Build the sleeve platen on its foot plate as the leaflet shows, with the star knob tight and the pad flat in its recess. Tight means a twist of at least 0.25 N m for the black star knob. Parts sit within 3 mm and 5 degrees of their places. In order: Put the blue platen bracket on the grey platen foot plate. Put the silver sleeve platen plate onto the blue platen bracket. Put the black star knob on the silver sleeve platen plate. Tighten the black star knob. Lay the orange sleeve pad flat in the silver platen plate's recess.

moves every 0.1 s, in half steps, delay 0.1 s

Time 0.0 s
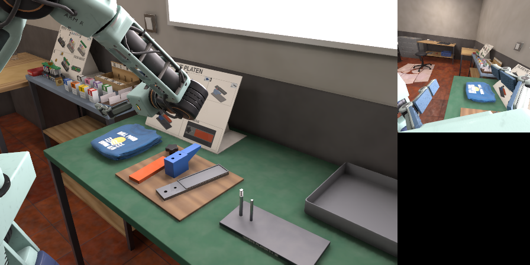C527 R448570466432515572563463568138e441499385

hold
R504504500498504501500
R513512499497510502500
R524522497493518504500
R536534497488526507500
R541540499485530507500
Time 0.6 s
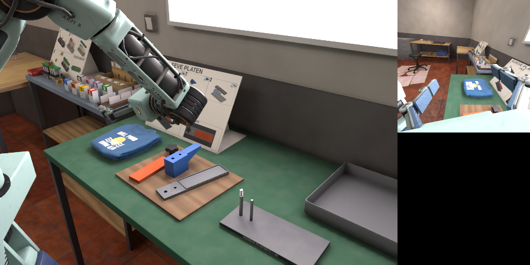C527 R452573466439516577571467563138e441499384

R539540500485532507500
R539540502485534507500
R537542503484534508500
R536542506484534508500
R533542508484534508460
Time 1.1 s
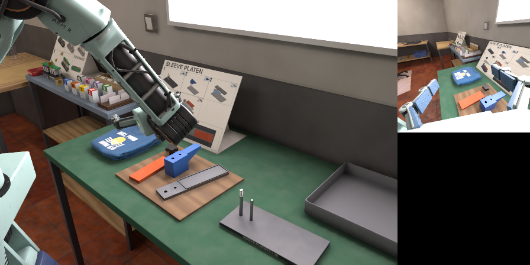C527 R463585467464524590589481541138e440498381

R530542510484534508460
R528542511485534507460
R527542514485534507460
R526542517484534508460
R523542519484534508466
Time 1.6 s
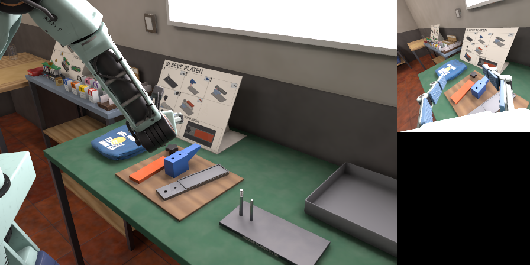C527 R471596470491535593599492513096e439497382

R521542520484534508500
R520540521485534507500
R516540523485534507500
R514542524484534508500
R512542528485532509500
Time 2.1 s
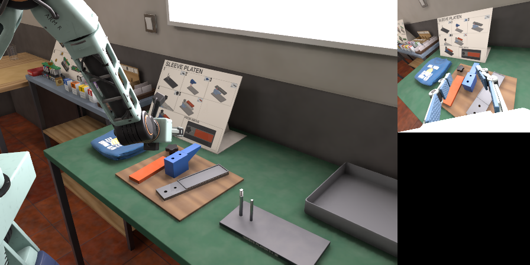C527 R477608476517548586598499481069e439496387

R511542531485534509500
R510542532484534508500
R506542534484534508500
R506542534484534508500
R506536529485530507500e472496605
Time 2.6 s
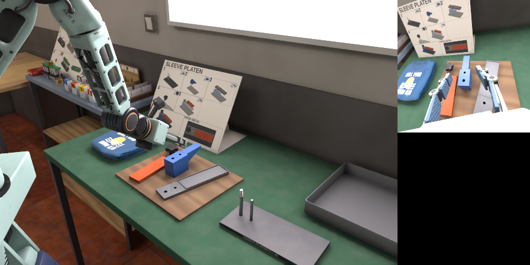C527 R479620485537562570588502452069e439496404

R503526524489522504500e462496600
R501520518492516502500e455496595
R501518513492516502500e440500606
R503514517493516500500e424502611
R502512520493514500500e422510603
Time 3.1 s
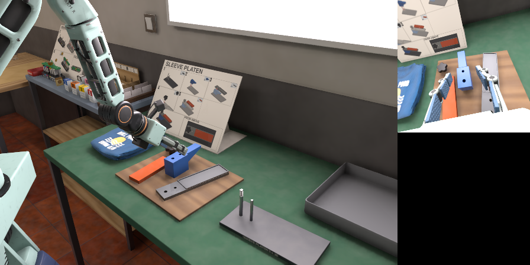C527 R480627490545569557577502436069e429495430

R503508517496512500500e431512583
Re458508546
hold
hold
hold
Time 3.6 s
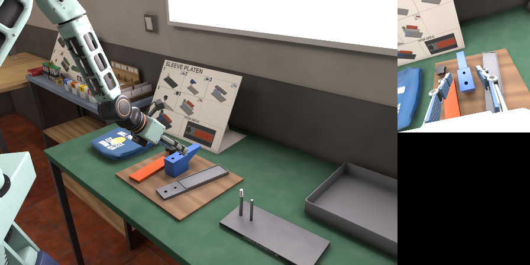C527 R480628493548570552573500432069e416497447

R503514505e498514520
R506528510e498530539
R508538514e498540548
R510540513e498544548
R508542509
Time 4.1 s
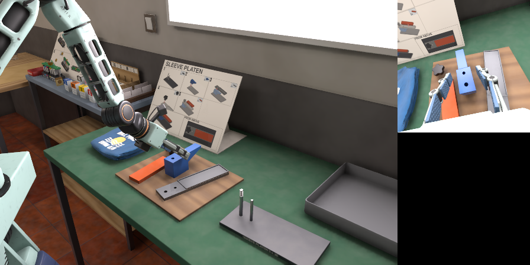C527 R481635495548571552573500432069e416503454

R507540508
R505532504
R504524502
R501512502
hold
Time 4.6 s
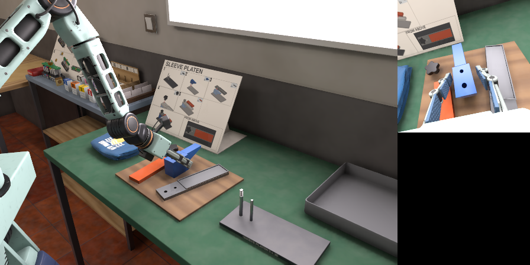C527 R483644497548571552573500432069e418512461

hold
R500500500500500500460
R500500500500500500460
R500500500500500500460
R500500500500500500460
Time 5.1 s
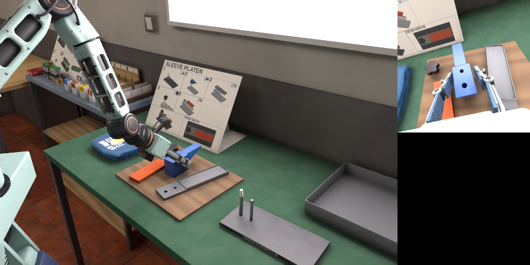C527 R483643497548570552573500432052e418512461

R500500500500500500460
R502500499500500500490
R500498500500500500490
R500484500500500500490
R503464501
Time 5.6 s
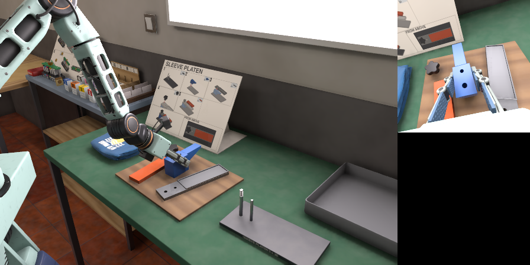C527 R483643497548571552573500432043e418512461

R508432502500502500500e466452478
R514412501498506501500e456438466
R534404505496512505500e467436450
R556410504492516510500e494444436
R565426503492518510500e524460432
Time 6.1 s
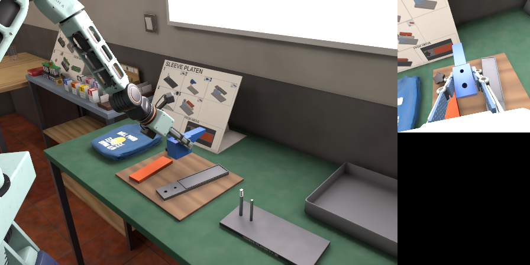C527 R488624498548574546569500427043e411499453

R561442501493518509500e544476434
R559452502493520509500e562490428
R570456500495522510500e576506429
R580460494495526510500e575520446
R576472491495528515500e564532471
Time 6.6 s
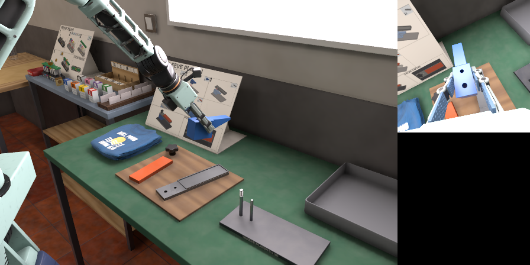C527 R507611498547583529552500415043e425494433

R579476488496532512500e552540494
R573484482497532511500
R571484474498534508500e542540503
R563486465499536505500e537536503
R557490459500536504500e527530507
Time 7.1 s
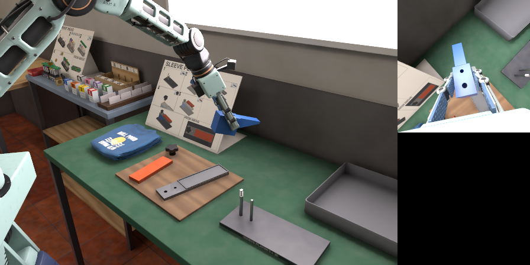C527 R528606492543590510523500403043e440504429

R548492452500536500500e523524503
R541494447501538497500e519518496
R532498441501538495500e509508499
R526500431500536493500e501498502
R515504428499534491500
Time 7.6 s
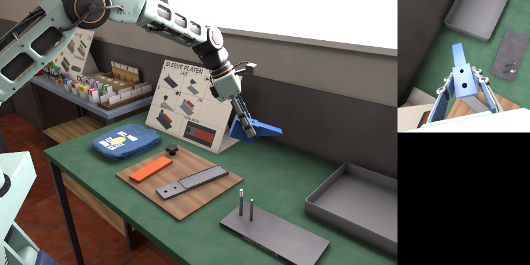C527 R540606477544590495487501401043e446511429

R506506421496536489500
R498508419494536487500
R492510416493534485500
R485512413491532485500
R479512410490532483500
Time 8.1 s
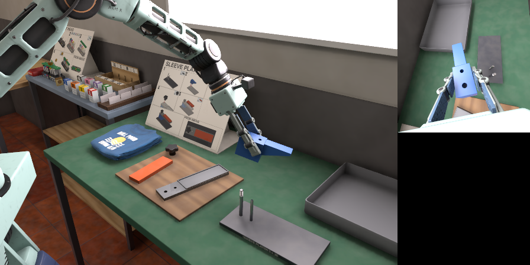C527 R540610455550584477456501410043e442507431

R474516411487532482500
R471516410487530482500
R475514427489524486500e484508535
R479512450489516490500
R487512475
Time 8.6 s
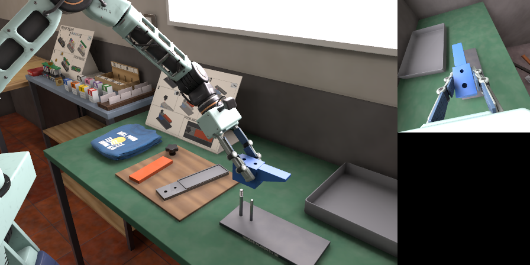C527 R534615433553572456434502425043e436506439

R495514491497502499500
R497508499500502500500
hold
R498496501
hold
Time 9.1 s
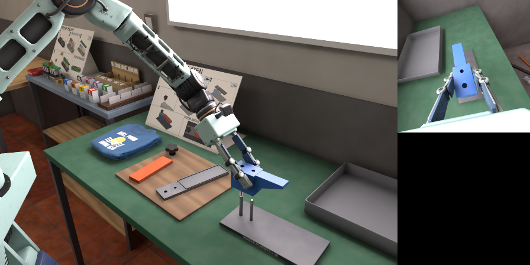C527 R533618431552571453432501426043e436508441

hold
R498500501
R498506501
R498510501500498500500
R498510501
R497508499
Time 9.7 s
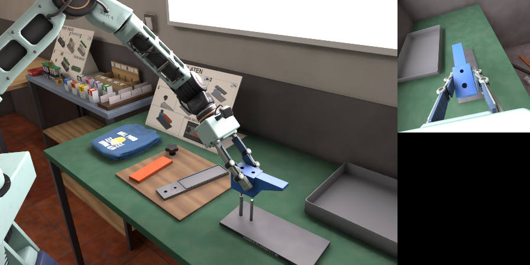C527 R533619431552571453433501426043e437509442

R499508498
R500510500
R500512500
R498516501
R498520501
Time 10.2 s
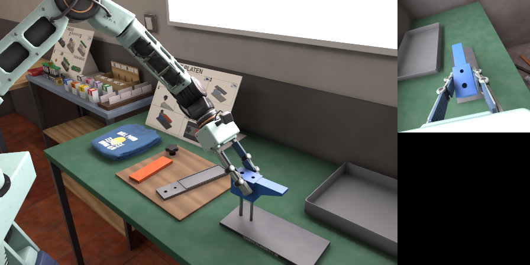C527 R533623431552571454433501426043e438511443

R498530501
R498540501
R497548499
R498546501
R498542501
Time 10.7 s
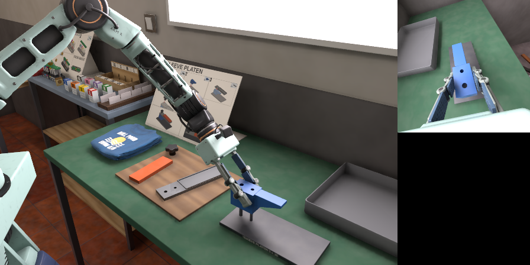C527 R533634431552571453433501426043e441518446

R498534501
R498522501
R498512501
hold
hold
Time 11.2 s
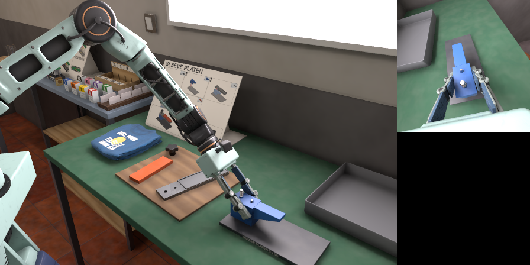C527 R533643431552571453433501426043e443525449

R499500498500500500520
hold
hold
hold
R498500501
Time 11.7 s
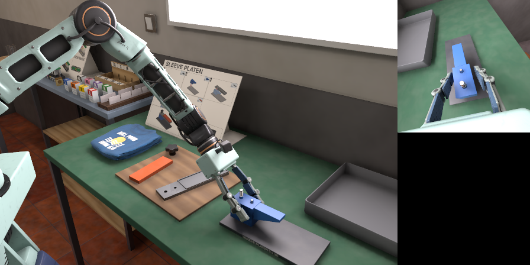C527 R533643431553571454433501426064e443525449

R498482504
R494456506
R489432509
R487420513501498502500
R481436519505492504500
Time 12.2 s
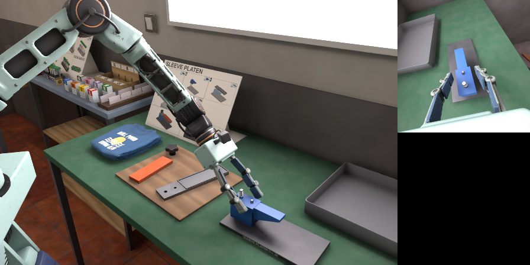C527 R532634432553571454433501426063e440518447

R476466522508486509500
R473494528509478515500
R472508531510472517500
R467514534509468515500
R465514535508468514519
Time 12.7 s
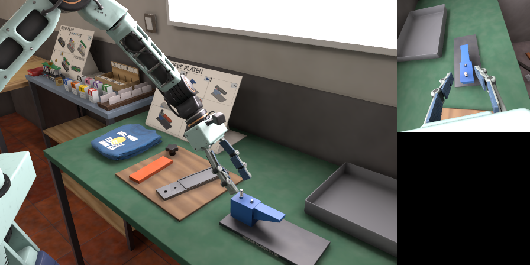C527 R525626439552579468447501415063e435505439

R463514539506466513500
R464514538504466511500
R464514538503466510500
R461516540502464508500
R461514540501464502500e473494528
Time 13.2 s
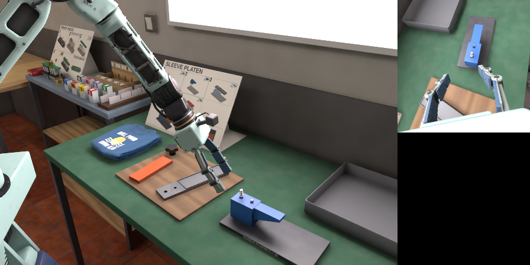C527 R515630449550586489477501403082e432500434

R463516539500464500500e451502562
R462518530498472501500e433520594
R473512521499480498500
R485500521500482493500
R485502518500484493500
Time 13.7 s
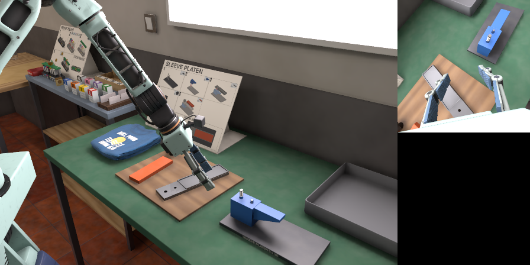C527 R505634458551586503505501400082e419502451

R479506524500480493500
R472510531503472489500
R468512536504468484500
R468512536505468481500
R470512535505470481500
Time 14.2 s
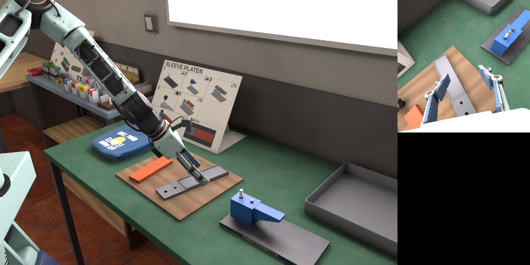C527 R498636466556581518529501404082e400517473

R470512532508470481500
R473510528509474483500
R482508520508482486500
R488504512505490490500
R496502505502496496500
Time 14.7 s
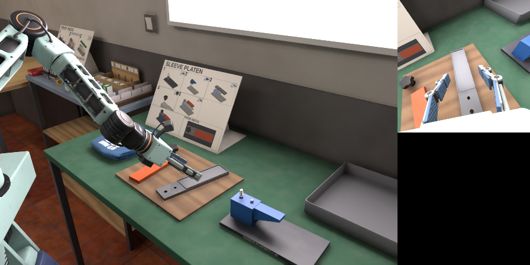C527 R491638474562569537551500414082e388536483

hold
hold
R500504500
R504516502
R509528507
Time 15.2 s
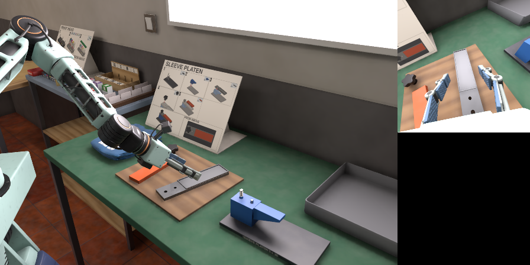C527 R490639474562568539553500415082e388538484

R512536509
R512538509501500502500
R509534507
R508524505e503528505
R504512502e498522504
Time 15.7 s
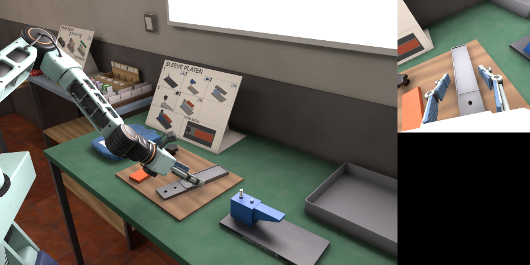C527 R493647476562568539553501415082e392545485

Re498506501
hold
R500500500500500500460
R500500500500500500460
R500500500500500500460
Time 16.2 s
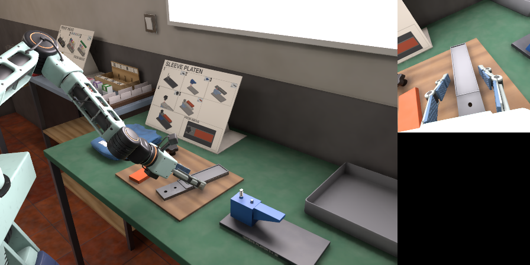C527 R494649477562568539553501415081e392547485

R500500500500500500460
R500500500500500500460
R500502500500500500490
R500498500500500500490
R500484500500500500490
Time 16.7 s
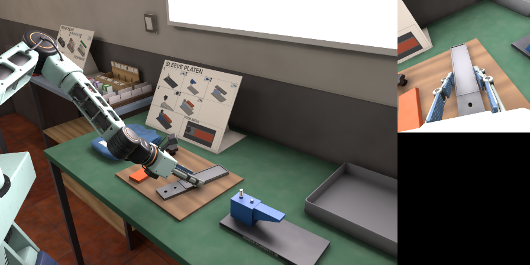C527 R494649477562568539553501415056e392547485

R500464500
R503436498
R509416492500504500500
R522408478500514500500e489416474
R534410463501524497500e490424471
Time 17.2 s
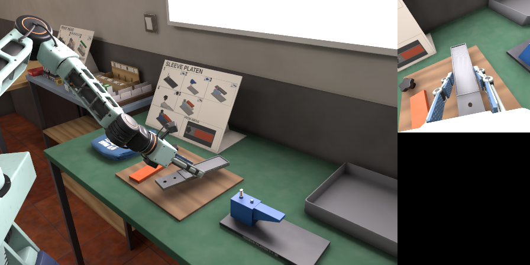C527 R495637476562569538552501414056e391534482

R544432453501530497500e502440473
R549454445502536499500
R554474442502538499500
R552490443499538498500
R551496441499536498500
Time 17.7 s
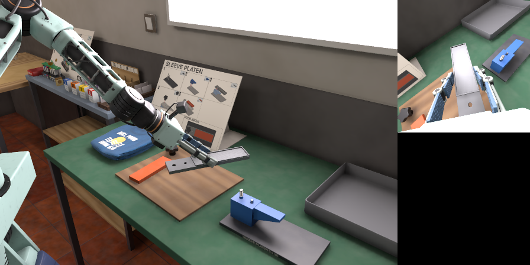C527 R507621463571568519524501403056e393519475

R551496441500536500500
R551498441500538500500
R550498444502538499500e544504488
R550498444502536499500
R549498442499536498500
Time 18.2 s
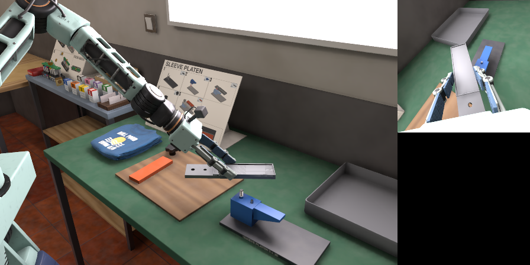C527 R521621447572569492488501401056e405518471

R550498440500536500500
R549498442500536500500
R552496443500536500500e574494448
R550498444502536499500e574502448
R549498445502534499500e571506448
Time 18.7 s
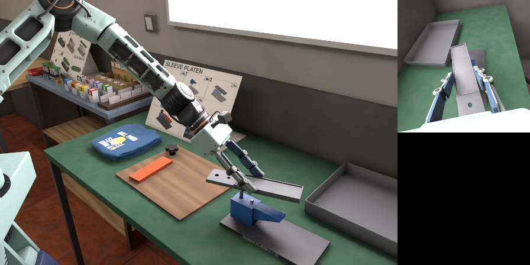C527 R536621430565569467454500411056e424516460

R543498451500530500500e564514455
R530500465500522500500e544516469
R518504480501512497500e526512482
R508506490e515508491
R502510499e509506495
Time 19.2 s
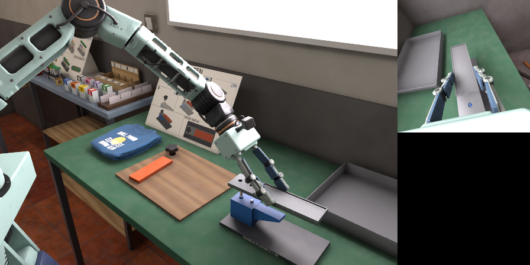C527 R546622419554569452433501426056e439519449

R498506501500500500500e503504498
hold
hold
hold
R498502501
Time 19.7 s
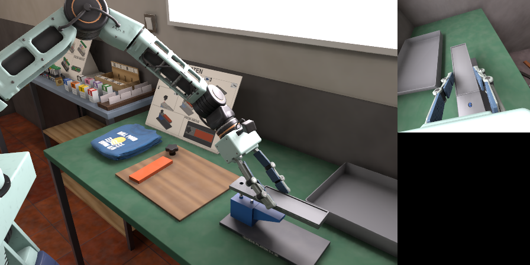C527 R546623419554569452433501426056e440520448

R498506501
R500508500
R500506500501502497500
R499506498
R498508501500500500500
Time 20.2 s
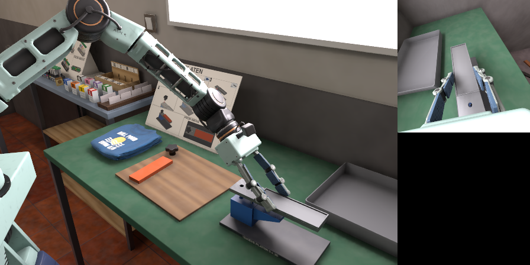C527 R546626419555568452432502426056e441522449

R500510500
R500514500
R497516499
R497516499
R498514501
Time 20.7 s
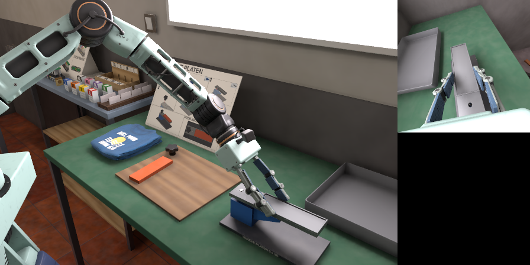C527 R546630419554569452433501426056e441524450

R500512500
R500508500
R500506500
hold
hold
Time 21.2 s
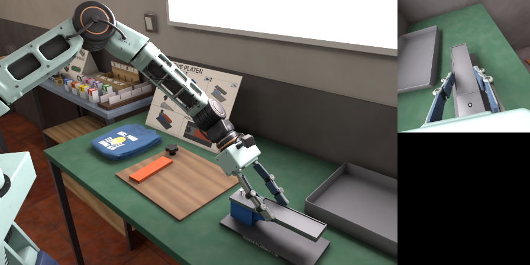C527 R546633419554568451432501426056e442527451

R500500500500500500520
hold
hold
hold
hold
hold
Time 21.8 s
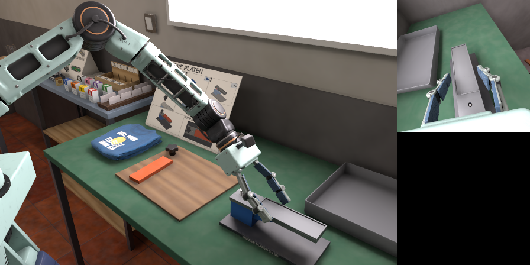C527 R546633419554568451432501426077e442527451

R498496501
R494474506
R489448509
R487438510
R487442513500498500500
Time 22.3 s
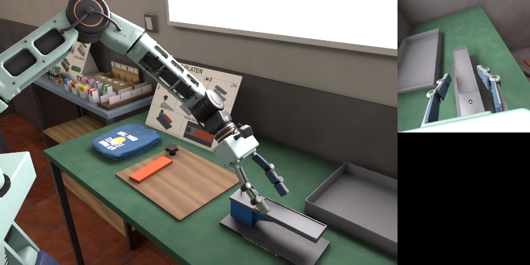C527 R545625420555568452433502426077e440522450

R486464520501494502500
R482486527503490505500
R471500545505482509500
R462502560509474511500e471462494
R455502569508468514500
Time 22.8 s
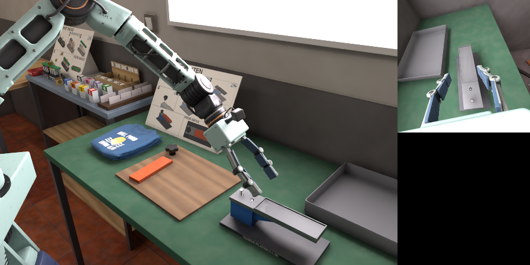C527 R539619429557572460442501419077e434512448

R454504572508468514500
R456504571508468516500
R454504572508468516496
R454502572506468517500
R453504573506468517500
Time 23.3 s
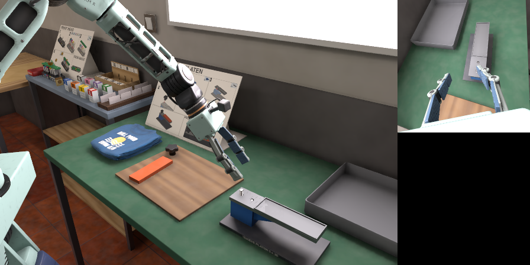C527 R526620448555582483469501405072e428502442

R454502572505468516500
R453502573503466517500
R451504574501466518500
R453502573501468518500
R453504570500468519500
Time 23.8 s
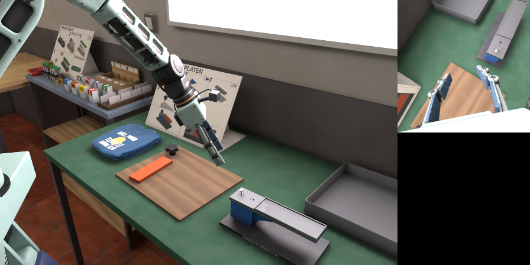C527 R513620468545590500500500400073e430497432

R453504573500466519500
R454504572499468517500
R453502573499468517500
R452502571496468516500
R453502570496466516500e531530500
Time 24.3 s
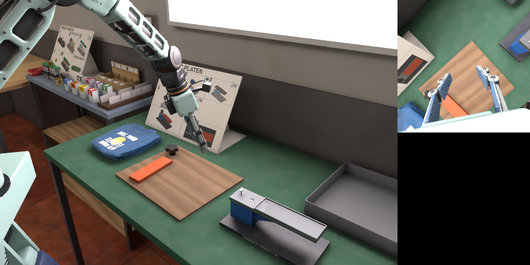C527 R500621488528596509530500405073e436500428

R452504571493466516500e538540501
R453504570493468516500e535544512
R454504572492468514500e525544527
R453508573492468514500e518546541
R453520570491468512500
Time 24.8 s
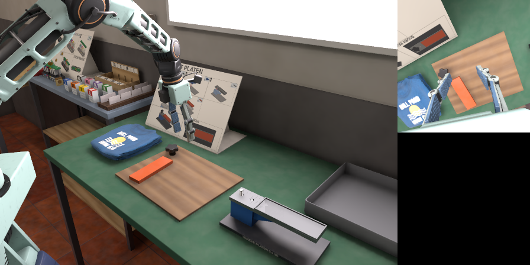C527 R487621508511599508558500419073e444510432

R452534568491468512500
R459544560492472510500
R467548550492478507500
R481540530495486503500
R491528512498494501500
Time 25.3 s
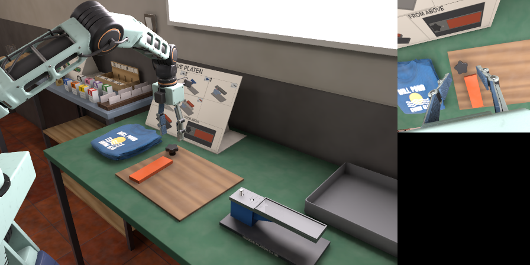C527 R476632524501600501577500436073e446527447

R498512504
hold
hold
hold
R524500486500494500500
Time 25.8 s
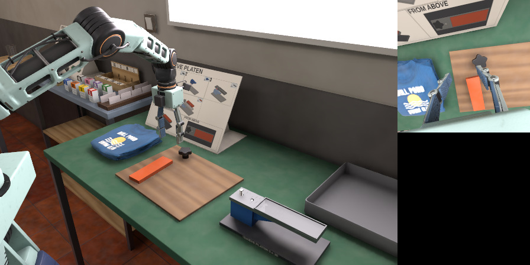C527 R476634525500600500578500437073e446530449

R547502474501488502500
R557502470501486502500
R552500474500486500500
R528500485500492500500
R510500497
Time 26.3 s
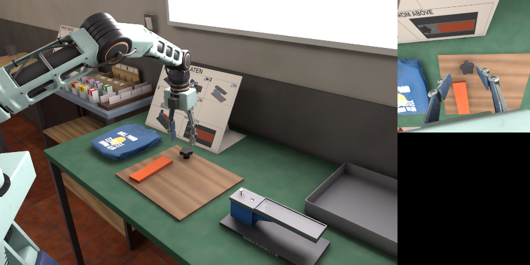C527 R487634518500600501584500446073e450533445

R501500502
hold
R502504499
R503516498500508500500
R507532496499516498500
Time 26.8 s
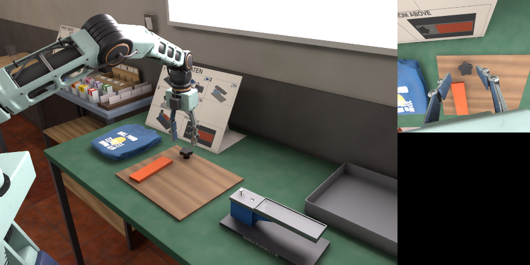C527 R488635518500600501584501445073e451534445

R504542495499514498500
R502542496500510500500
R502536499
R502526499
R500514500
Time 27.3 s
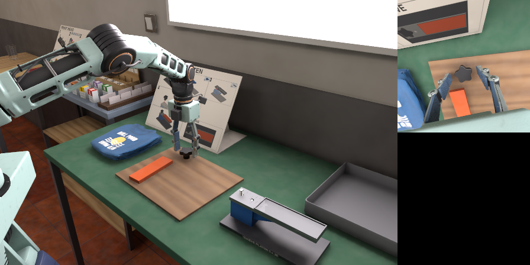C527 R489645518500600500578500438073e452539446

hold
hold
R500500500499500498460
R500500500500500500460
R500500500500500500460
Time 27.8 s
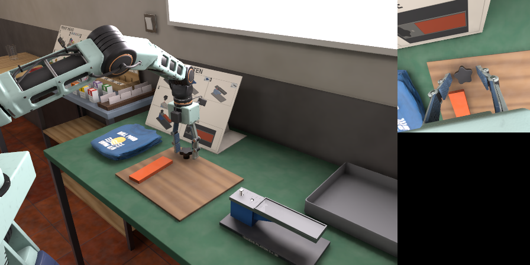C527 R489646518501600500578500438069e452540446

R502500499500500500460
R500500500500500500460
R500500500500500500490
R500496500500500500490
R500484500500500500490
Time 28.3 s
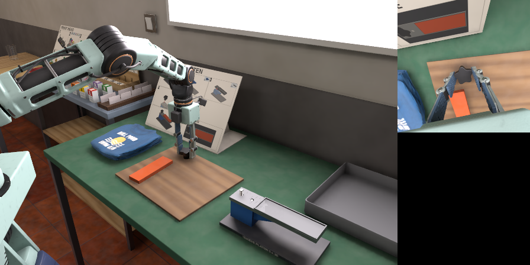C527 R489646517501600500578500438046e452540446

R500466500
R501442497500498500500
R503422493500496500500
R510412478500488500500e493446474
R518416461499478503500e498448462
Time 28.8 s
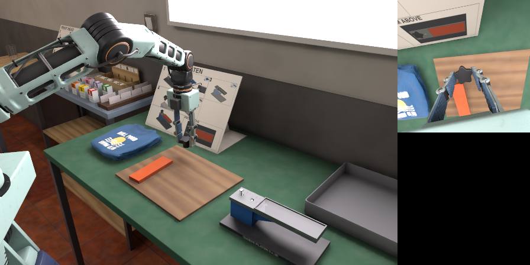C527 R490632516501600501580500440045e451533444

R525432448499470503500
R529452440498464501500
R531476439500464500500
R530492438500464500500
R530500438500464500500
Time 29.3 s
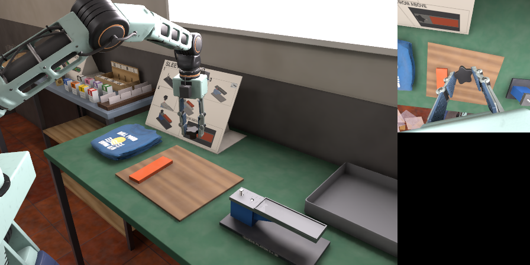C527 R497618501501600501594499467045e453522431

R530500438498464501500
R528500439499464503500
R530500438501464502500
R530500438500462500500
R530500438500462500500
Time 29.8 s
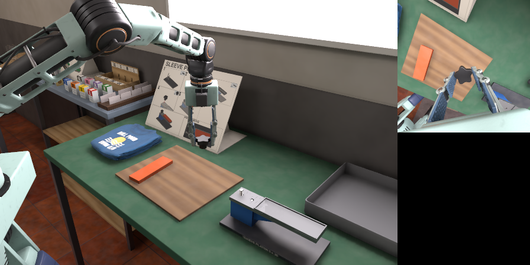C527 R505619484500600501600500501045e457520417

R528500439500464500500
R528500439500464500500
R530500438500464500500
R530500438498464501500
R530500438500464500500
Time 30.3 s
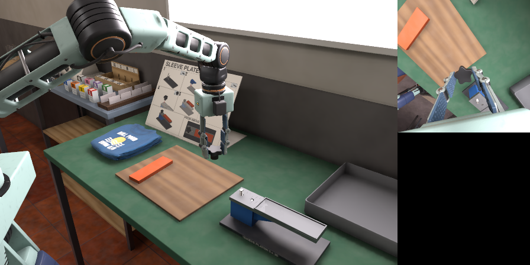C527 R513619466500600501593499536045e459521404

R530500438500464500500
R528500439500464500500
R530500438500464500500e500504465
R530500438500464500500
R528500439500464500500
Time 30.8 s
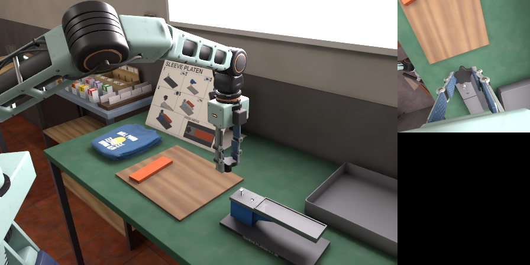C527 R521619449500600501575499566045e460522392

R528500441500464500500
R526500447500468500500
R518502461500478500500
R510508478500488500500
R504512491499494498500
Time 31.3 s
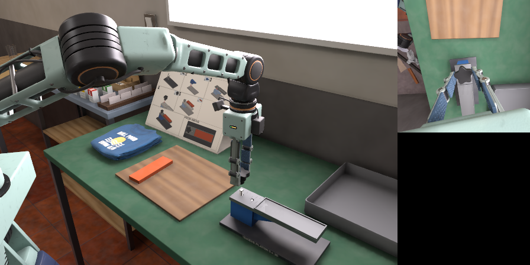C527 R528619436500600501554499584045e461526383

R502512499
R500508500
hold
hold
hold
R502504499
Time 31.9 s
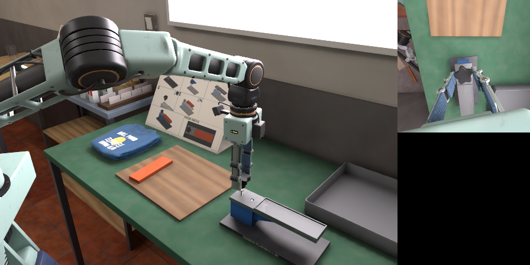C527 R528621435501600501553499585045e461527383

R501508497
R501508497
R501508497499500498500
R500510500
R500512500
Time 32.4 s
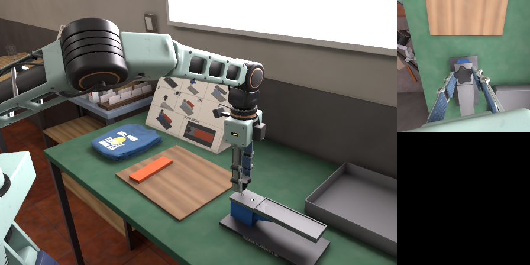C527 R528623434501600500553499585045e461527383

R500512500
R500512500
R500512500
R500510500500504500500
R500506500500524500500
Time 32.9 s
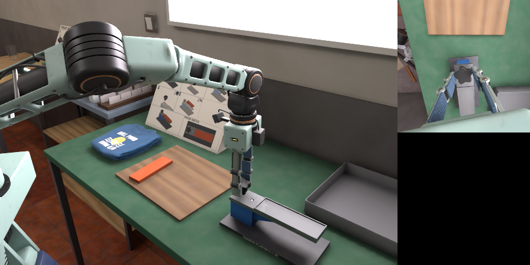C527 R528626434501600500553499585045e462529383

R500504500500548500500
R500504500500576500500
R500504500500596500500
R500504500500606500500
R500504500500608500500
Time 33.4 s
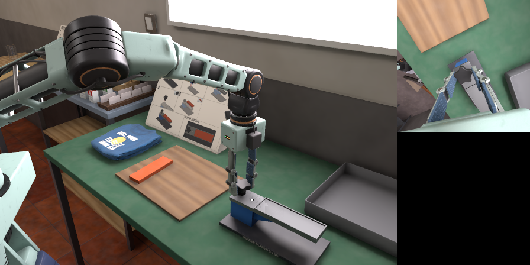C527 R528626434501600500589499546045e461527385

R500504500500608500500
R500504500500608500500e492480526
R500504500500610500500
R500504500500608500500
R500504500500608500500e496494509
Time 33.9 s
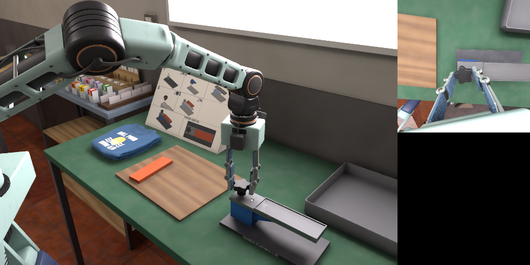C527 R528627434501600500586499448045e460522392

R500504500500610500500e500500500
R500504500500610500500
R502504499500608500500e500500500
R502504499500608500500e500502496
R502504499500608500500e501502497
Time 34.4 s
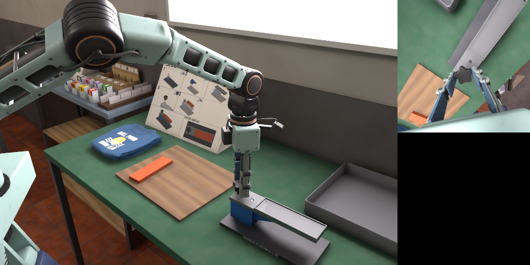C527 R528627435501600500501500400045e459521393

R502504499500610500500e501504495
R502502499500610500500e501502497
R501502497500608500500e499500498
R501502497500608500500e499500498
R501502497500608500500e499498503
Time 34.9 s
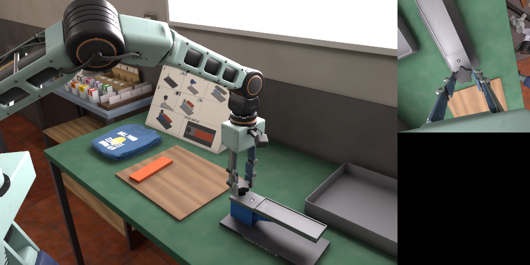C527 R528627435501600500415501447045e459521393

R501502497500608500500e499500498
R501502497500608500500
R501502497500598500500
R499502498500560500500
R499502498500522500500
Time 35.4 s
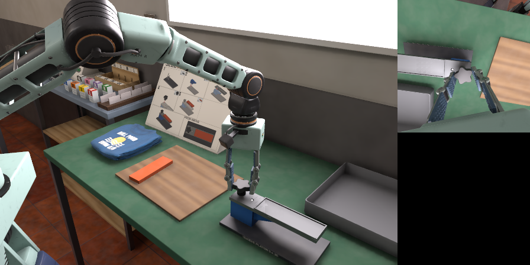C527 R528627435501600501410501543045e459520395

hold
hold
R499502498500498500515
hold
hold
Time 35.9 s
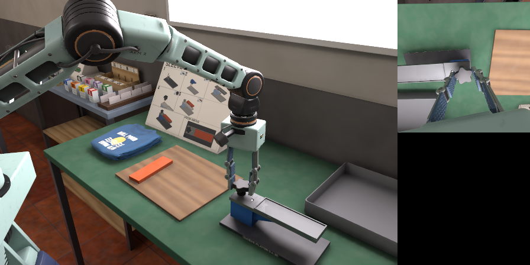C527 R528627435501600501414501551047e458520396

R500500500500500500500
R500500500500496500500
R500500500500476500500
R501500502500452500500
R501500502500426500500
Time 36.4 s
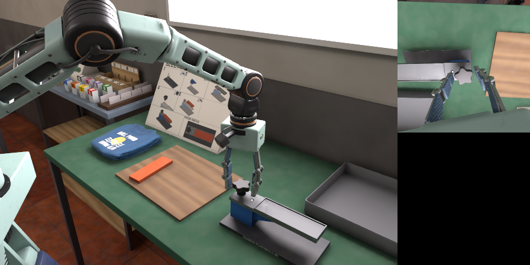C527 R528627434501600501410501544061e459520395

R500500500500404500500
R502500499500394500500
R500500500500392500500
R500500500500392500500
R500500500500392500500
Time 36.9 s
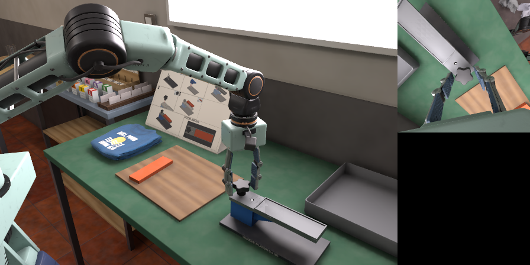C527 R528627434501600500409501459061e460524389

R500500500500392500500
R500500500500392500500
R500500500500392500500
R500500500500392500500
R500500500500394500500
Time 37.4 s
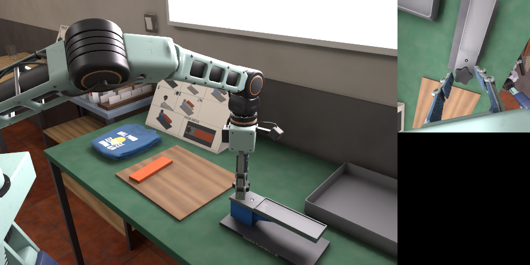C527 R529627434501600500489500401061e462529384

R500500500500392500500
R498500501500392500500
R498502501500390500500
R500500500500394500500
R500500500500394500500e506524482
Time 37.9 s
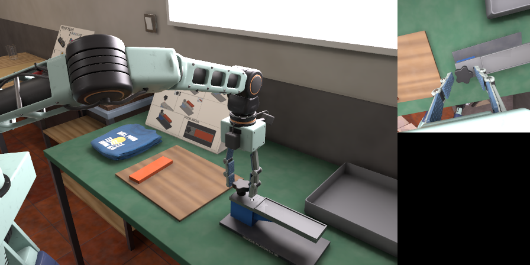C527 R528627434501600500580499439061e463533380

R502500499500392500500
R502502499500392500500
R500500500500392500500
R498500501500392500500
R500500500500392500500
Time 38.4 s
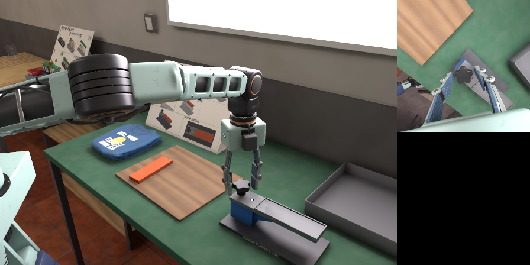C527 R528627434502600500593498536061e464539376

R500500500500392500500
R500500500498392501500
R500500500498390501500
R501502502500392500500
R500500500500400500500
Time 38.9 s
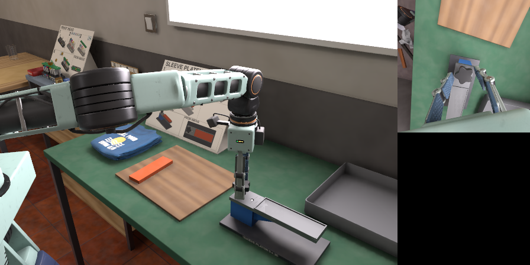C527 R528627434501600500516500599061e465543375

R499500498500428500500e501514495
R500500500500462500500
R500500500500486500500
R500498500500496500500
R500500500
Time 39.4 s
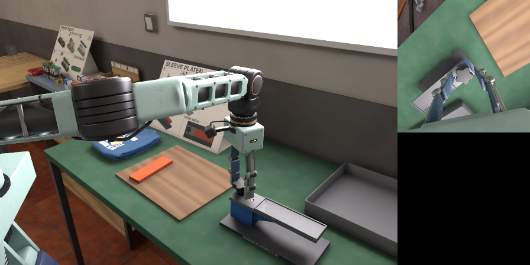C527 R528627434501600501461500592061e465546373

R500500500500500500460
R500500500500500500460
R500500500500500500460
R500500500500502500460
R502500499500502500490
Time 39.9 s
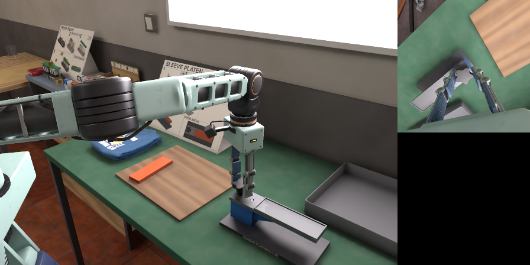C527 R528627434501600501461500592046e465546373

R502500499500500500490
R502500499500504500490
R502500499500524500500
R500500500500548500500
R500500500500574500500
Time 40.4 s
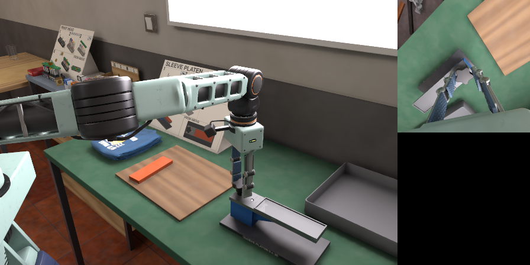C527 R528627434501600501468500595045e465545374

R500500500500594500500
R502500499500602500500
R502500499500604500500e500494504
R502500499500606500500
R502500499500604500500
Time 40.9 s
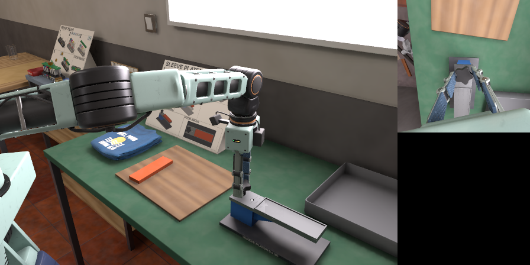C527 R528627435501600500551499586045e464542375

R500500500500604500500
R500500500500604500500
R502500499500604500500
R502500499500604500500
R500500500500604500500
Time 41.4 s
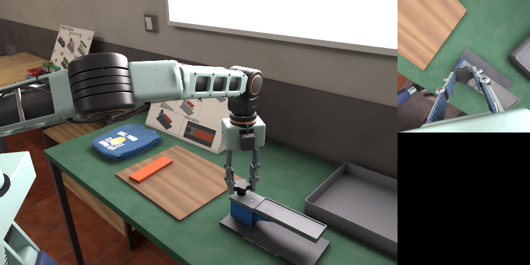C527 R528627435501600500600499504045e464538377

R500500500500604500500
R500500500500604500500
R500500500500606500500
R500500500500604500500
R500500500500602500500
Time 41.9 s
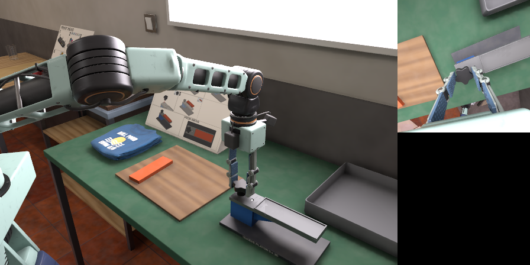C527 R528627435501600500558499418045e463533381

R500500500500604500500
R500500500500604500500
R500500500500604500500
R500500500500604500500
R500500500500606500500
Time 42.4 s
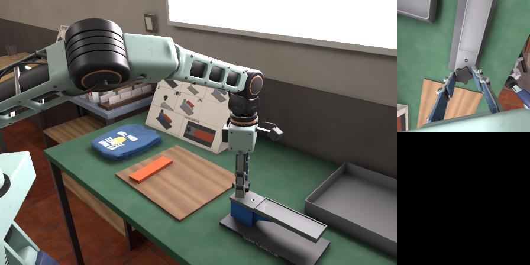C527 R528627435501600500464500407045e462528385

R500500500500604500500
R500500500500602500500
R500500500500604500500e495486515
R500500500500604500500
R500500500500604500500
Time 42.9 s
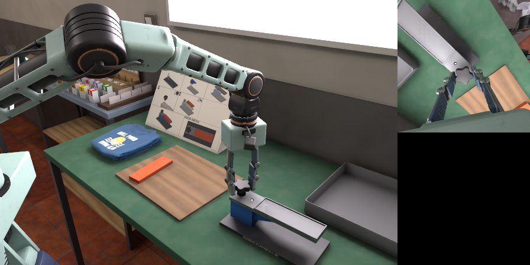C527 R528627435501600501402501480045e460523390

R500500500500604500500
R500500500500598500500
R501500502500562500500
hold
hold
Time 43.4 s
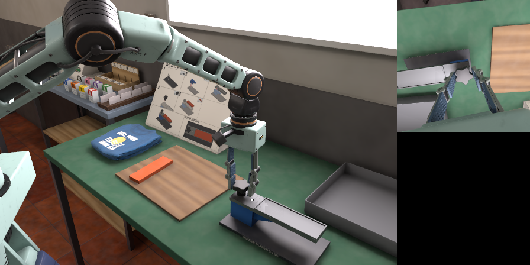C527 R528627435501600501420500561045e459520395

hold
R500500500500500500515
hold
hold
hold
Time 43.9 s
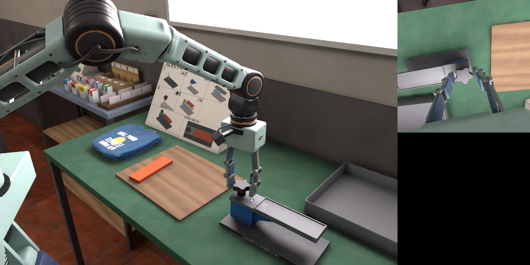C527 R528627435501600501421500561061e459520396

R500500500500488500500
R500500500500466500500
R500502500500438500500
R500502500500412500500
R500500500500396500500
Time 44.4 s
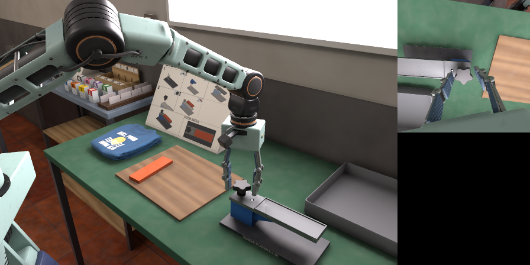C527 R528627435501600501405500531061e459521394

R502500499500392500500
R500500500500392500500
R500500500500392500500
R498500501500394500500
R500500500500394500500
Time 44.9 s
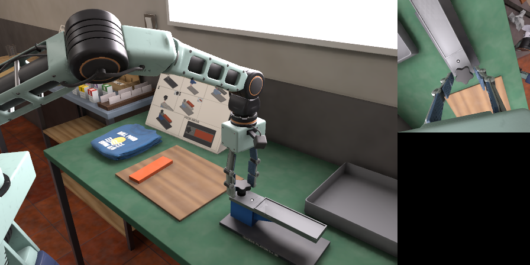C527 R529627435501600500424501435061e461525388

R500500500502392499500
R502500499502392499500
R500500500500394500500
R500502500499392498500
R500500500500392500500
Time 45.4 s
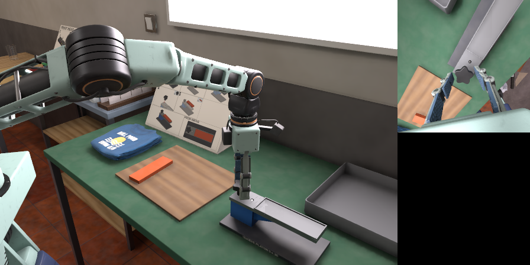C527 R529627435501600500516500401061e462530383

R500500500500392500500
R502500499500392500500
R498502501500392500500
R500500500500394500500
R500500500500394500500
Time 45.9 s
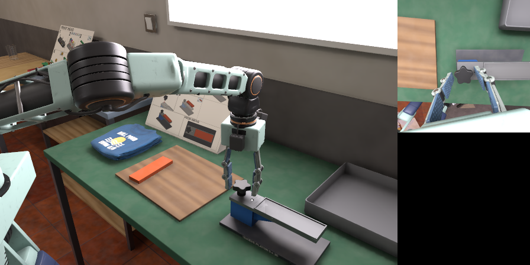C527 R528627435501600500593499463061e463535379

R500500500500392500500
R500500500500390500500e503524486
R500500500500392500500
R501500497500394500500
R500500500500394500500
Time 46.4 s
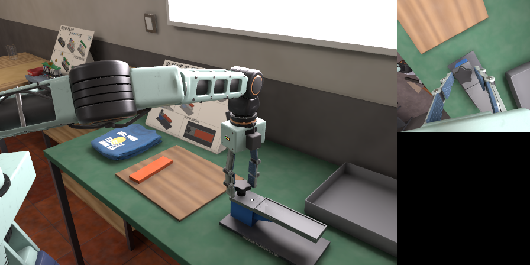C527 R528627435501600501580499560061e464540376

R500500500500392500500
R500502500500392500500
R500502500500392500500
R500500500499412498500
R500500500500446500500
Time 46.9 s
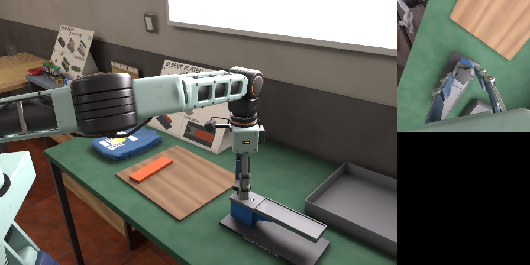C527 R528627434501600501491499600061e465544374

R500500500500476500500
R500500500500492500500
hold
hold
R500500500500500500460
R500500500500500500460
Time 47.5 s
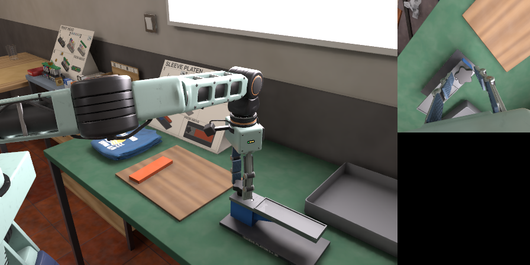C527 R528627434501600501474500596061e465545374

R500500500500500500460
R500500500500500500460
R502500499500500500490
R502500499500500500490
R500500500500514500490
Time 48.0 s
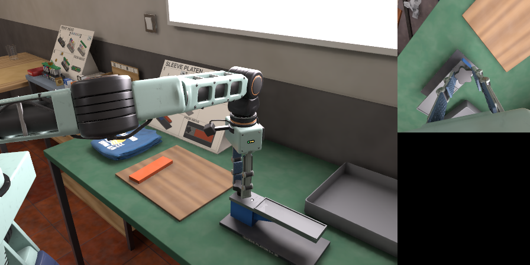C527 R528627434501600501474499596046e465545374

R500500500500540500500
R500500500500568500500e501500502
R500500500500590500500
R500500500500604500500
R500500500500608500500
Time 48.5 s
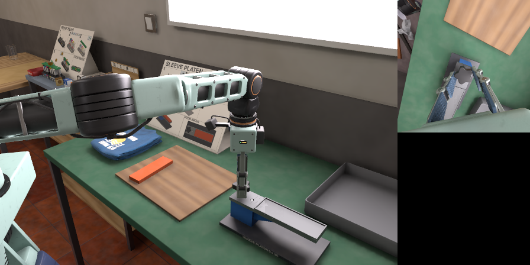C527 R528627434501600501521499598045e465544374

R500500500500610500500
R500500500500610500500
R500500500500610500500
R500500500500608500500
R500500500500610500500
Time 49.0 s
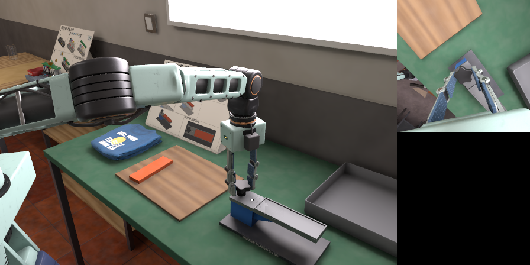C527 R528627435501600500595499532045e464539376

R500500500500610500500
R500500500500610500500
R500500500500610500500
R500500500502608499500e497486507
R500500500502608499500
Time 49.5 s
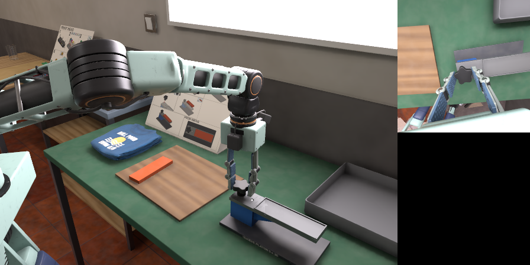C527 R528627435501600500575499434045e463534380

R500500500500610500500
R500500500500608500500
R500500500500610500500
R500500500500610500500
R500500500502610499500
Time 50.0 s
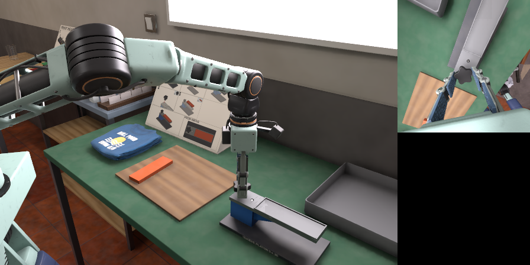C527 R528627435501600500481500402045e462529384

R500500500502610499500
R500500500502608499500
R500500500500610500500
R500500500500610500500
R500500500500608500500
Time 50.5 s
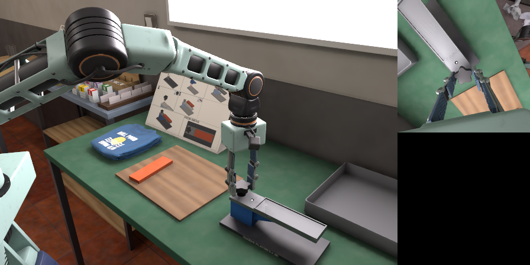C527 R528627435501600500405501467045e461524389

R500500500500610500500
R500500500500610500500
R500500500500586500500
R500500500499540498500
hold
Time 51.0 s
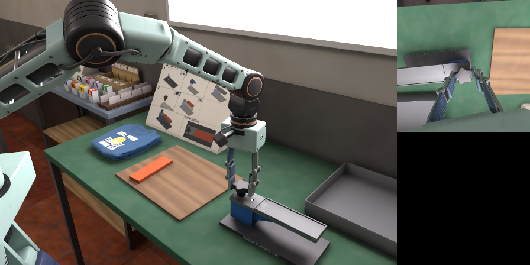C527 R528627435501600501419500559045e459520395

hold
R500500500500500500515
hold
hold
hold
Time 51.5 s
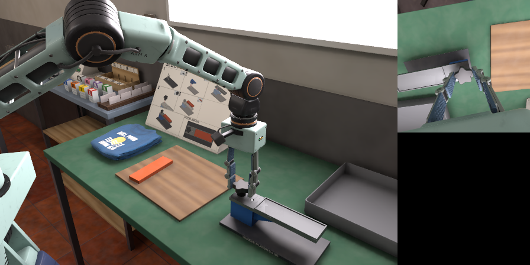C527 R528627435501600501422500563055e459520396

R500500500499496498500
R500500500499476498500
R500500500500452500500
R499500498501424502500
R502500499500404500500
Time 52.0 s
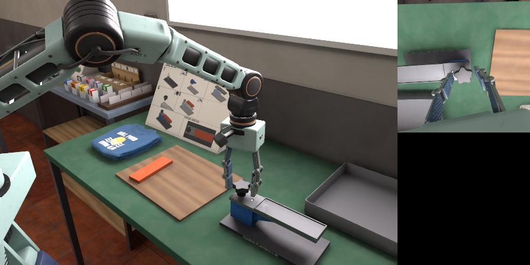C527 R528627435501600500412501547061e459520394

R502500499500396500500
R500502500500392500500
R500502500500392500500
R498500501500392500500
R500500500500392500500
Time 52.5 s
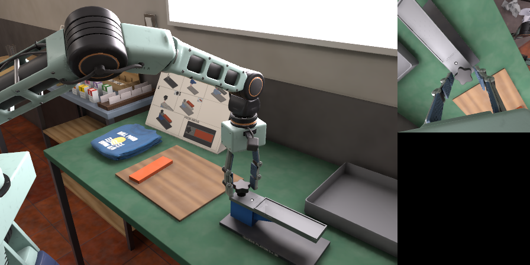C527 R528627434501600500412501453061e461525388

R500500500500392500500
R500500500500392500500
R500500500500394500500
R500500500500392500500
R500500500500390500500
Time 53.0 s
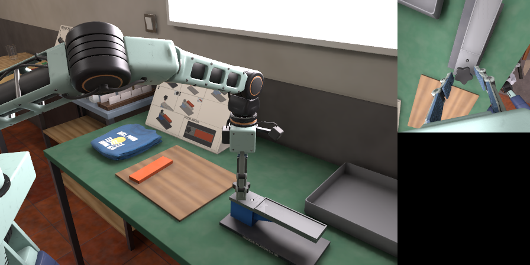C527 R528627435501600500495500400061e462530383

R498500501500390500500e505526478
R500502500500392500500
R502502499500394500500
R500500500500392500500
R500500500500392500500
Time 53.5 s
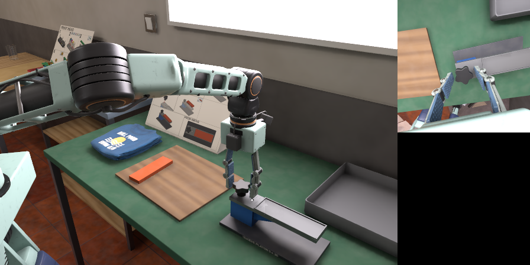C527 R528627434501600500583499445061e464536379

R500500500500392500500
R500500500500392500500
R500500500500392500500
R500500500500392500500
R500502500500394500500
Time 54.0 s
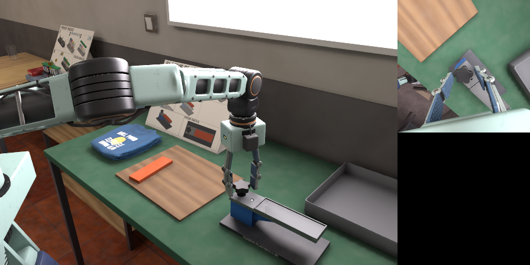C527 R528627434502600500590498543061e464540376

R500500500500394500500
R500500500498390501500
R500502500498392501500
R501500502500400500500
R500500500500428500500
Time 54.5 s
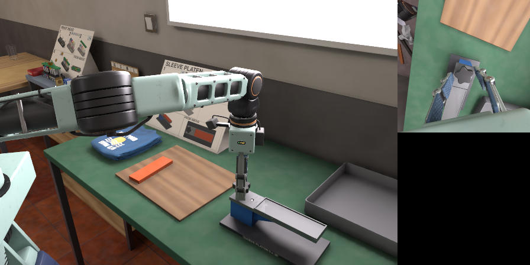C527 R528628434501600500510500600061e465544374

R500500500500460500500
R500500500500484500500
Re501508497
hold
R500500500500502500460
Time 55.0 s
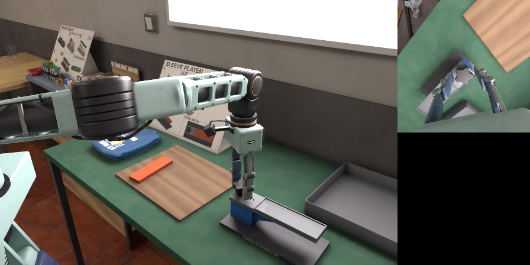C527 R528627434501600501473500596061e465546374

R500498500500500500460
R500500500500500500460
R500500500500500500460
R500500500500500500490
R500500500500500500490
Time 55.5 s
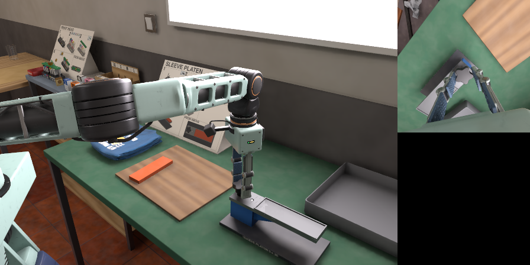C527 R528627434501600501473500596046e465546374

R500500500500504500490
R500500500500524500500
R500500500500550500500
R500502500500578500500
R500502500500600500500
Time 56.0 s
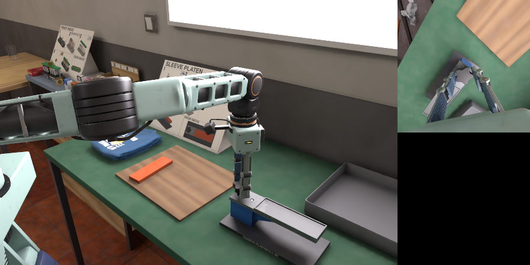C527 R528627434501600501492499600045e465545374

R500502500500608500500
R500500500500610500500
R500500500500608500500
R500500500500608500500e499488505
R500500500500610500500
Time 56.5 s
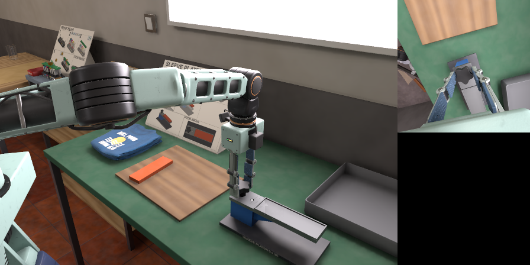C527 R528627435501600500579499561045e464541376

R500502500500610500500
R500502500500610500500
R500502500500610500500
R500502500500610500500
R500500500500608500500
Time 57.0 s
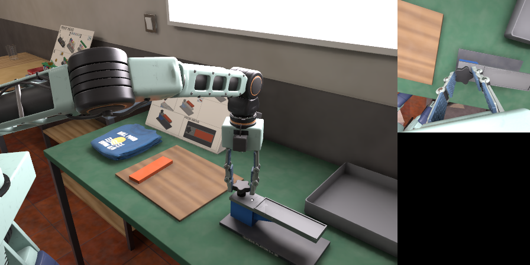C527 R528627435501600500592499462045e464536378

R500500500500608500500
R500500500500610500500
R500502500500610500500e496488509
R500502500502608499500
R500502500502608499500
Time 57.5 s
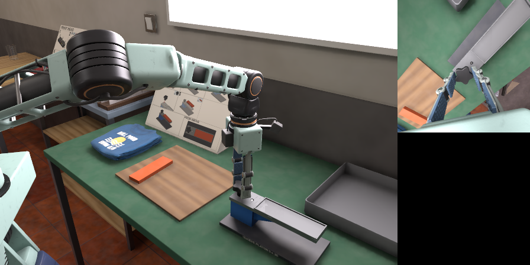C527 R528628435501600500514500401045e463531382

R500502500500610500500
R500502500500610500500
R500502500500610500500
R500502500500608500500
R500502500500608500500
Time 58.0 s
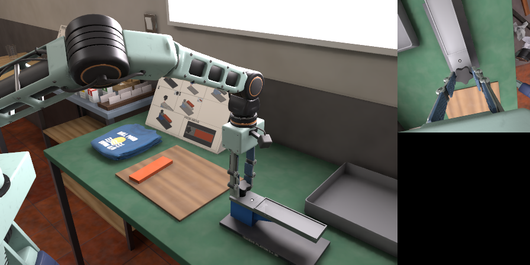C527 R528628435501600500421501438045e461526387

R500502500500610500500
R500502500500610500500
R500502500500610500500
R500502500500602500500
R500500500500564500500
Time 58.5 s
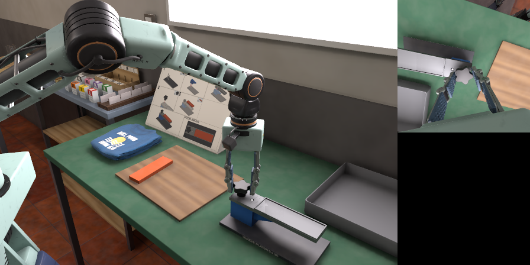C527 R528628435501600501407500536045e460522393

hold
hold
R500500500500500500500
R500500500500500500515
hold
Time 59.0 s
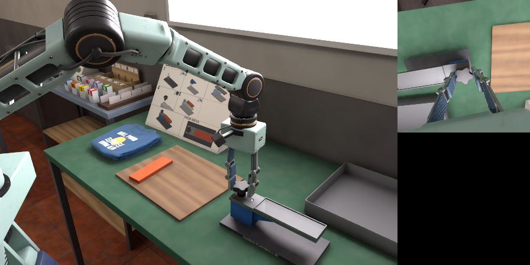C527 R528628435501600501421500561045e459520395

hold
hold
R500500500500496500500
R500500500500478500500
R500500500500454500500
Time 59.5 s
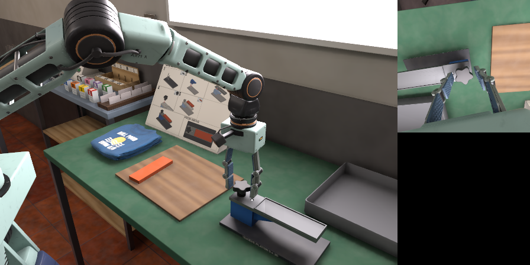C527 R528628435501600501419500558061e459520395

R502500499499426498500
R502500499499406498500
R500500500500398500500
R500502500500398500500
R500500500500398500500
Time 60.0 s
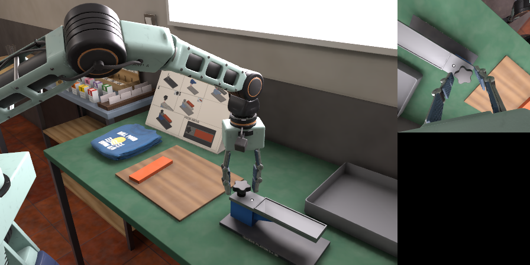C527 R529628434501600501402501483061e460523390

R498500501500398500500
R500500500500398500500
R500500500500396500500
R502500499500398500500
R500500500500398500500
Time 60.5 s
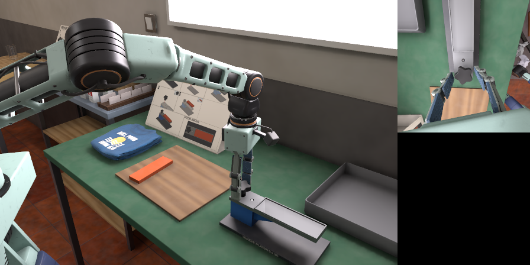C527 R528628435501600501460501408061e462528385

R500502500500398500500
R500502500500396500500
R500500500500398500500
R500500500500398500500
R500500500500396500500
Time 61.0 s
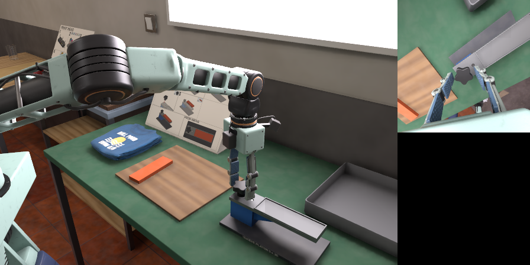C527 R529628434501600500553500415061e463533381

R500500500500396500500
R500500500500396500500e502520485
R500502500500398500500
R500502500500398500500
R498500501500396500500
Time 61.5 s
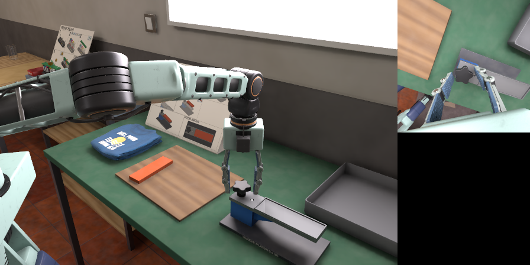C527 R528628434501600500600499498061e464538377

R500498500500398500500
R500500500500398500500
R502502499500396500500
R500500500500404500500
R500500500500432500500
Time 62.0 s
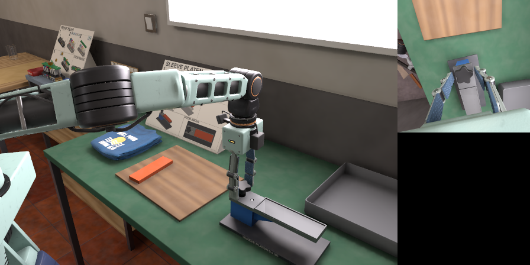C527 R528628434501600500558499582061e464542375

R500500500500464500500
R500500500500484500500
hold
hold
R501500502500500500460
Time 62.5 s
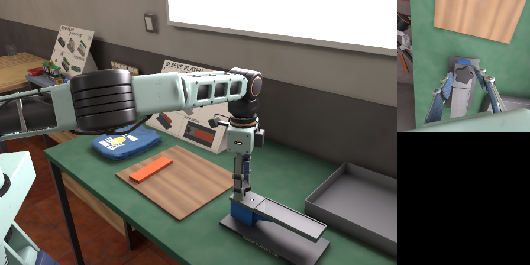C527 R528628434501600500535499594061e465543374

R501500502500500500460
R500500500500500500460
R500500500500500500460
R500500500500500500490e501508497
R500500500500500500490
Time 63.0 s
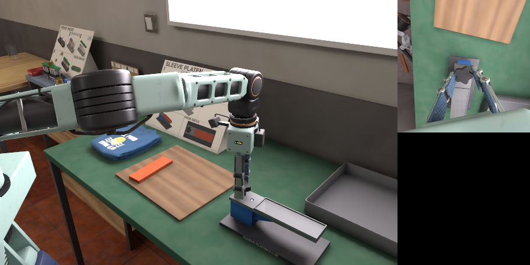C527 R528628434501600500535499594046e465543375

R500500500500504500490
R500500500500524500500
R500500500500548500500
R500500500500576500500
R500500500500596500500
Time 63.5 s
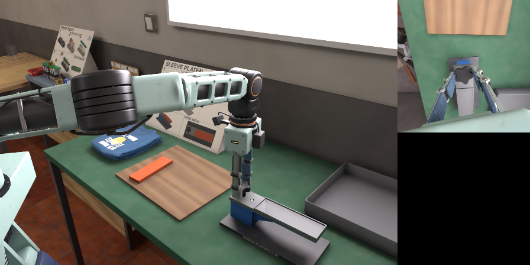C527 R528628434501600500558499582045e465543375

R500500500500606500500
R500500500500608500500
R500500500500608500500
R500500500500608500500
R500500500500608500500e499490505
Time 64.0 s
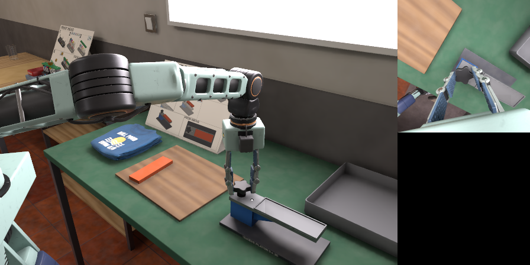C527 R528628434501600500600499495045e464539377

R500500500500606500500
R500500500500606500500
R500500500500608500500
R500500500500608500500
R500500500500608500500
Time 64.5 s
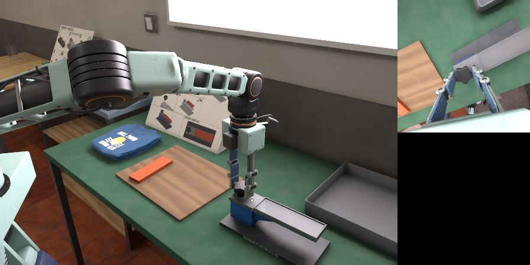C527 R528628434501600500548500412045e463534380

R500500500500608500500
R500500500500606500500
R502500499500606500500
R502500499500606500500
R502500499500598500500
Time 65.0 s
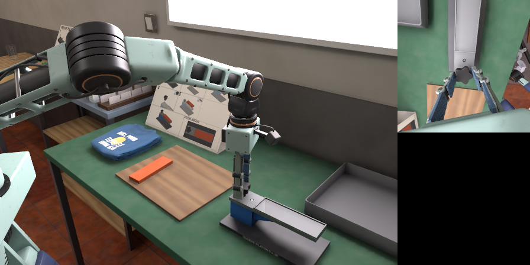C527 R528628435501600500450501413045e462529384

R502500499500586500500
R502500499500578500500
R502500499500570500500
R502500499500556500500
R500500500500544500500
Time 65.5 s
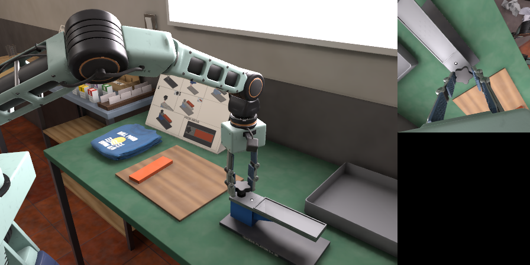C527 R528628434501600501405501468046e461525388

R501500502499526498500
hold
hold
R503500505500514500500
R503500505500522500500
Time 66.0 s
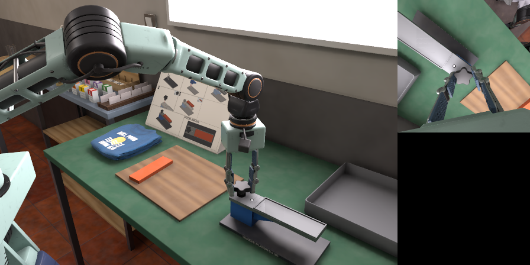C527 R528628434501600500401501483044e460524389

R503500505502518499500
R503500505502512499500
hold
hold
R504500502500506500522
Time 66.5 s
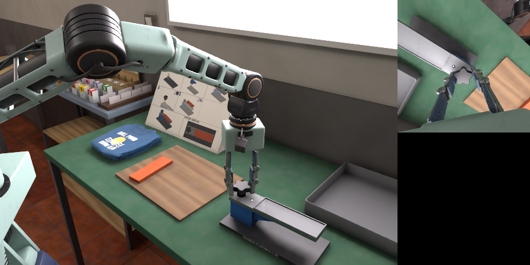C527 R528628434501600500400501491044e460524390

hold
hold
hold
R498500501
hold
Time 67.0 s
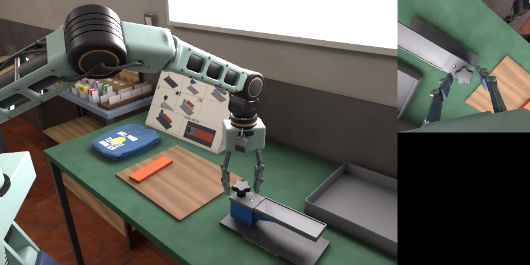C527 R529628434501600500400501493066e460524390

R500494500
R500468500
R500442500
R498448501500498500500
R495472503500494500500
R487492510496488500500
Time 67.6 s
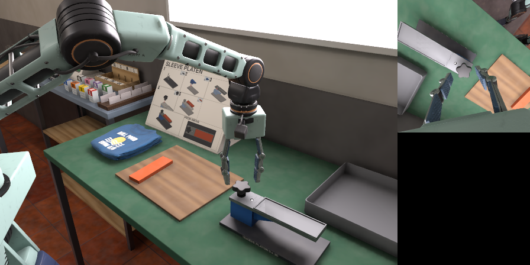C527 R528619435501600500400501493066e458519390

R477502516493480500500
R468508524490472499500
R464510529489466497500
R462512530489464497500
R462512530489464497500
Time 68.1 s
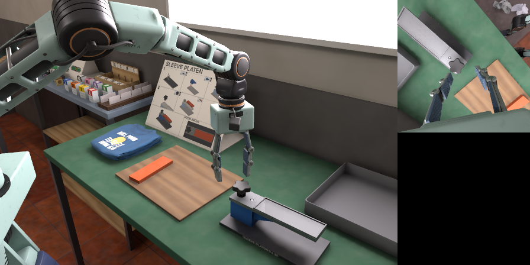C527 R522619440503600494404501472066e456516393

R461510528490464495500
R460510531490464495500e489484516
R461510528490464495500e491486517
R464510529491464493510e489484521
R462510530491464493500e487484522
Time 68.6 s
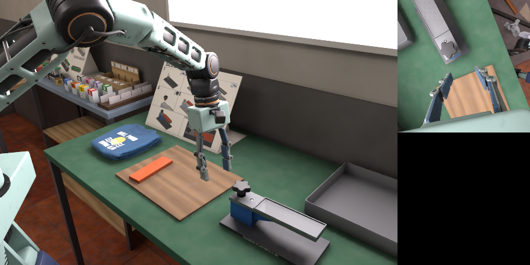C527 R511622448512598486420501441066e454511399

R460510531490464492500e486484523
R460510531492464491500
R462510530494464490500
R462510530494466490500
R462510530494466490500
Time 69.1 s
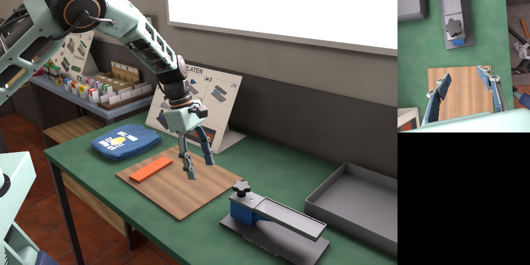C527 R500625456526595484445501417076e449506405

R463510532495464491500
R462510530497464490500
R462510530497464488500
R461510533497464488500
R461510533498464489500
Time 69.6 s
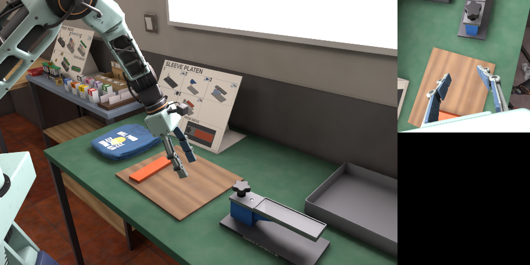C527 R490628465540591491476501403076e444502412

R463510532498464489500
R463510532500464488500e495498515
R463510532502464487500
R460510531503464489500
R459510532503464489500
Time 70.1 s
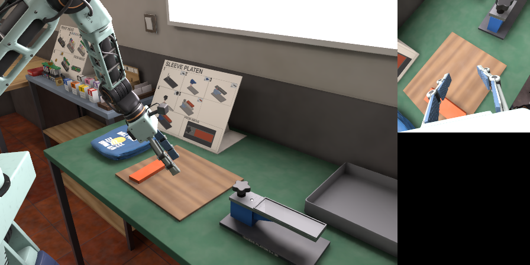C527 R479631473551586506510501401076e442501417

R461510533503466489500
R463512532504466488500
R463512532504464488500
R460510534505462490500
R460510534507464491500
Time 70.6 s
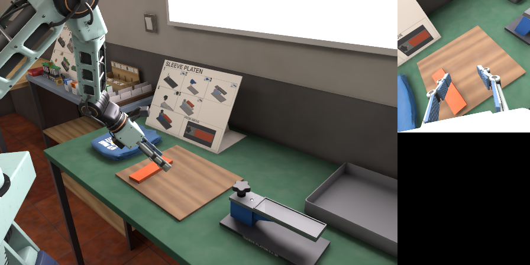C527 R468634482555579526543500410076e444504420

R460510531508464490500
R462510530508464490500
R465508528508468493500
R472506524506476494500
R481504516505484497500
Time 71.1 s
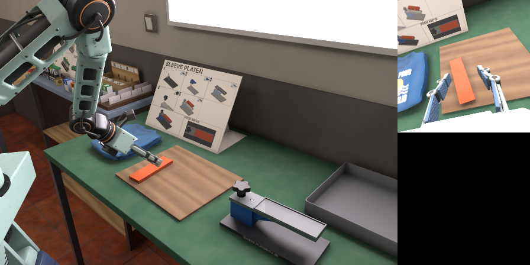C527 R458636491549572549570500429076e450511420

R491504508503492498500
hold
hold
hold
R504514502
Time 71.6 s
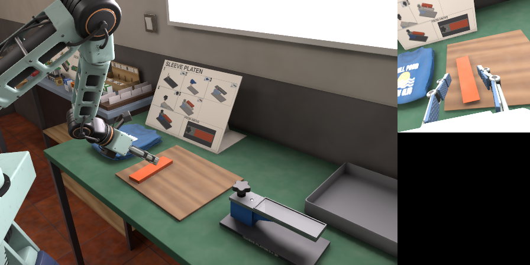C527 R455637493547570554575500434076e452514420

R509530507
R512540512498498501500
R509540511
R508532509500500500500
R506522506
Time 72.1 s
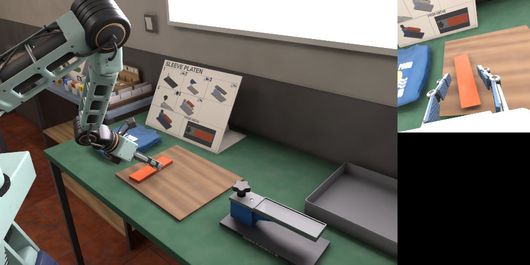C527 R457645495546571554576500435076e456521422

R502512503
hold
hold
R500498500500500500460
R500500500500500500460
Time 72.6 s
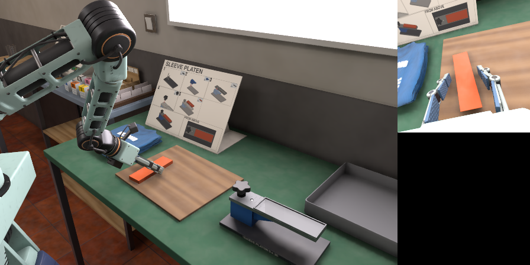C527 R458648496546571554576500435076e457525423

R500500500500500500460
R500500500500500500460
R500500500500500500460
R500500500500500500490
R500496500500500500490
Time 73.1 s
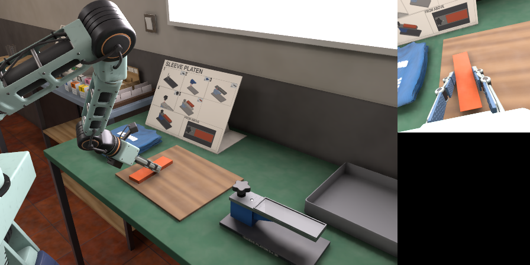C527 R458648496546571554576500435049e457525423

R500484500500500500490
R500466500
R500442500
R502422499
R511410491500504500500
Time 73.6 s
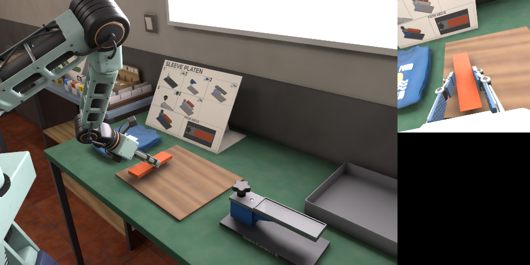C527 R458641496546571554576500435048e454517421

R522412482500510500500
R542422465500520500500e430420465
R561440449502528499500e439436469
R572464441502534499500e461462474
R577484435500538500500
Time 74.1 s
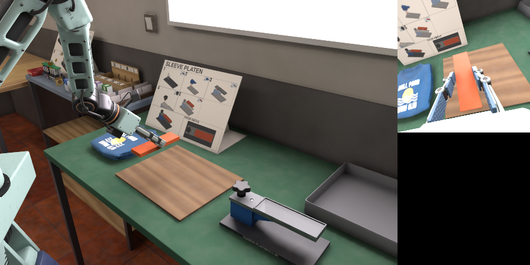C527 R467619488553571547566500425048e437494411

R577494435500538500500
R576498433499536498500
R578500432499538498500
R578500432500538500500
R576500433500538500500
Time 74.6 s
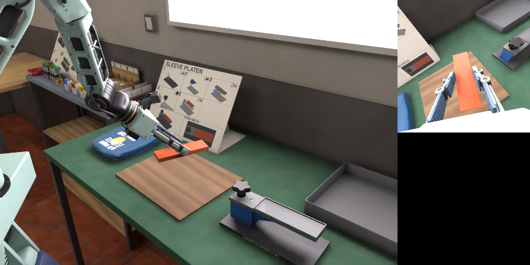C527 R488617470566571526536501407048e435493407

R574500432500536500500
R574500432497536499500
R575500434497538499500
R575498434500538500500
R576498433500536500500
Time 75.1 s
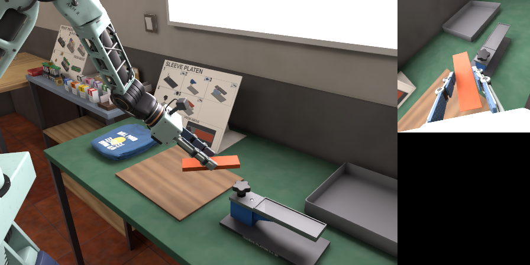C527 R509617452570571501501500400048e438495406

R575500431499536498500
R573500435499536498500
R573500435500536500500
R574498432500538500500
R574500432499538498500
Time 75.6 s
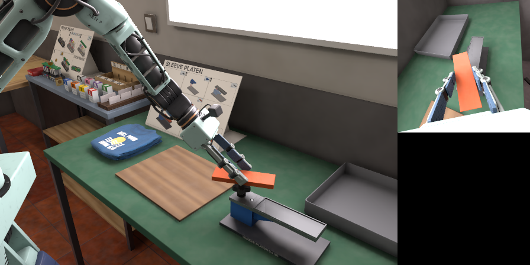C527 R530617433566571477467500406048e445502405

R575504434499536498500
R571512439499534498500
R564520443501530497500
R545526459501520497500
R526528477499512498500
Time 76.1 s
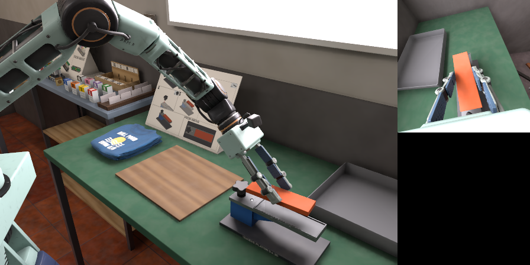C527 R549620416555571456437500422048e456515405

R511524491499506498500
R503520498
R500510500
hold
hold
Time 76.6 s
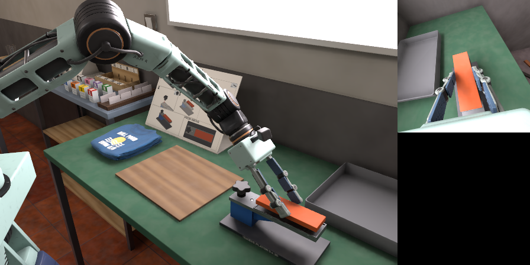C527 R553626412552571453433501426048e459522406

hold
R500502500
R499506498
R499510498
R500510500
R501508502
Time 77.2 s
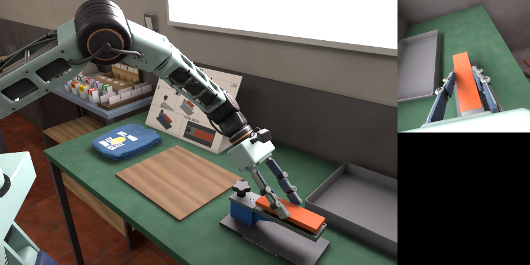C527 R553627412552571453433501426048e460522406

R500508500
R500508500
R500508500
hold
hold
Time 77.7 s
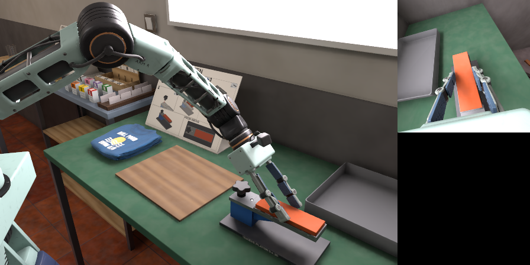C527 R553629412552571453433501426048e460524407

R500502500500500500521
hold
hold
hold
hold
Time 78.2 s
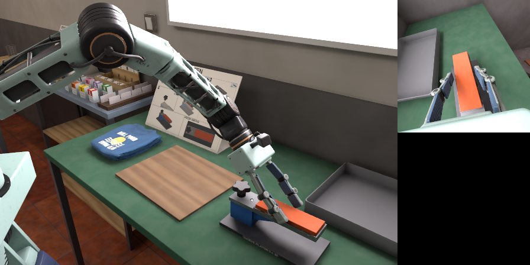C527 R553629412552571453433501426069e460524407

R500500500
R500498500
R497486502
R492470507
R485448514
R481430519500500500540e477456493
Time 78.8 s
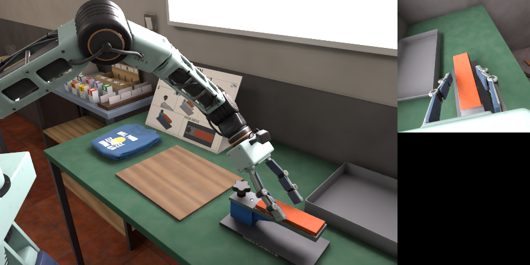C527 R552626413553571453433501426070e459522407

R477418521500500500540
R476414519500502500540
R477418521500502500540
R479426520499500503532
R485444514
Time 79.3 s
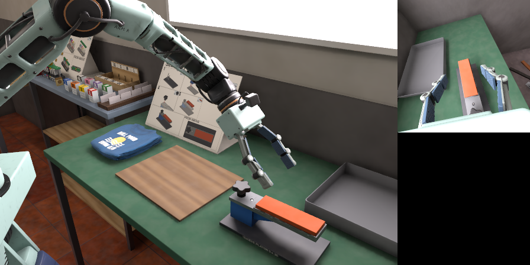C527 R546604418553571453433502426102e451508405

R492462507
R498484504
R499496503
hold
hold
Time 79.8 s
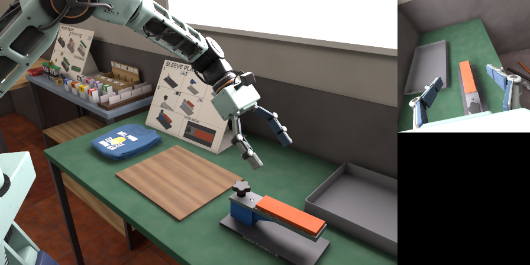C527 R544596421552571453433501426120e447504405

hold
hold
hold
hold
hold
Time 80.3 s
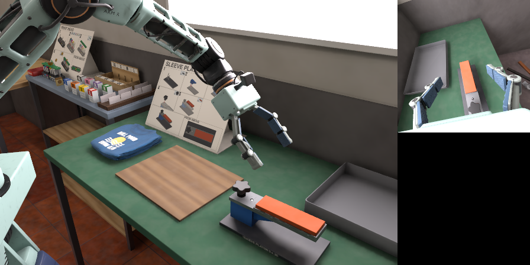C527 R544596421552571453433501426120e447504405

hold
hold
hold
hold
hold
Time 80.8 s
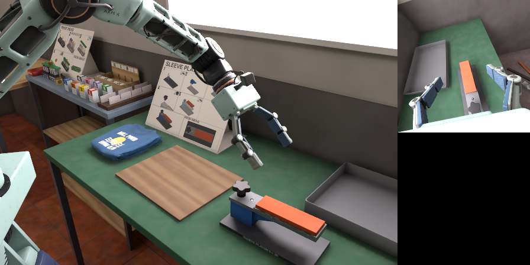C527 R544596421552571453433501426120e447504405

done
